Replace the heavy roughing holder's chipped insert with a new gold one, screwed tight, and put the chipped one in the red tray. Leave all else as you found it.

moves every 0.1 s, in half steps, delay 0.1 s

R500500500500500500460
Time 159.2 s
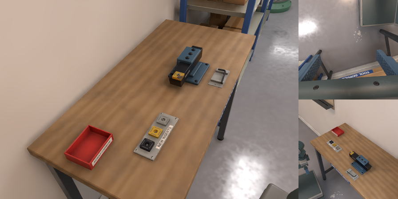C543 R615610378500600501431501427110e627541291

R485502509500512500460
R465504521500528500460
R438506540500548500476
R420510554500568500500
R405510563500578500500
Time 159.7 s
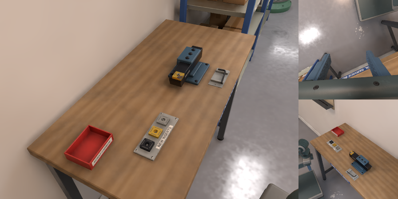C543 R604612386500600500411501454069e616534300

R398510565500582500500e427480577
R397510566500584500500e445494579
R400512566500586500500e460504580
R400512566500586500500
R397512566500584500500
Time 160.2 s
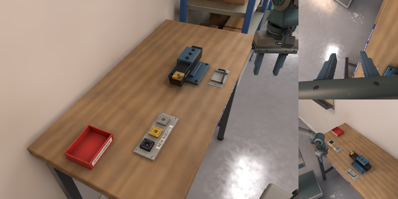C543 R577614403500600500404500528046e602533322

R397514566501584498500
R397514566501584498500
R397514566503584500500
R398512568502584501500e462544587
R398514568500586500500e465556592
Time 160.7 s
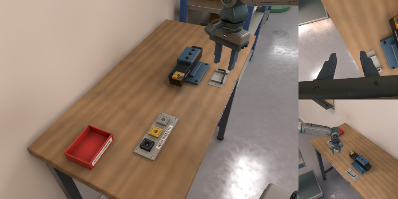C543 R550617420500600500450500587046e591542345

R400516566500586500500e460566593
R401524564501590498500e451570588
R403536561501596498500e435568576
R418556552501598498500
R439574539501596498500
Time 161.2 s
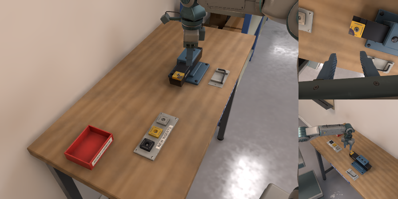C543 R524626437501600499532501595046e576559366

R464574523503578500500
R487562510503554500500
R500538503502532501500e490502500
R502516501
R500502500
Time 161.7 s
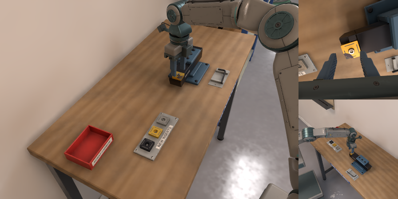C543 R520639440500600500570500572046e570563369

hold
R502498501500500500476
R502504504
R504514508
R504522511
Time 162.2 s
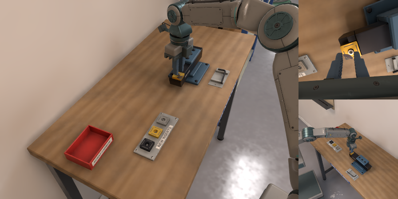C543 R520640441500600500569500572022e570564370

R502522507
R502516501
R500506500500500500486
R500500500
hold
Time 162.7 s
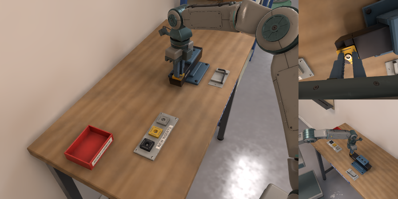C543 R521643441500600500569500572012e570566371

hold
hold
R500500500500468500495e517512508
R500500500500420500500
R500500500499388502500
R500500500499378502504
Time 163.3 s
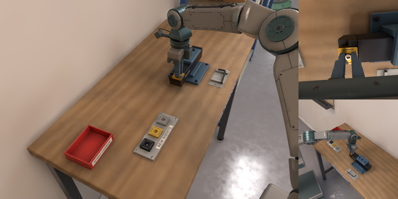C543 R521643441501600500528500596011e573569373

R500500500500378503500
R500500500500378503500
R498500499499376502500
R498500499499376502500
R498500499499378502500
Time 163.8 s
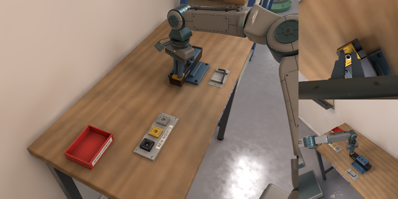C543 R521643441500600500426500567011e579574376

R498500499499378502500
R500500500499376502500
R500500500499376502500e506512505
R500500500500378500500
R498500499502378501500
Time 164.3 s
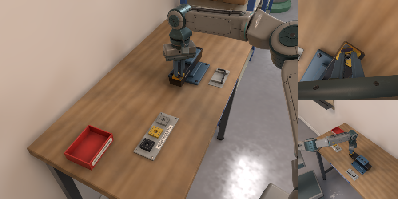C543 R521643441500600500407500463011e582579378

R498500499499376502500
R498500499499376502500
R500498500499378502500
R500498500500378503500
R500498500500376503500
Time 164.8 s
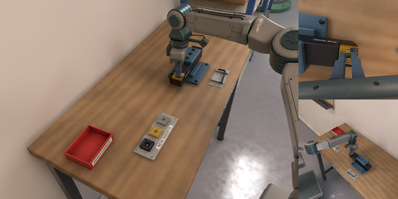C543 R521643441500600500493500400011e584585381

R498498499502376501500
R498498499500378500500
R498498499500378500500
R498498499499376502500
R498498499499376502500
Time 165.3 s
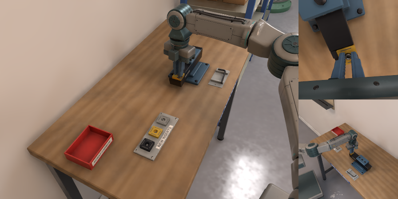C543 R521643441501600500587499450011e585589382

R500498500499408502500e502504501
R500498500500456503500
hold
hold
R500500500500500500511
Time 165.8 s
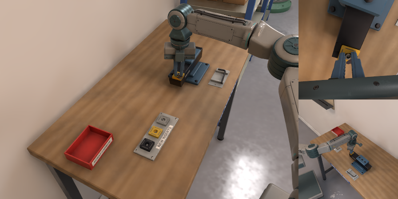C543 R521643441500600500600500490011e586590382

hold
hold
hold
R500500500501502498500
R500498500501532498500
R498498499500580500500
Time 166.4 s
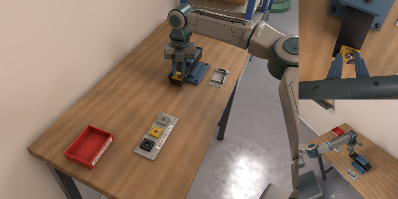C543 R521643441500600500599500488022e586589382

R500498500500612500500
R500500500498622499500
R500498500498622499500
R498500499500622500500
R500500500501624498500
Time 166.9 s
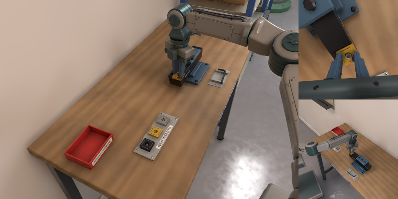C543 R521643441500600500542500409022e584584381

R500500500500624497500
R500500500500622500500
R500500500500622500500
R501500498500624500500
R500498500500624497500
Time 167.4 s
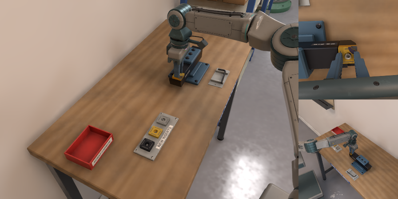C543 R521643441500600500436500423022e582579378

R500500500500622497500
R500500500500622500500
R500500500500624500500
R501498498501624498500
R498500499501622498500
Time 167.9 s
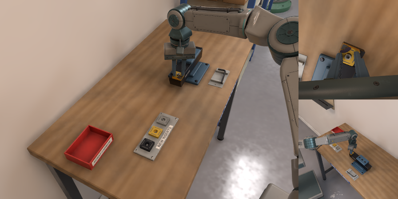C543 R521643441500600500403500524022e578573376

R500500500500622500500
R502500501500624500500e492492494
R500500500501624498500
R498502499501622498500e500500500
R498500499500622500500
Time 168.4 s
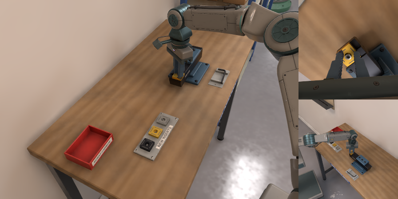C543 R520643441500600500479500598022e576571374

R503502500500612500500
R500500500500596500500
R498500499500586500486e474478487
R502500501498562499500e470476484
R500498500501528498500
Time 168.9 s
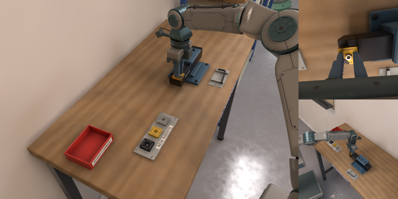C543 R521643441500600500564500576011e571566372

R500498500501506498500
R500498500500500500496
R500498500500468500504e515514510
R500498500500420500500
R500498500499388502500
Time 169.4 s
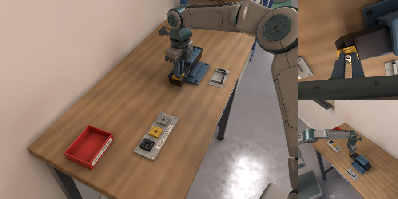C543 R521643441501600500557500582011e573568373

R500498500499378502500
R500498500499378502500
R500498500500378503500
R500498500499378502500
R500498500499376502500
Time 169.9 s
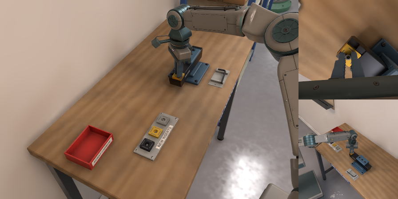C543 R521643441500600500452500588011e578574376

R500498500499376502500
R500498500499376502500
R500498500499378502500e508514506
R500498500499378502500
R500498500500378503500
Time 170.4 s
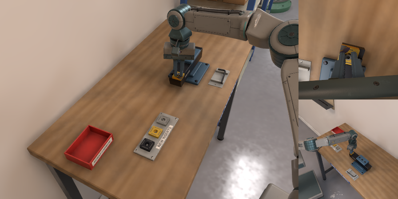C543 R521643441500600500400500495011e581579378

R500498500500376503500
R500498500500376500500
R500498500500378500500
R500498500499378502500
R500498500500376503500
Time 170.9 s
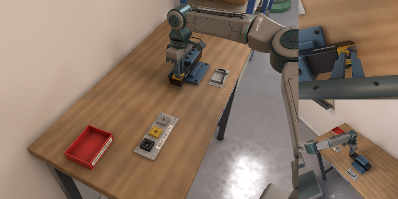C543 R521643441500600500460500408011e584584381

R500498500502376501500
R500500500502376501500
R500500500500378500500
R500500500499378502500
R501500498499376502500
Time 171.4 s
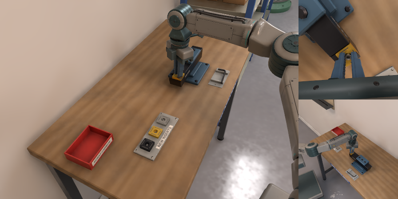C543 R521643441500600500566500424011e585589382

R501500498499378502500e502504501
R501500498500408500500
R501500498500456500500
hold
hold
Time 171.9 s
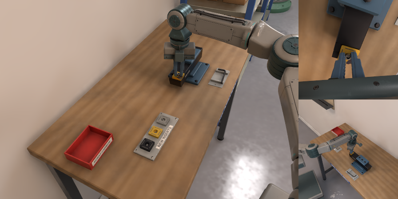C543 R521643441500600500599500490011e586590382

R501500498500500500511
hold
hold
hold
R500498500500512500500
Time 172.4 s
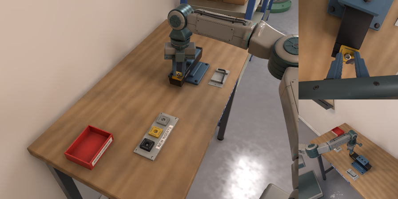C543 R521643441500600500600500490022e586590382

R500498500500556500500
R500498500500598500500
R500498500500618500500
R499500502501622498500
R498500499500624497500
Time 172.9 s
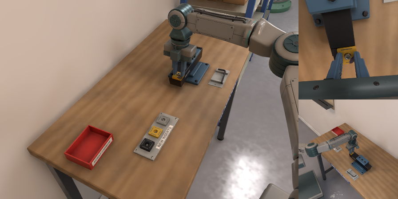C543 R521642441500600500570500428022e585586381

R498500499498624499500
R500498500500624500500
R500500500500622500500
R498500499501622498500
R500500500501622498500
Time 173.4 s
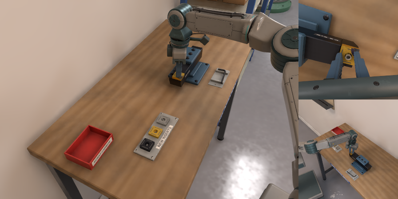C543 R521643441500600500466500406022e583580379

R500498500500624500500
R500500500500624500500
R500500500498624499500
R500500500498622499500
R500498500500622500500
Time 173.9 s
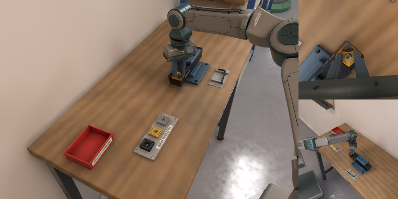C543 R520643441500600500400500491022e579575377

R500498500501622498500
R498500499501624498500
R500500500501624498500
R502500501500622500500e495494496
R500500500500622500500e502502501
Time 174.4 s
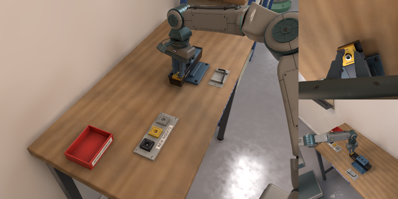C543 R521642441500600500448500585022e576571374

R500502500500624500500e502502501
R498500499501618498500
R500500497500600497500
R500500500500582500500
R502500501500574500486e477478487
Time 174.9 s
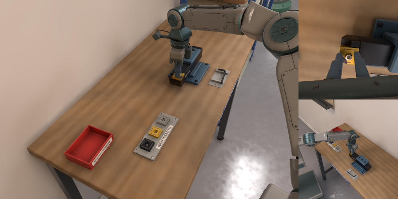C543 R520643441500600500545500589022e574569373

R500500500500552500500e470476484
hold
R500498500500504500500
R500498500500498500500
R500500500500464500496e517512511
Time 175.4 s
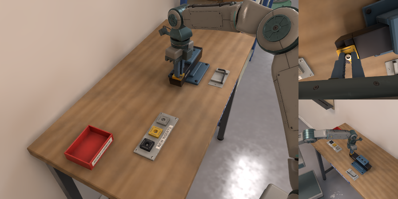C543 R521643441500600500570500572011e570566371

R500498500500416500504
R500498500499386502500
R498498499500376503500
R498498499500376503500
R498498499499378502500
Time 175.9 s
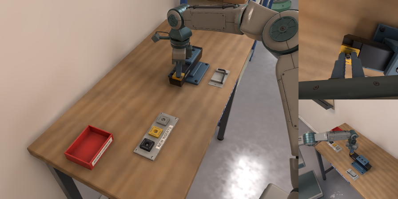C543 R521643441500600501492499600011e577571375

R498498499499378502500
R498498499499376502500
R498498499499376502500
R498498499499378502500
R500498497499378502500e508514506
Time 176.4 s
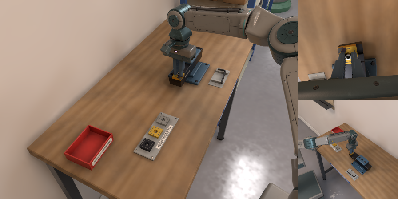C543 R521643442500600500407500537011e581577378

R500498497499376502500
R500498497499376502500
R501498498499378502500
R501498498500378500500
R501498498500376500500
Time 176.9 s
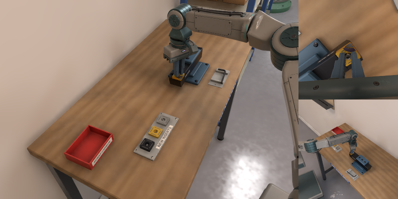C543 R521643442500600500426500433011e583582380

R501498498499376502500
R501498498499378502500
R501498498500378500500
R501498498500376500500
R501498498499376502500
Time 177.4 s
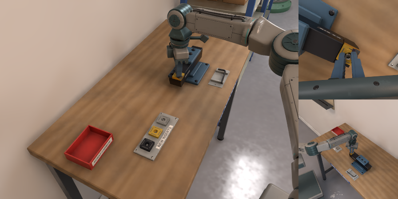C543 R521643441500600500529500404011e585587381

R501500498499378502500
R500500500502378501500
R500500500502378501500e503506502
R500500500499412502500
R500500500499460502500
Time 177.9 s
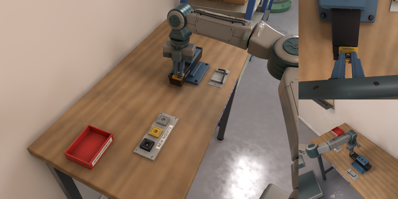C543 R521643441500600500598500481011e586590382

hold
hold
R502500501500500500511
hold
hold
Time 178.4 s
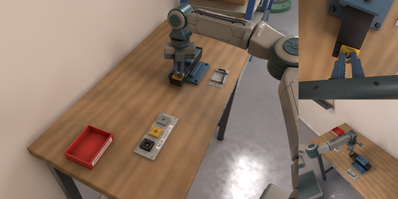C543 R521643441500600500600500490022e586590382

hold
R498500499501502498500
R498498499501536498500
R498496499500584500500
R500496500500614500500
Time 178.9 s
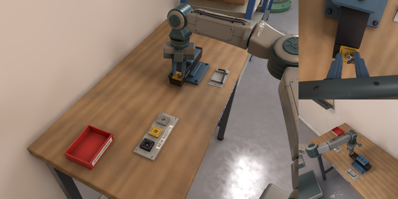C543 R521642441500600500593500463022e586589382

R500500500500622500500
R500500500501624498500
R501500498498624499500
R500500500498622499500
R500500500501622498500
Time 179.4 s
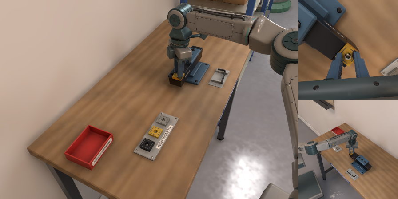C543 R521642441500600500507500400022e584584380

R498498499501624498500
R498498499500624500500
R500500500500622500500
R502500501500622500500
R500500500500624500500
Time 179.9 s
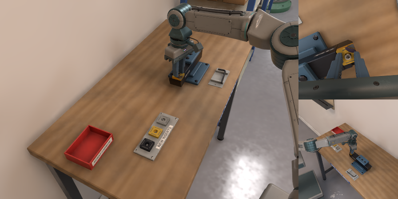C543 R521642441500600500413500450022e582578378

R500500500498624499500
R498500499498622499500
R500498500501622498500
R501498498501624498500
R500500500500624500500
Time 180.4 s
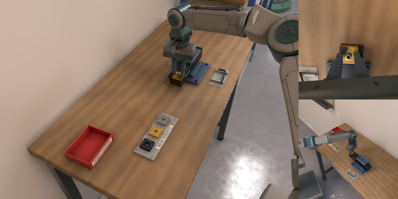C543 R521642441500600500417500556022e578572375

R500502500500622500500e489488494
R500500500501622498500e494494498
R500500500500622497500e500502500
R500500500498622499500
R500502500500608500500
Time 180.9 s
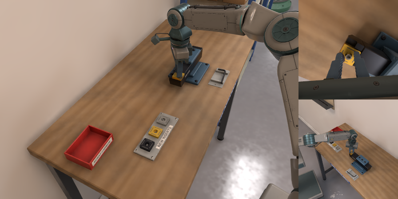C543 R521642441500600499514500599022e576571374

R498500499501590498500
R500500500501576498500
R500500500500562500486e471476482
R500500500500534500500
hold
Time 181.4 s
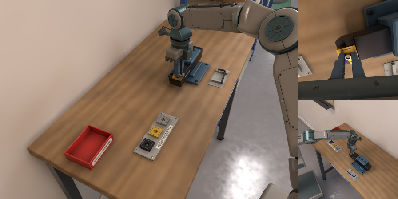C543 R521643441500600500569500572012e570566371

hold
R500496500500480500495
R500496500502434501500e524514511
R500496500500396503500
R500496500500380503500
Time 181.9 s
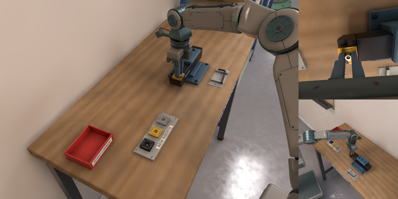C543 R521643441500600500534500594012e574569373

R498496499499378502500
R498496499499378502500
R498496499499376502500
R498496499499376502500
R498496499499378502500
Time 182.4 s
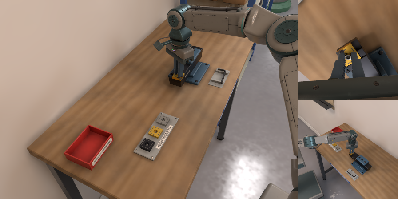C543 R521643442501600500431500572012e579575376

R498496499499378502500
R500496497499376502500e511514506
R500496497499376502500
R500496497499376502500
R500496497499378502500
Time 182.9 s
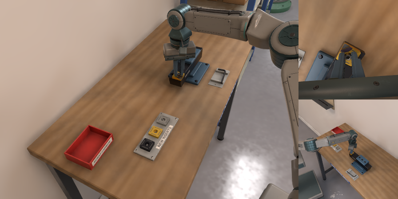C543 R521643442500600500405500469012e582580379

R501496498499378502500
R501496498499376502500
R501496498499376502500
R501496498500378500500
R501496498502378501500
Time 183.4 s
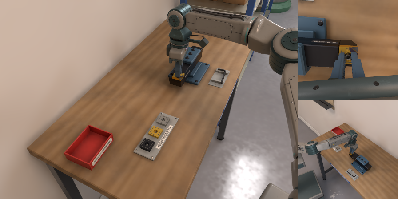C543 R521643441500600500487500401012e584585381

R501496498500376503500
R501496498499376502500
R501496498500378500500
R500496500500378500500
R500496500500376500500e500502500
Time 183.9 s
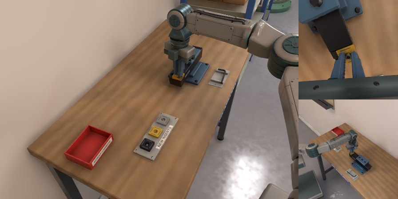C543 R521643441500600500583500445012e586590382

R500496500502396501500
R500496500502442501500
hold
R500496500500498500500
hold
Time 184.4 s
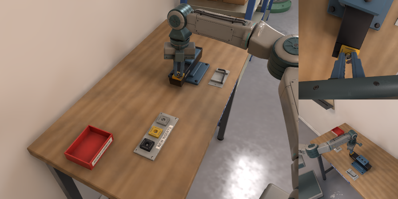C543 R521643441500600500599500490012e586590382

R500496500500500500510
hold
hold
hold
R500502500500518500500
R501500498500564500500
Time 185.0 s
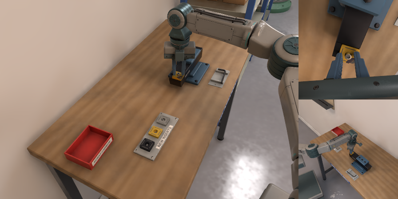C543 R521642441500600500599500489022e586590382

R501498498500604500500
R500498500500620500500
R500500500498622499500
R500500500498624499500
R500500500501624498500
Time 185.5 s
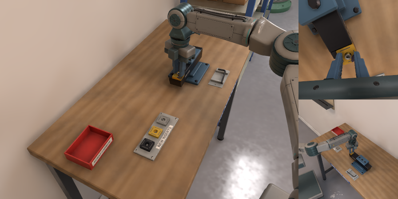C543 R521642441500600500548500412022e585585381

R500500500501624498500
R498500499500622500500
R500500500500622500500
R500500500498624499500
R500498500498624499500
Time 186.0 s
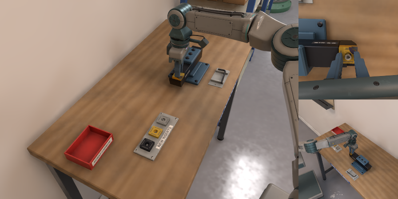C543 R521642441500600500442500419022e582579378

R500500500501622498500
R500498500501622498500
R498500499500624500500
R500500500500624500500
R501500498498622499500
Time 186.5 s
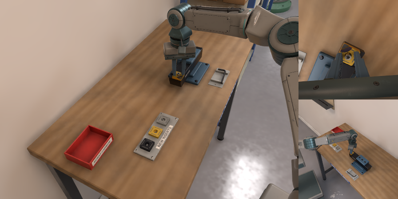C543 R520642441500600500402500517022e579574376

R500498500501622498500
R499500502501622498500
R500500500501624498500e494492495
R500500500500624500500e502502501
R500502500500622500500e502500501
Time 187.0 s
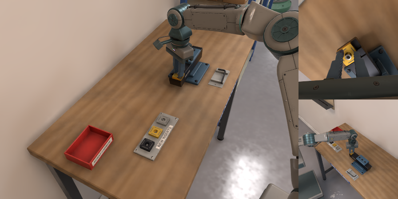C543 R520642441500600500473500596022e576571374

R500500500500614500500
R498500499501596498500
R500500500501578498500
R500500500500570500486e473480486
R500500500500548500500e470478484
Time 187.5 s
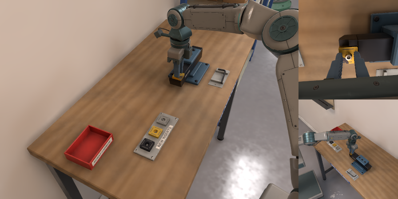C543 R520642441500600500558500582022e572567372

hold
hold
R500498500500496500500
R500498500500458500495e518514509
R500498500499412502500
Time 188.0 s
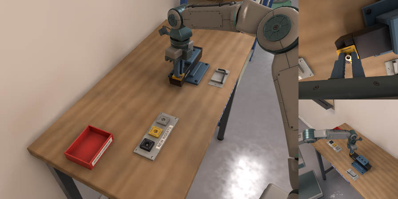C543 R521643441500600500567500574012e572567372

R500498500499384502500
R498498499500378503500
R498498499500378503500
R498498499499376502500
R498498499499376502500
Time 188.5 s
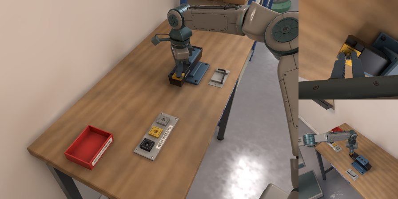C543 R521643441500600500469500595012e578573375

R498498499499378502500
R498498499499378502500
R498498499499376502500
R500498497499376502500e508512506
R500498497499378502500
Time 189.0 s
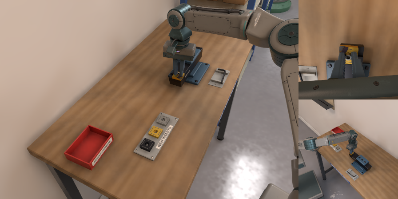C543 R521643442500600500401500513012e581578378

R501498498499378502500
R501498498499376502500
R501498498499376502500
R501498498500378500500
R501498498500378500500
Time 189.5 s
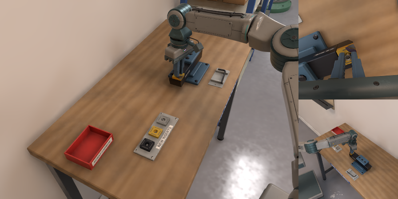C543 R521643441500600500445500416012e584583380

R501498498499376502500
R501498498499376502500
R500498500499378502500
R500498500502378501500
R500498500502376501500
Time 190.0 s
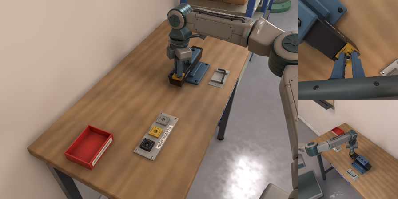C543 R521642441500600500551499414012e585588382

R501500498500376500500
R501500498499380502500e503506502
R500500500499418502500
R500500500500464500500
R500500500
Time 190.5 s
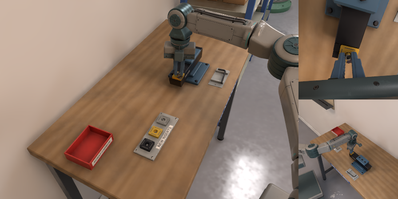C543 R521642441500600500599500489012e586590382

hold
hold
hold
R500500500500500500510
R500500500500500500508
hold
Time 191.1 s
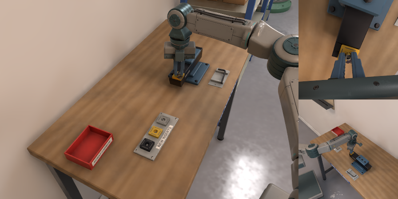C543 R521642441500600500600500490022e586590382

hold
R500500497500508500528
R498500493500528500500
R493500489500544500500
R493502487500552500500
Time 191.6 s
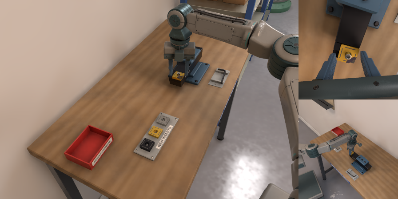C543 R520642441500600500597500477048e586589382

R494508488500546500500
R498514493500528500500
R498516496500512500500
hold
R500502500500500500460
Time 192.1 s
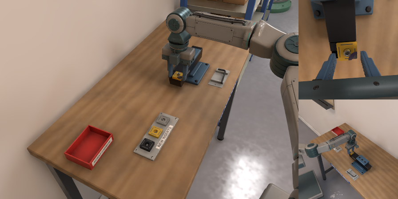C543 R519645438500600500587500451048e587588382

R500498500500500500460
R499500502500500500460
R500500500500500500490
R500500500500500500490
R500500500500500500490
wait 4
R500498500
R500494500
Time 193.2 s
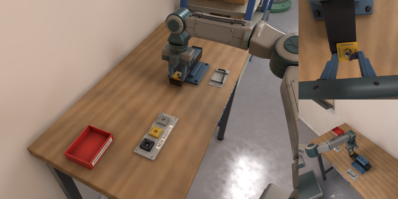C543 R519645439500600500587500451038e586588382

R500488500
R500486500
R500486500
R500486500
R500488500
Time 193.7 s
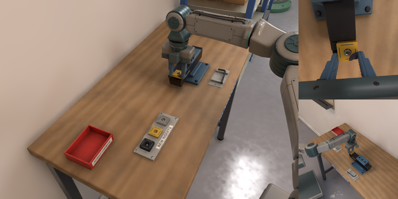C543 R519642439500600500587500451038e586587381

hold
hold
R500492500
R497486495500502500500
R476482479500516500500
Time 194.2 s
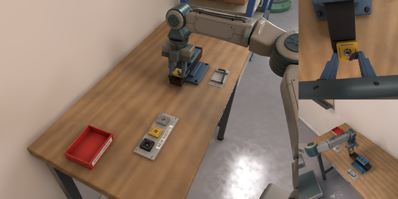C543 R519640438500600500587500451038e586586381

R449486458500534500500
R423496439501544498500
R409506425501548498500
R402512420500550500500
R402512420500552500500
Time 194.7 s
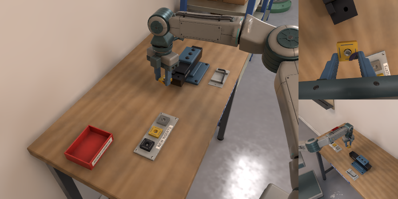C543 R499640423500600500562500422038e576581380

R402512420500552500500
R402512420500552500500
R402512420500552500500
R402514420500552500500
R402514420500550500500
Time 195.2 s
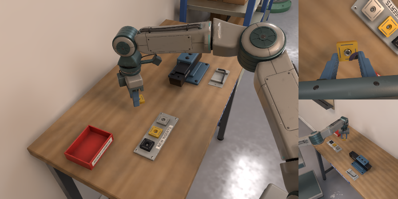C543 R473644402500600500520500402038e557578377

R404512422500550500500
R402512420500552500500
R404512422500552500500
R407512424500550500500
R413510429500546500500
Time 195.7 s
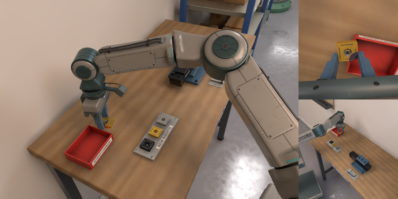C543 R448648381500600500474500404038e534579369

R432508444500536500500
R454506461502524501500
R478502483502512501500
R494500495500504500500
hold
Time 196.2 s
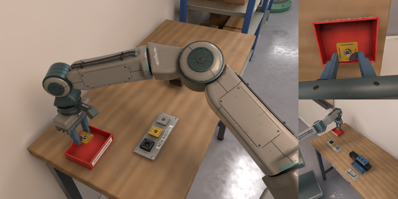C543 R437650372500600500455500411038e524581364

hold
hold
hold
R507518498
R511538496
R508546496500502500500
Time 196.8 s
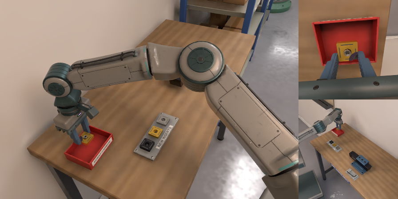C543 R438652372500600500455500410038e525582365

R503540500
R501528498
R500518500
R500512500
R500510500
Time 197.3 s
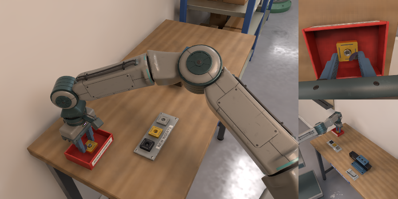C543 R438661372500600500455500411038e524585366

R500506500
hold
hold
R500498500
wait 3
R500500500500500500510
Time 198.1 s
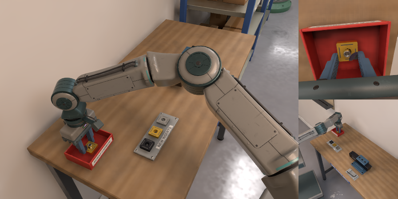C543 R438661372500600500455500411038e524585366

R500500500500500500507
hold
hold
R500496500
R500484500
R501468498
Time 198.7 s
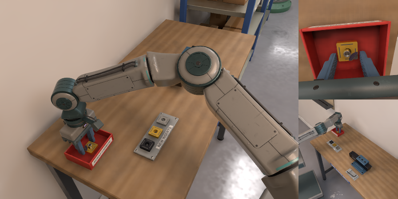C543 R438661372500600500455500411045e524585366

R503452500
R510448503500490500503
R532460505500466500500
R560476511500444500500
R589488517499428502500
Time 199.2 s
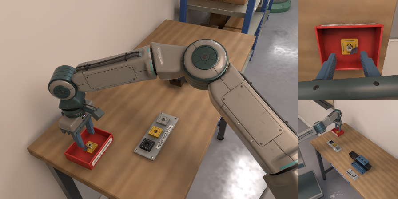C543 R442650372500600500470500405048e532579368

R606496517497420500500
R612502517498418499500
R610506518500418500500
R610508518500418500500
R610510518498420499500
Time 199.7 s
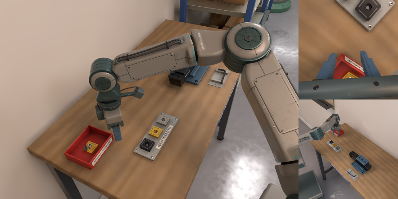C543 R470650377500600501541501409048e560576376

R602512516498424499500
R588510514498434499500
R565508511500450500500
R541506507500468500500
R518504504
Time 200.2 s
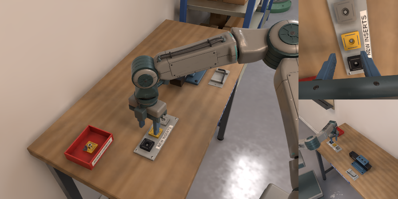C543 R493653381500600500584501446048e580578378

hold
hold
hold
R500516500500496500500
R501534498500494500500
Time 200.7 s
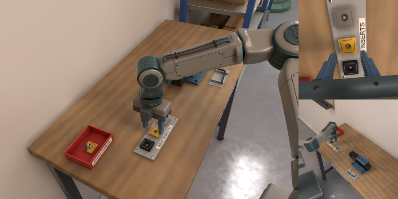C543 R494654381500600500586500449048e581579379

R500538500
R498530499
R501518498
hold
hold
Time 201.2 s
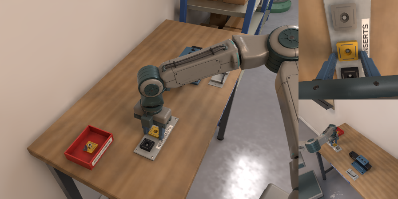C543 R494661381500600500587500451048e580582380

R499500502500500500460
R499500502500500500460
R500500500500500500460
hold
hold
hold
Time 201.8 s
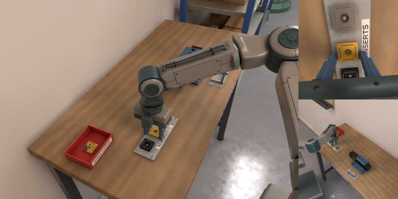C543 R494661381500600500587500451039e580582380

R498500499500500500490
R500500500500500500490
R500500500500500500490
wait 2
R500492500
R500486500
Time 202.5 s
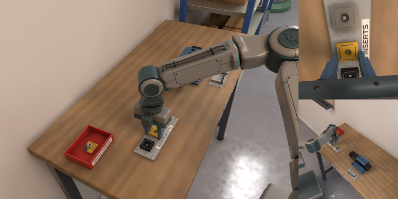C543 R494661381500600500587500451038e580582380

R500478500
R502472504e507496498
R511462524
R523454551
R534450580
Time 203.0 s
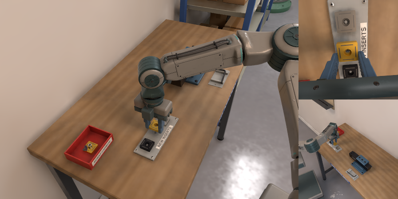C543 R496652386500600500587500451038e583580379

R542454599
R547460608
R549466610
R549476612
R549484612
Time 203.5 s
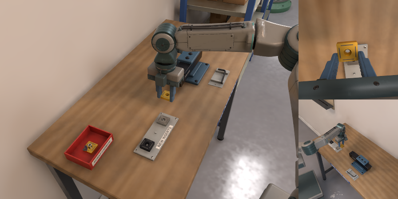C543 R509642414500600500587500451038e589581378

R547492608
R543496600
R534500580
R522500556
R512500527
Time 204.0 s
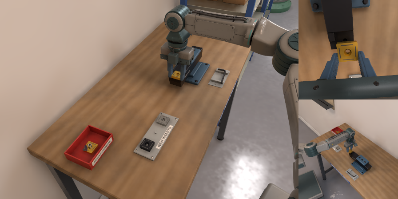C543 R519641437500600500587500451038e587586381

hold
hold
hold
R500510500
R498520499
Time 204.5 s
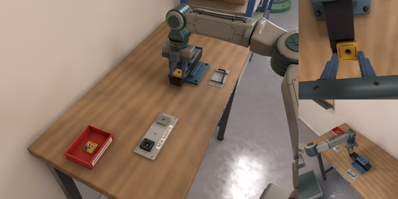C543 R519642438500600500587500451038e586587381

R500520500
R500510503
R499504504
R496502505
hold
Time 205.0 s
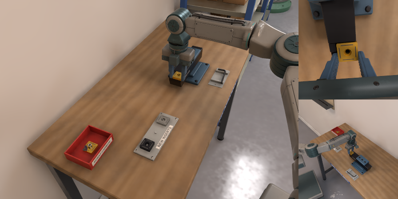C543 R519645439500600500587500451038e586588382

hold
hold
R500502503500500500510
R500502503500500500509
hold
hold
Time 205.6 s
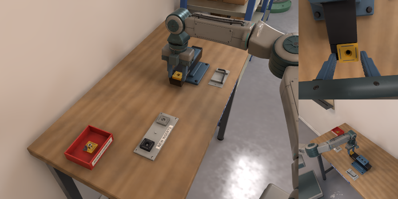C543 R519646439500600500587500451047e586588382

R500496497
R500490500
R500482500
R500476500
R487476487e496496499
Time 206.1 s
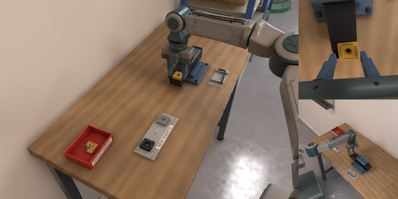C543 R519642439500600500587500451047e585587381

R465482467500498500500e490494500
R440492447
R420504430500498500500
R409512418500498500477
R406516416
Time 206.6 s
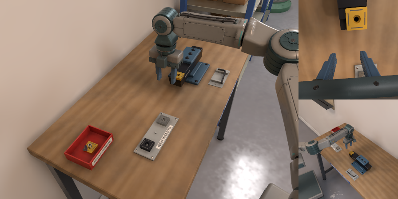C543 R503641425500600500588500452040e579585381

R406516416499498502500
R408516417
R409514418500498500500
R406514419
R406516419500498500500
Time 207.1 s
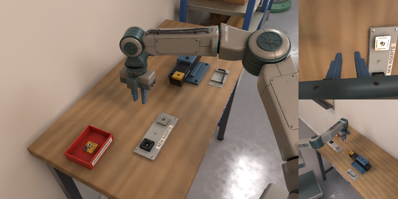C543 R478645403500600500588500453024e563584380

R408516417
R408516417500498500500e419516487
R408516417500498500500
R408516420499498502500
R413514424499498502500
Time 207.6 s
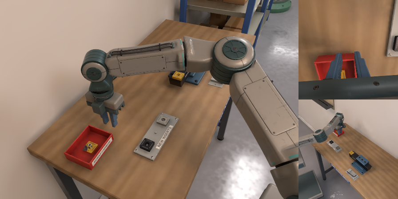C543 R453650381500600500589500455024e541587376

R427512435500498500500
R444510451
R468506470
hold
R498500499
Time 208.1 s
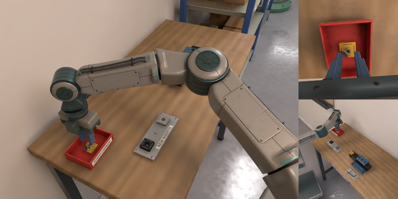C543 R441652370500600500590500456024e529589371

hold
hold
R502514501500496500500
R503530502500492500500
R503536502
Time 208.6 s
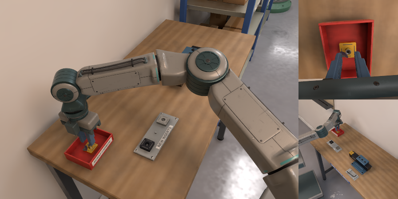C543 R441655370500600500591500458024e529591372

R502528501
R500514500
R500504500500498500500
R500500500
R500500500500500500483
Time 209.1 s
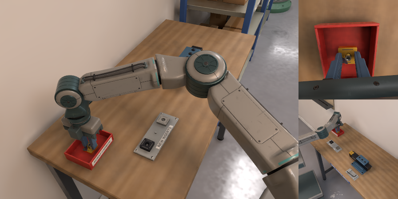C543 R441659370500600500592500460024e529592372

hold
hold
hold
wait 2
R500486500
R500472500
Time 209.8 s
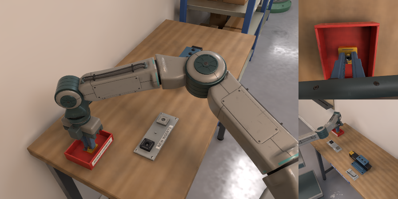C543 R441658371500600500591500459012e529592372

R500458500
R505452504
R524456521500496500500
R548466543500492500500
R573476565500490500500
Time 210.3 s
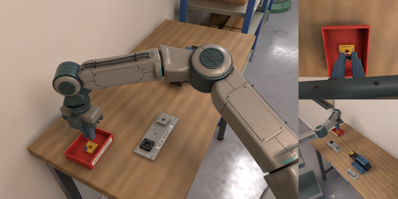C543 R446647375500600500592500462012e534587373

R588484579500490500500
R594490584500490500500
R594488584498490499500
R594488584498490499500
R594490584500490500500e580506518
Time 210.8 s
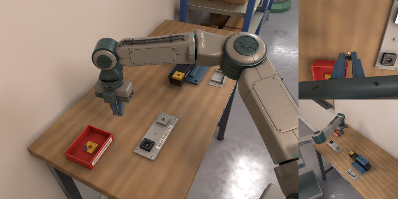C543 R470644396500600500596500471012e556584379

R596490585500490500500
R594488584500490500500
R593488586500490500500
R593490586500488500500
R593490586500488500500
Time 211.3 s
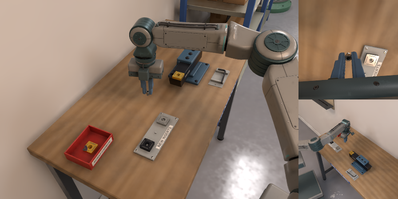C543 R495641419500600500598500480012e575586382

R594490584500490500500
R591490582500490500500
R583490576501492498500
R564492558501492498500
R545494540e511490493
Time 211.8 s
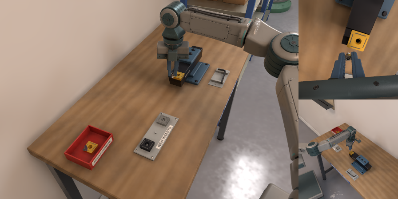C543 R517638439500600499599500489012e584588382

R524498521e502486494
R508498506
hold
hold
hold
R498504499
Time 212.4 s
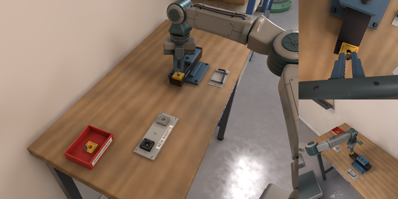C543 R521638442501600500599499490012e584586381

R499508502
R499508502
R500508500
R500508500
R500508500
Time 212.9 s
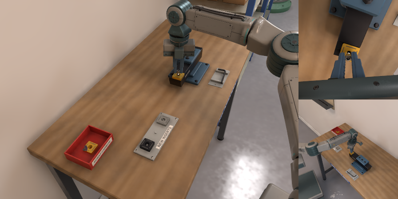C543 R520640442500600500599499490012e584587382

R500508500
R501508498
R500508500
R500508500
R498506499
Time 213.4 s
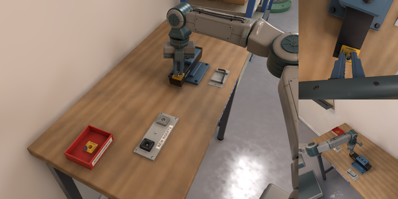C543 R521643442501600500599499489012e584588382

R498506499
R498500499
hold
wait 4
R498500499500548500500
R497500498500598500500
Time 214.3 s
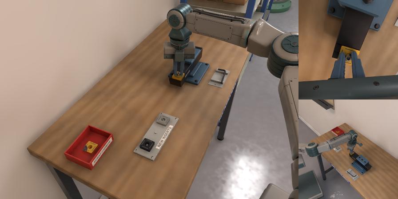C543 R521643442501600500597499477012e585587382

R497500498500622500500
R496500499500622500500
R496500499500622500500
R496500499501624498500
R496500499501624498500
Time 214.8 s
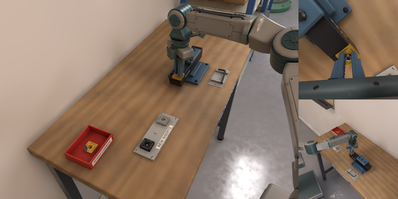C543 R521643442500600500523500403012e583582380

R494500501500624500500
R494500501500624500500
R494500501500624500500
R494500501502622501500
R496500502503622500500
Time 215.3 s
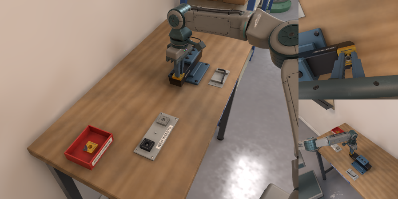C543 R521643441500600500422500437012e580577377

R496500502501624498500
R496500502500624500500
R496500502502624501500
R496500502503624500500
R496500502501624498500e488488493
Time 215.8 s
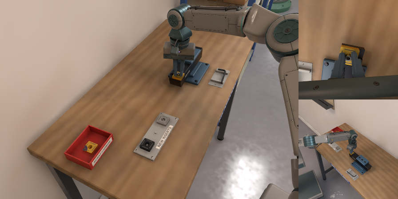C543 R520643441500600500410500543012e577572375

R499500502500622500500e492494497
R499500502500622500500e498498499
R499500502501624498500e502502501
R497500500501624498500
R498500499501620498500e492490494
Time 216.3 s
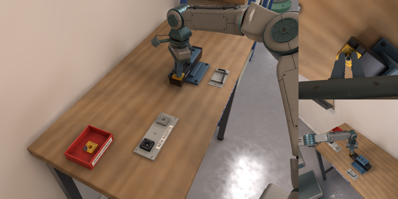C543 R520643441500600500499500600012e575571374

R498500499500608500500
R498500499500594500500
R500500497500578500500e470474484
R500500497498546499500
hold
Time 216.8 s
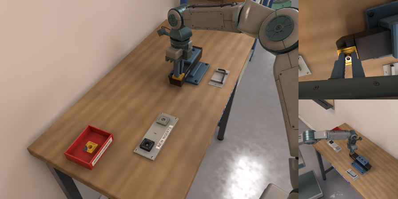C543 R520643442500600500568500573012e571566372

R500500497500502500500
R500500497500500500500
hold
R500500500500500500500
hold
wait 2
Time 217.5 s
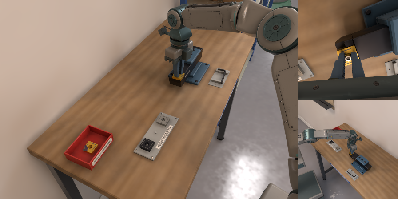C543 R520643442500600500570500572012e570566371

R498500499500500500510
hold
R500498500500494500500
R501498498500454500500e520514510
R501498498499408502500
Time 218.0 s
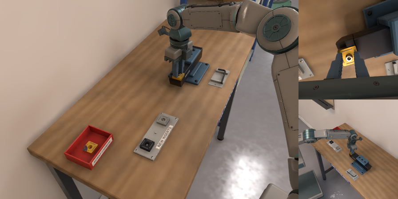C543 R520642441500600500560500580022e572567372

R503500500499382502500
R500498500500376500500
R498500499500376500500
R500500500499378502500
R500500500499378502500
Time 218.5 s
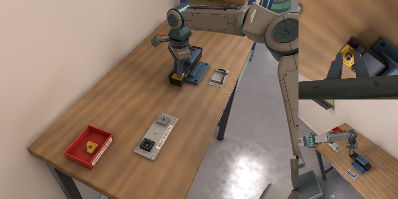C543 R520642441500600500456500590022e578573376

R500500500500378500500
R500500500500376500500
R500500500499376502500
R500500500499378502500e508514506
R500500500499378502500
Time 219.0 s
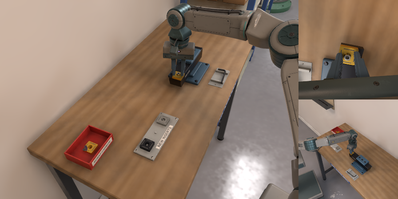C543 R520642441500600500400500500022e581578378

R498498499500376500500
R500500500502376501500
R500500500499378502500
R500500500499378502500
R500502500500376500500
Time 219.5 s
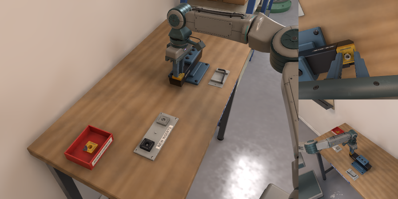C543 R520642441500600500457500410022e583584380

R500500500502376501500
R498500499500378500500
R498500499500378500500
R500502500500376500500
R502502501499376502500
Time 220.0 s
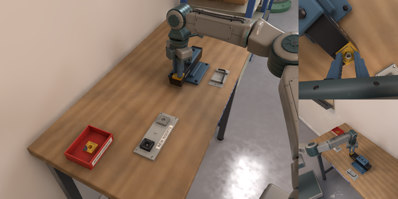C543 R520643441500600500562500422022e585588382

R500500500499378502500
R500500500500384500485e502506501
R500498500502422501500
R500500500500468500500
hold
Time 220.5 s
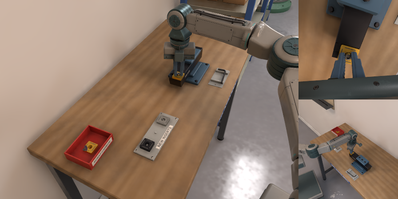C543 R521643441501600500600499490012e585590383

R497500500500506500500
R497500500502546501500
R497500500502592501500
R497500500500618500500
R497500500500624500500
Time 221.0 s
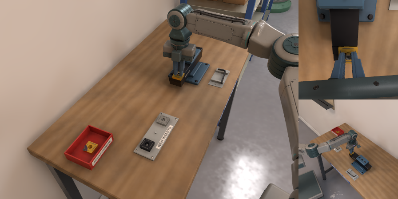C543 R521643441500600500580500440012e585588382

R497500500501624498500
R497500500501624498500
R497500500500624500500
R497500500500624500500
R498500499500624500500
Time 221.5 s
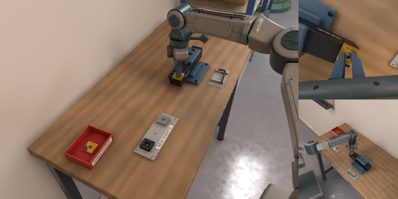C543 R521643441500600500480500402012e583583380

R498500499500622500500
R498500499500622500500
R498500499498624499500
R497500498498624499500
R497500498500622497500
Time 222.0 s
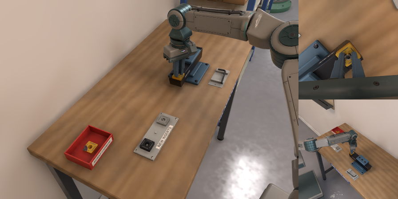C543 R521643442500600500403500475012e581577378

R497500498501622498500
R497500498500622500500
R497500498500624500500
R497500498500624500500
R497500498500622500500
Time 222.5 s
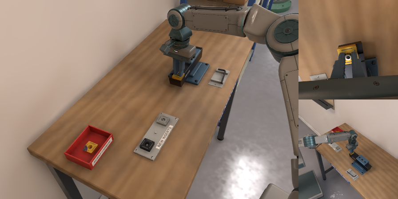C543 R521643442500600500435500576012e577572375

R497500498500622500500e492492497
R496500499498622499500
R496500499500624500500
R496500499501624498500
R496500499501618498500e472476483
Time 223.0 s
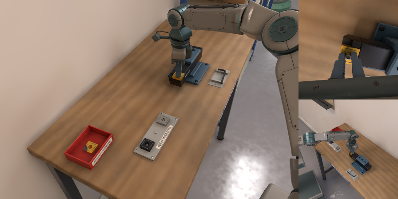C543 R521643441500600500541500591012e573568373

R497500500500578500500
hold
hold
R497500500500500500500
hold
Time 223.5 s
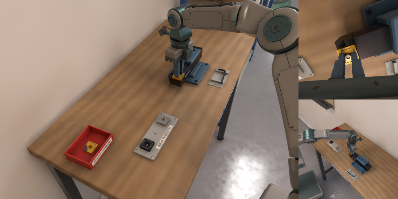C543 R521643441500600500570500572012e570566372

hold
R500500500500500500500
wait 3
R500500500500500500510
hold
R500500500500498500500
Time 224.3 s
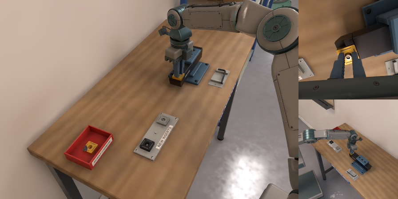C543 R520643441501600500570500571022e570566372

R498498499502462501500
R497498500500414503500e527520514
R500498500499386502500
R502500501499378502500
R498498499500376500500
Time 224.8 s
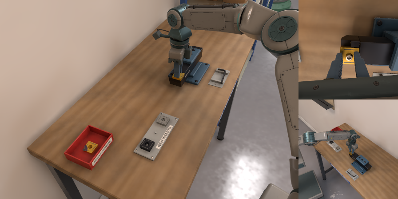C543 R520643441500600500515500599022e576571374

R498498499500376500500
R499500502499378502500
R500500500499378502500
R500500500500378503500
R498500499499376502500
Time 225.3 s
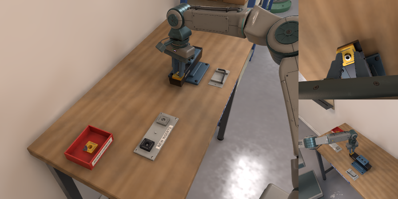C543 R520642441500600500418500557022e580576377

R500500500500376500500e508516506
R500502500500378500500
R500500500499378502500
R500500500499376502500
R500500500500376500500
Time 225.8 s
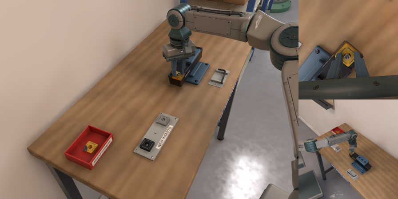C543 R520642441500600500413500451022e583582379

R500498500502378501500
R500500500500378500500
R500502500500378500500
R498502499499376502500
R500500500499376502500
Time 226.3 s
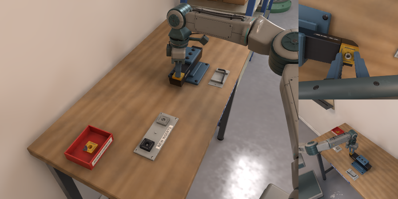C543 R520643441500600500506500400022e584587381

R502500501500378500500
R500500500502378501500
R498500499502376501500e502506504
R501502498500378500485
R500500500500412500500
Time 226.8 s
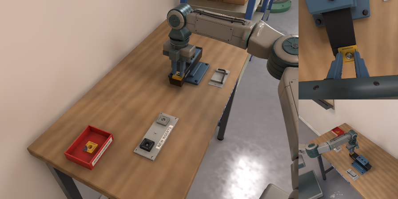C543 R520643441500600500593500463022e585590382

R500500500499460502500
hold
R497500500500502500500
R497500500500538500496
R497500500500586500500
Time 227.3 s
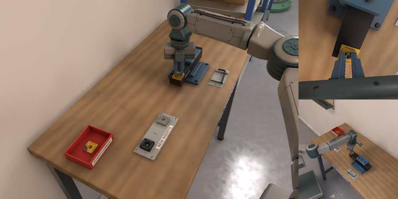C543 R521643441500600500599499488011e585590382

R497500500501616498500
R499500502501622498500
R499500502501624498500
R499500502501624498500
R497500500501622498500
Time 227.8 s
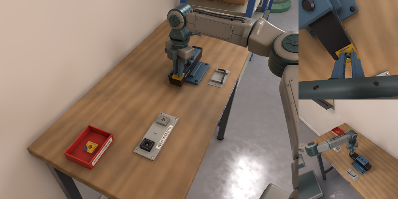C543 R520643441500600500539500408011e584585381

R498500499500622500500
R498500499500624500500
R498500499500624500500
R498500499498622499500
R498500499498622499500
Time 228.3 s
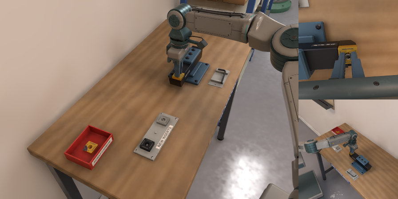C543 R520643442500600500435500424011e582580379

R498500499501624498500
R498500499501624498500
R497500498500622500500
R497500498500622500500
R497500498500622500500
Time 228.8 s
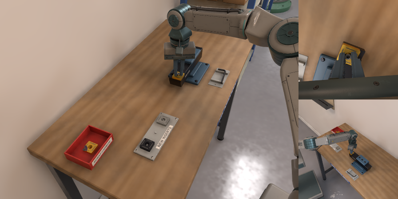C543 R521643442500600500403500526011e579574376

R497500498500624500500
R497500498500624500500
R497500498500622500500e491490495
R497500498498622499500
R496500499500622500500
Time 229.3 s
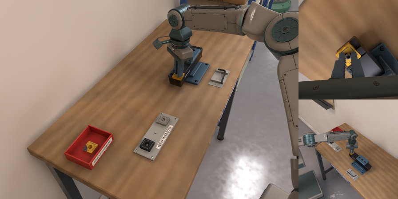C543 R521643442500600500481500598011e575570374

R496500499500624500500
R496500499501622498500
R497500500500588500500e473480486
R497500500500540500500
hold
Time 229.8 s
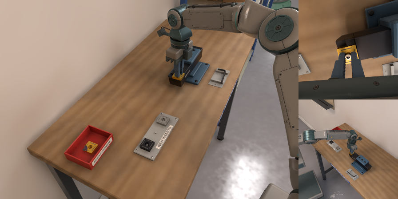C543 R521643441500600500569500573011e570566371

hold
R497500500502498501511
hold
hold
hold
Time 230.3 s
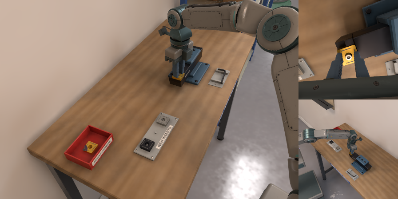C543 R520643441500600500570500572022e570566371

R500498500500498500500
R498498499500464500500e517514511
R498498499500416500500
R503500502499386502500
R500498500499378502500
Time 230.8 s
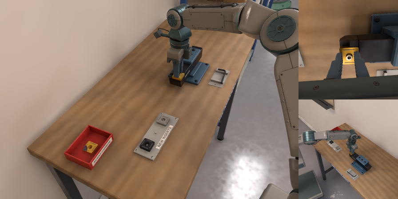C543 R520642441500600500526500597022e574569373

R500500500500376500500
R500500500500376500500
R500500500499378502500
R500500500499378502500
R501500498499378502500
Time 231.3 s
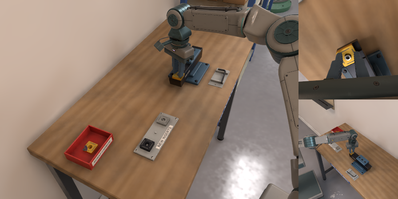C543 R520642441500600500425500566022e579575377

R500500500500376500500
R500500500502376501500e509514507
R500500500499378502500
R500500500499378502500
R500500500500376500500
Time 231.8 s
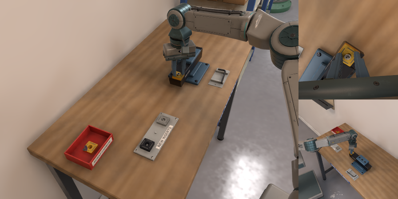C543 R520642441500600500408500461022e582580379

R500500500500376500500
R500500500500378500500
R500502500499378502500
R500500500499376502500
R498500499500376500500
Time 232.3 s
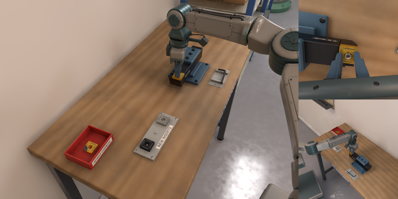C543 R520642441500600499496499400022e584586381

R498500499502378501500
R500500500500378503500
R502500501499378502500
R500502500500376500500
R498502499500378500485e502504501
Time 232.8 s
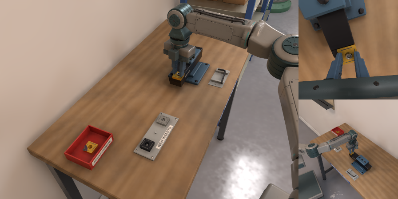C543 R520643441500600500588500452022e585590382

R500500500502412501500
R500498500500460500500
hold
R497498500500502500500
R497498500502538501496
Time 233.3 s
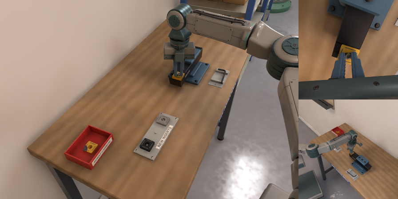C543 R521643441501600499600499490011e585590383

R497498500502586501500
R497498500502616501500
R499498502500624500500
R499498502501624498500
R499498502500622497500
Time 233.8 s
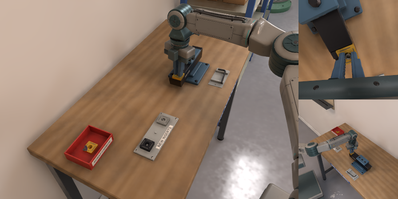C543 R520643441500600500549500413011e585586381

R497498500501622498500
R498498499500624500500
R498498499500624500500
R498498499500622500500
R498498499500622497500
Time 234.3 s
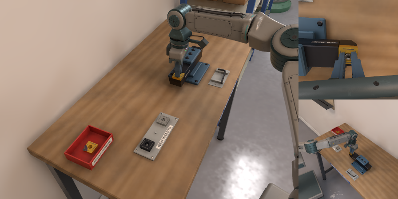C543 R520643442500600500444500417011e583580379

R498498499498622499500
R498498499500624500500
R498498499501624498500
R497498498501622498500
R497498498500622500500
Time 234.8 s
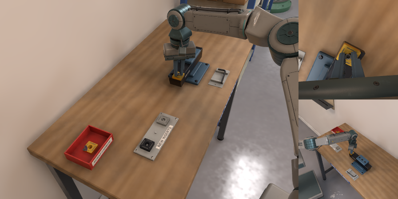C543 R521643442501600500401501515011e579575377

R497498498500624500500
R497498498500624500500
R497498498500622500500e491488493
R497498498500622500500
R497498498500622500500e498498499
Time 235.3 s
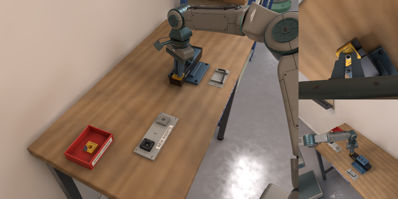C543 R521643442500600500470500595011e576571374

R496498499500622500500
R496498499500608500500
R496498499500588500500
R496498499500574500500
R496500499500562500500e471478485
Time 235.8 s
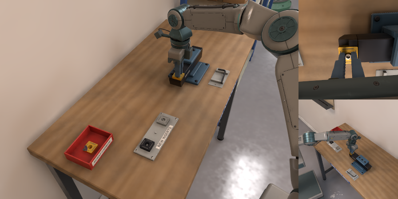C543 R521643441500600500557500582011e573569373

R497498500500536500500
hold
hold
R500500500500500500500
hold
hold
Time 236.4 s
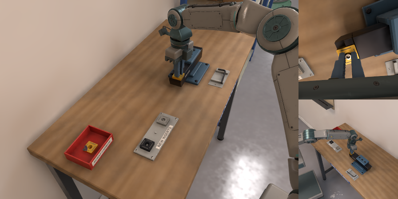C543 R521643441500600499570500572011e570566371

hold
hold
R500500500500500500511
hold
hold
R500500500
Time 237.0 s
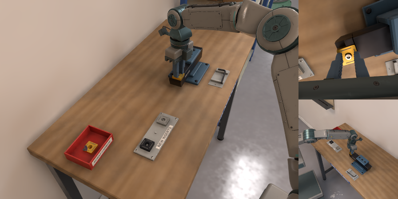C543 R521643441500600499570500572022e570566371

R498500499500472500500e513508506
R497498500502424501500
R499496502500390503500
R497496500499378502500
R498500499499378502500
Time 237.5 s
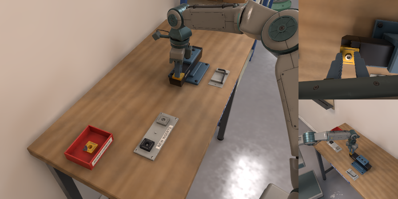C543 R520642441500600500508500600022e575570374

R500500500499378502500
R503500500502376501500
R500500500502376501500
R500500500499378502500
R499500502499378502500
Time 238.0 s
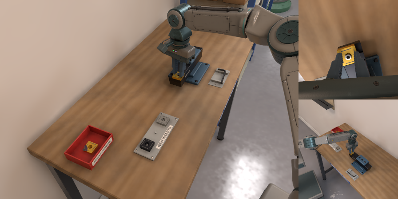C543 R520642441500600500414500551022e580576377

R500500500500376500500
R501500498500376500500e506514505
R498500499500378500500
R497500500499378502500
R500500500499376502500
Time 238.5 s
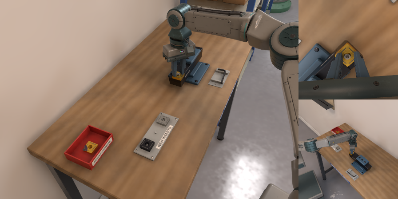C543 R520642441500600500417500445022e582581379

R502500501500376500500
R500498500502378501500
R498500499499378502500
R500502500500376500500
R500502500500376500500
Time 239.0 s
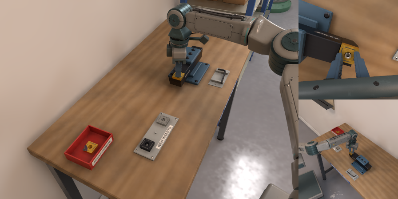C543 R520643441500600500514500401022e584586381

R500500500502378501500
R500500500499378502500
R500500500499376502500
R498500499500376500500e503508502
R501500498502404501485
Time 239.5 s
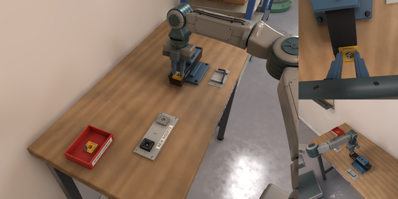C543 R520643441500600500595500469022e585590382

R500500500500452500500
hold
hold
R497502500502528501500
R497502500502574501496
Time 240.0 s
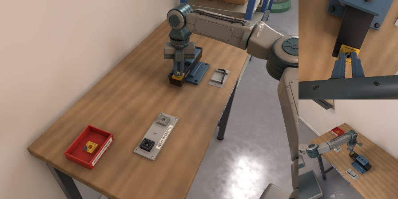C543 R521643441501600500599499483011e585590382

R497502500500610500500
R497502500500624500500
R497502500500624500500
R497502500500624500500
R497502500498624499500
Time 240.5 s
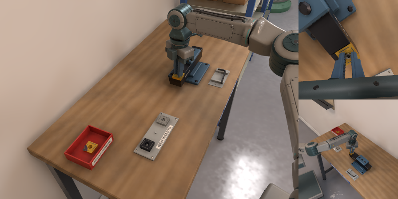C543 R521643441500600500533500406011e585585381

R497502500500624497500
R498500499500622497500
R498500499500622500500
R498500499500622500500
R498500499500624500500
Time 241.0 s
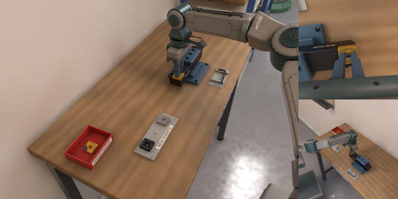C543 R520643442500600500430500429011e582580379

R498500499500606500500
R498500499500574500500
R497500498500550500500
R497500498500542500500
R497500498500540500500
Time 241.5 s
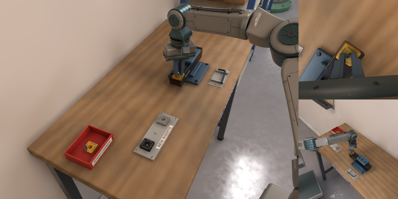C543 R521643442500600500401500488011e580576377

R497500498498538499500
R497500498498556499500
R497500498500590500500
R497500498500614500500
R497500498500622500500
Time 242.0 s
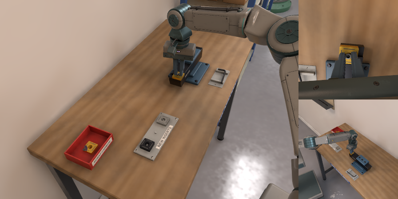C543 R521643442500600500415500553011e578573376

R497500498500622500500
R497500498500622500500e491492495
R497500498498624499500
R497500500500624500500
R500500500500490500500
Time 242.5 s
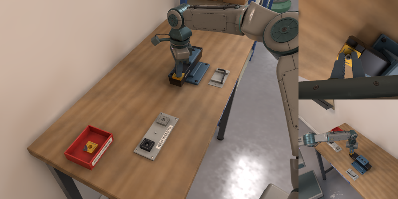C543 R520643441500600500510500600013e574570374

hold
hold
hold
R503500500
R503500500500500500510
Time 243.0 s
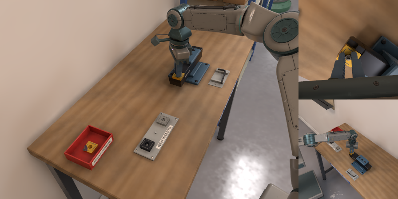C543 R520643441500600500483500599012e576571374

R503500500500500500508
hold
hold
hold
R498494499
R498488499
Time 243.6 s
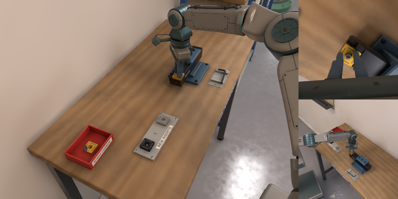C543 R521643441500600500483500599020e576571374

R498482499
R500478500500498500500
R508470493510474500500
R518460484522446502500
R536454464531422499500
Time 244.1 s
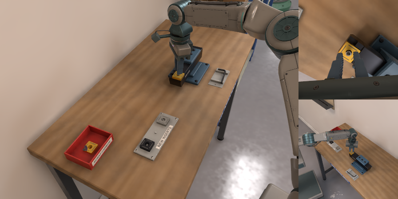C543 R521637440499600504471496596020e581565370

R547454450538408494500
R551456441543402488500
R554456438542402482500
R554456438544404473500
R554456441546408467500
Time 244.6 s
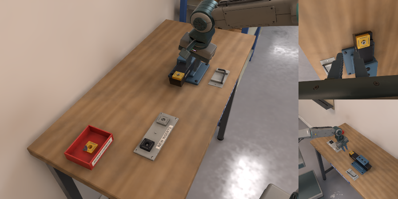C543 R534625427492593537409478536020e602545344

R553456440545414462500
R550460443543420458500e553470387
R544464451541432458500e556488406
R538470461533448465500e549498424
R524480476521468476500e530500452
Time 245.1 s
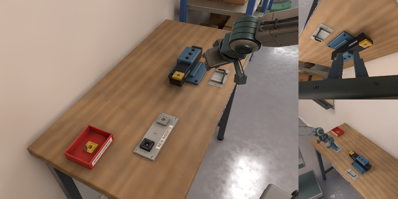C543 R546614412486576564408514463020e616538317

Re512500481
R500500500501498498500
hold
hold
R502498501
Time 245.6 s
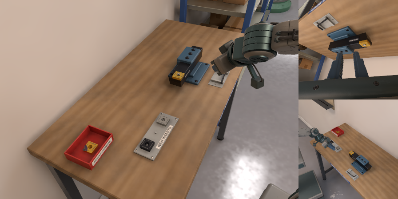C543 R548612410485572567414523455020e617538314

R503496502501500498500
R505490504502500497500
R508482503505498494500e491492485
R511474506506498492500e488488480
R512470507507498488500e485488478
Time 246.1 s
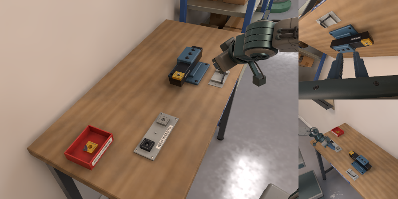C543 R550609411487571569415528455020e616537312

R514464508507496485500e483486476
R515458510509494482500e479484471
R518454509510494480500e475482467
R517452508510494477500e468482467
R514448508510494475500e463482466
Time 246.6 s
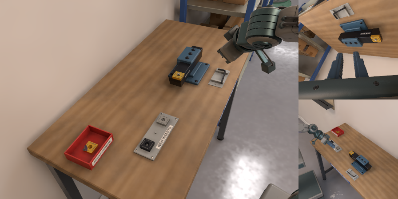C543 R554598413495567574423546455020e610533304

R514448508508494471500e458480467
R512448507508492468500e452480470
R508450509507492465500e447480471
R504452508506490464500e441482474
R501458508503490461500e436484480
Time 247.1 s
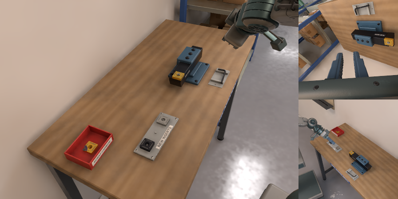C543 R556584415509561579444568453020e597528296

R499466512499488459500e433486488
R493474515495488458500e430488496
R489484517492486455500e428490504
R488494519489486456500e429494513
R487506523483484456500e431498522
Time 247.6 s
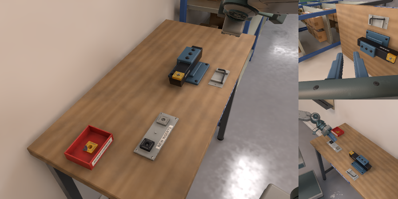C543 R554578419523559577480581444020e579525296

R486518527479482458500
R485530532477482459500
R487542533474480462500e444508552
R490554535469478465500e455512561
R497566539465476467500e463516570
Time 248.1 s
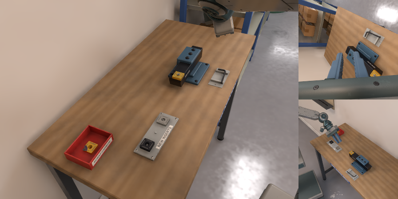C543 R551587427532566568519566427020e564526308

R498576542464476472500e471520576
R502580537463474476500e482524578
R508586535461474482500e495526580
R511588534460474489500e507528582
R514590531462472493500e518532580
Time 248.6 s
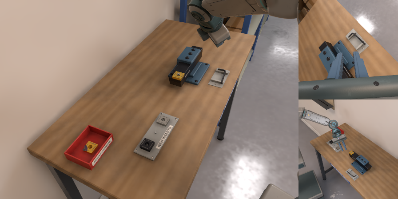C543 R552609437533580550547532418020e560533329

R516588528463470499500e528534578
R519584525465470503500e539536574
R520578523468472508500e547536570
R521572519472472513500e556538562
R522564517474472517500e562538557
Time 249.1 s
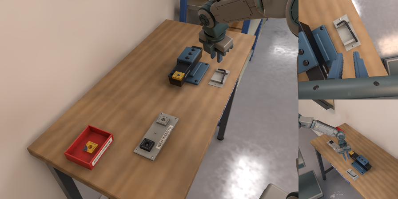C543 R557631443519593530567510427020e571542348

R522556517478472521500e567540550
R522546517483474525500e572540541
R523538516487476526500e572540534
R526528515490478525500e573538527
R526520515495480526500e572536521
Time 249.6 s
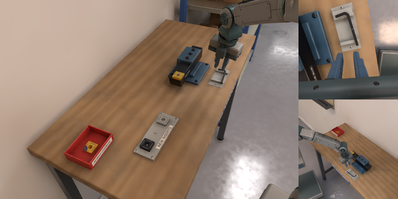C543 R563643448494598517580515442020e589553359

R528512517500482526500e571536513
R529506515503482525500e568534508
R529500515504484524500e563532504
R529496515505488522500
R529494512505490519500
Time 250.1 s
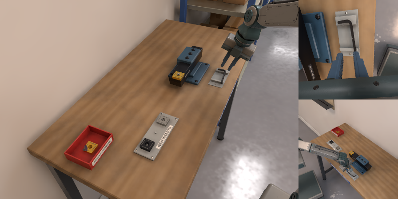C543 R571644452470594516583534455020e606561360

R529492512506490518500
R524492511508492516500
R523492510507494513500
R519490508507496511500
R515492504505496509500
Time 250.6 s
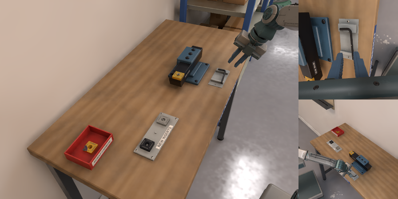C543 R577642455457588519580547463020e616566359

R512496501
R506496502502498504500
R502498501
hold
hold
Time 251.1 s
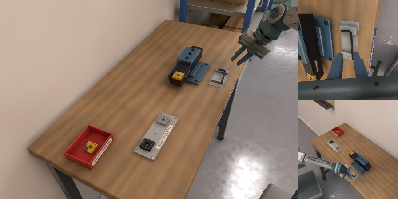C543 R579641455454586520579550465020e618568359

R497506500
R488534506500502500500
R480562510
R479566511498502499500
R483550509
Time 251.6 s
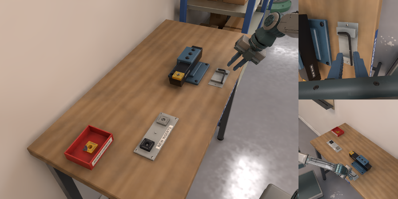C543 R576651457454587520579550464020e618572362

R491528505501502498500
hold
hold
hold
R500500500500500500494
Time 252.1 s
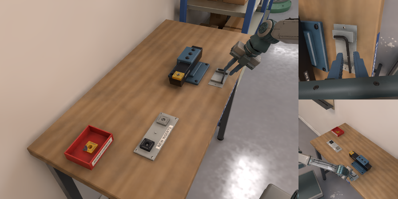C543 R575655457455587521579550464020e617574364

R497504500
R494508501
R493510502
R496510502500498500500
R496508502
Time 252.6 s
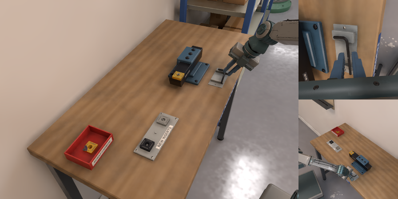C543 R574657458455587521579550464014e617575365

R496508502
R496508502
R496510502
R496510502
R493510502
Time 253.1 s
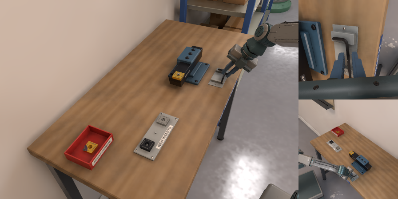C543 R572659458455587520579550464014e616576366

R493508502
R496508502
R496510502
R496510502
R500500500
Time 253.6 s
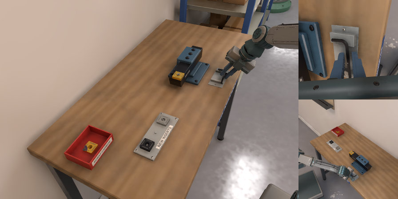C543 R572661459455587521579550464014e616577367

hold
hold
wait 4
R500498500500500500486
hold
hold
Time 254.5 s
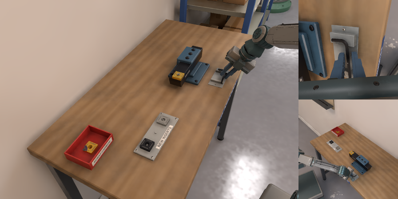C543 R572661459455587520579550464006e616577367

hold
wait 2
R500494500
R500486500
R500478500
R497474498498506503500
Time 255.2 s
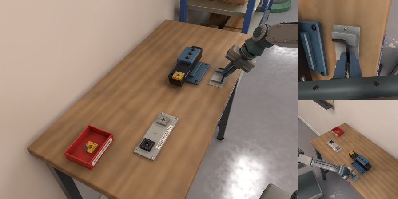C543 R572658459455587521579550464006e616576366

R487464497483528512500
R472452496466554524500
R455444493450574532500
R442442490442584535500
R435442489436588536500
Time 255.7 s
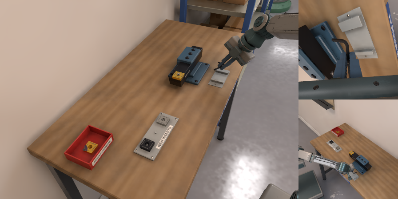C543 R563646457446582518538542418006e610569365

R435444489433586536500
R433446488430584534500
R433452488426582533500
R429458487423580533500
R427466489421578532500
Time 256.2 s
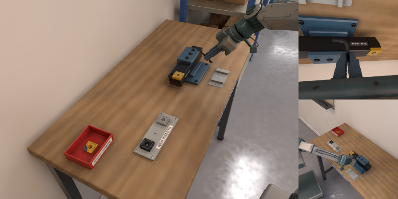C543 R545633454433573513461480410006e600562364

R423476488420574531500
R419486487417572531500
R419492487417568528500
R426496487421562527500
R442508490440546519500
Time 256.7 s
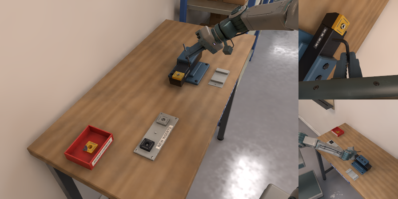C543 R524629451422562510437423485006e589560365

R464518494460528512500
R484516498481514508500
R496506499495504503500
hold
hold
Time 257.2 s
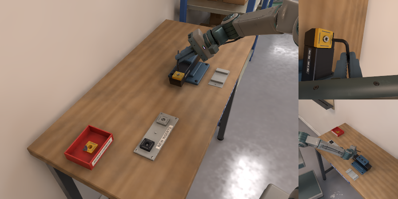C543 R520631450419559509442419507006e588562367

R502512497
R505522497
R506522499
R503514500
R500510500
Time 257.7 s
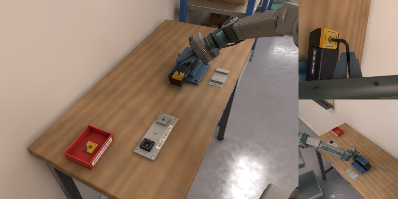C543 R520635450419559509442419507006e589563368

R500506500
R500504500
hold
hold
R497504500
R494504501501502498500
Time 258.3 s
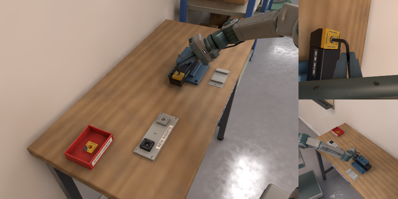C543 R520636450419558509442419507006e589564368

R494504501501506498500
R497504500501512498500
R499504502500516500500
R500504500500516500500
R498502499500502500500
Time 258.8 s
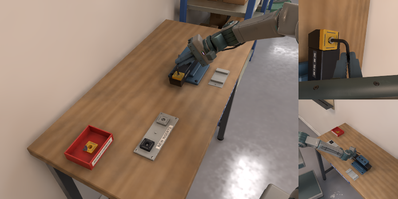C543 R520636450421558517443419513006e589561365

R496502499500488500500
R491502498498476499500
R491502498500472500500
R491500498502474504500
R496500499501484508500
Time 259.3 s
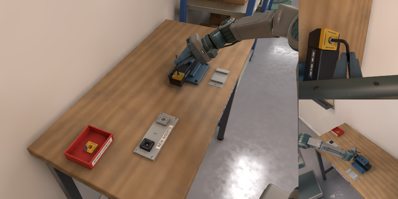C543 R518636450419558502442419503006e587567371

R503502500501498511500
R510502500502512514500
R513504500501522511500
R513502500501526506500
R508502499502518501500
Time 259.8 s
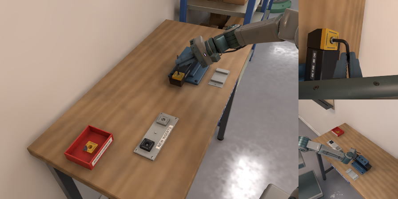C543 R520637450414550512451413507006e593566368

R504502498500508500500
R500502500498496499500
R498502499498488499500
R498502499
R498502499500496500500
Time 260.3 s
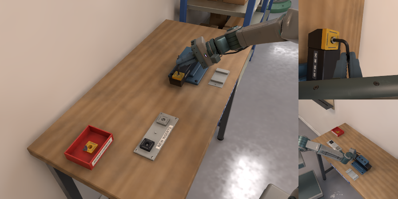C543 R520637450414550510450413507006e593566369

hold
hold
R500500500500498500520
hold
R500500500
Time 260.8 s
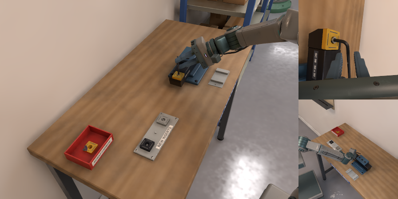C543 R520637450414550510451413506026e593567369

hold
R499502502499500489500
R499506507496500466500
R499508514493500441500
R503508522490500419500
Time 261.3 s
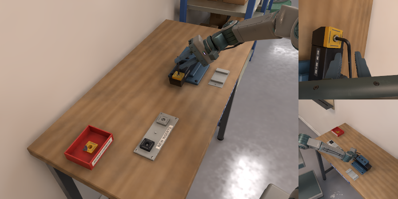C543 R520639451427568508433427508026e583563369

R506504528490500406500
R508500529490500403500
R509498525493502415500
R508498519494502437500
R507498511495500461500
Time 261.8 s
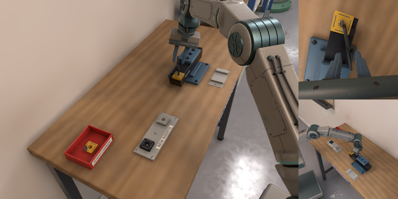C543 R522639458492600501401492512026e551574373

R503500505498500480500
R502500501499500494474
hold
hold
hold
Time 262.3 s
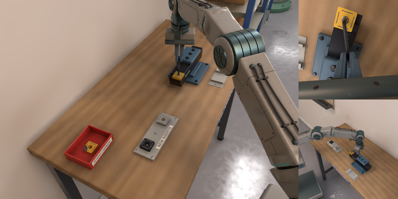C543 R522638458500600499401500512005e548578374

R510502497501514498500
R523502493501538498500
R534502489500556500500
R538502484498562499500
R537502478498562499500
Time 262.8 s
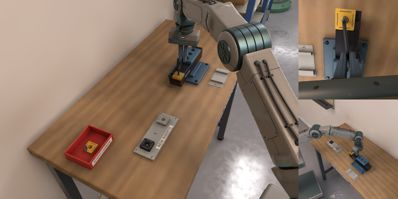C543 R528638457500600501410499544005e549572371

R535502474498562499500
R532502469496564499500
R530504465496564499500
R525504461496564499500
R522504456496564499500
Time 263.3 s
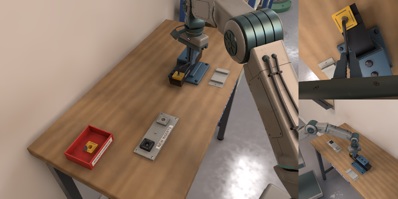C543 R535638450500600502447498585005e549562364

R517506455496564499500
R513506451494564501500
R508506451493564499500
R502506448493564499500
R499506456494552501500
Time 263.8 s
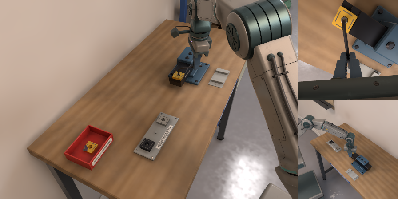C543 R537638442500600502500498600006e547554356

R499506469494528501500
hold
R499508482
hold
R499508489493498499500
R500508500493488499500
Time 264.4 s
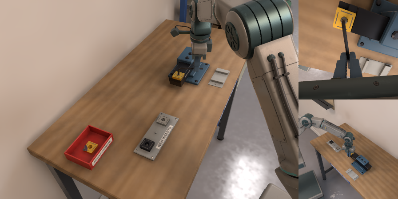C543 R537637440501600503511497599006e546553354

R501508506494484501523
R502508507
hold
hold
R497500500511500499500
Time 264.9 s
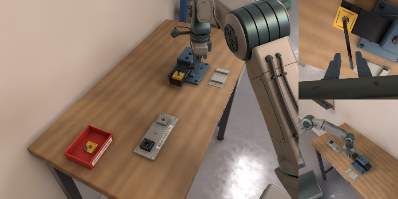C543 R537638441500600500503500600029e546555357

R492502504531500499500
R485500503554500499500
R481498505572500499500
R479498507581500498500
R481496505579500496500
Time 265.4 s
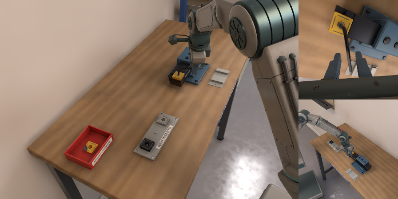C543 R534639442501591541503459591029e542543339

R479494504574500497500
R479490501565500498500
R484490500555500498500
R492490501538500497500
R497496500518500499500
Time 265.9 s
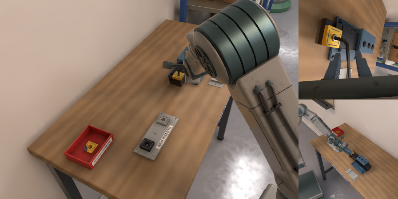C543 R529637443502554584501416554029e522548327

R500498500
R502500501
hold
R499502502500498500500
R499500502500494500500
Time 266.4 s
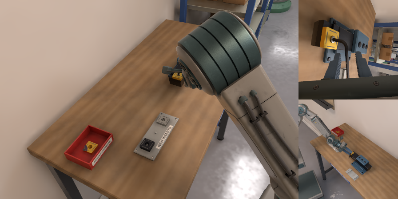C543 R529636443502550586501414550029e521548327

R500500503500492500500
hold
hold
hold
R500500500500500500472
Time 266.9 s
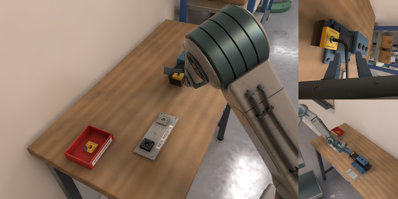C543 R529637443499550587499413550029e524547328

hold
hold
hold
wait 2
R500492500
R500486500
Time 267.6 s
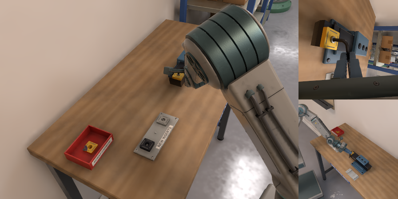C543 R529637443499550586499414550006e524547328

R500478500
R500476500498496496500
R503482500483482476500
R507490501468466457500
R514502501464458452500
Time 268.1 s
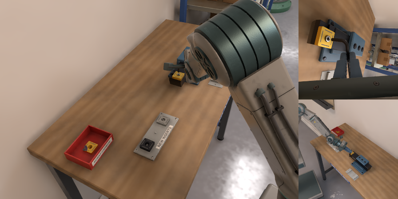C543 R529632443498557582485419556006e532542327

R522508502468456457500
R522512502470456461500
R523512503470452464500e591494546
R523516503469444465500e580504548
R523516503468440467500
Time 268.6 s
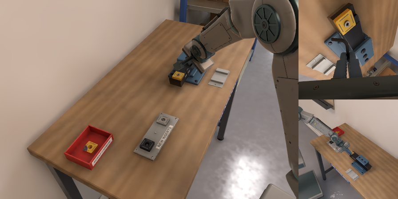C543 R534634444495579561434452558006e555538338

R529518505466428466500
R533522506466412466500
R537524508468400470500
R539524508472394478500
R540522511480390484500
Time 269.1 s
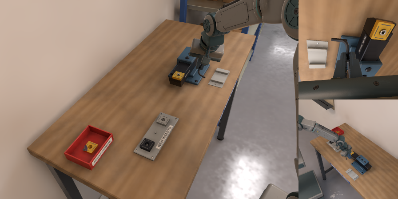C543 R543640445489595528401488500006e574547354

R541522512487388490500
R540522511497388498500
R540520514503390502500
R540518517513390506500
R539520518522390507500
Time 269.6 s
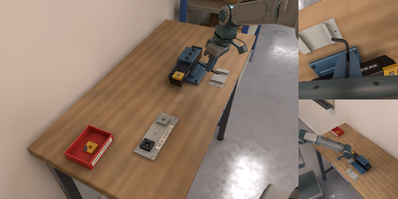C543 R554645449478597505446492416006e591561366

R539520518531392509500e574546513
R538518520537394511500
R540518521544398509500
R537518521549400508500
R535516520553406506500
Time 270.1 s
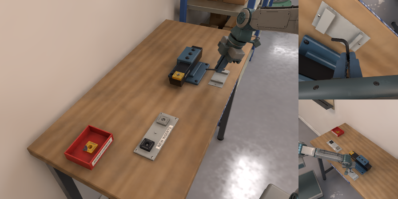C543 R564650454465593508537522410006e610573367

R534518522556412503500
R528522517547432502500
R519528512533454500500
R508522506518476499500
R502512501
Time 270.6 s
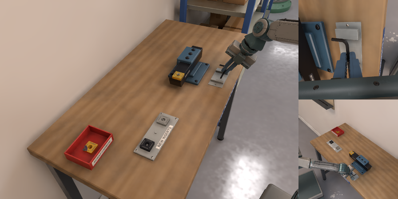C543 R572656458455587519579549462006e623583365

hold
hold
hold
R500502500497498500500
R500506500492496501500
R500512500
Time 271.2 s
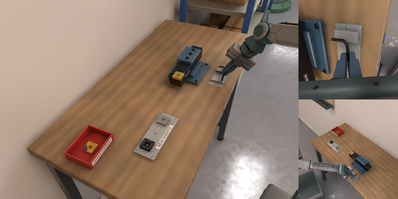C543 R572657458455587518579549464006e622584366

R500512500
R501510498
R500510500
R500510500
R500510500
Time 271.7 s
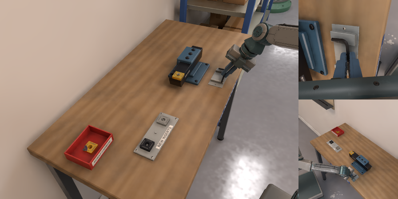C543 R572660458454587516580548463006e622586367

R500510500
R500500500
hold
hold
hold
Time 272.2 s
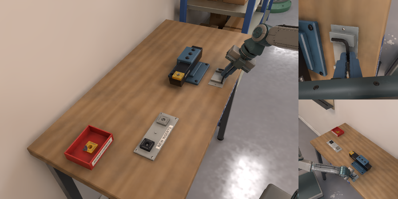C543 R572661459454587516580548463006e622586367

hold
hold
R500500500500500500510
R500500500500500500508
hold
R505490497
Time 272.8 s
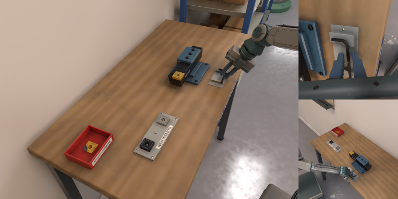C543 R572661458454588516580548463014e622586367

R511476496
R519450492
R526426490500500500540
R527402491500498500540
R523392493500498500540
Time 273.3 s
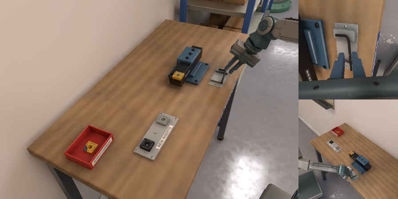C543 R576649457454587516580548464028e623579363

R517406495500500500527
R511432496
R505464497
R501488498
R500498500
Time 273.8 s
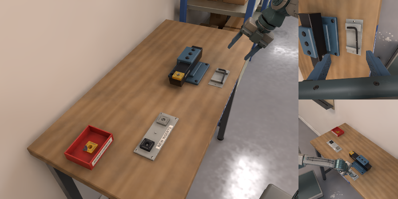C543 R580630456454588516580548464070e622573360

hold
hold
hold
hold
hold
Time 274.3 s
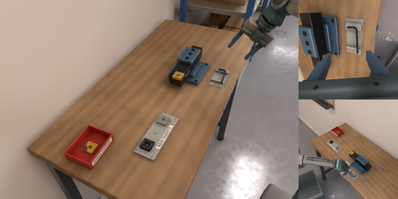C543 R580630456454587516580548464070e622573360

hold
hold
hold
hold
hold
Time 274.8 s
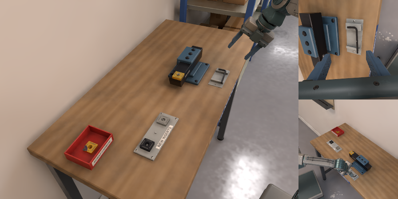C543 R580630456454587516580548464070e622573360

done
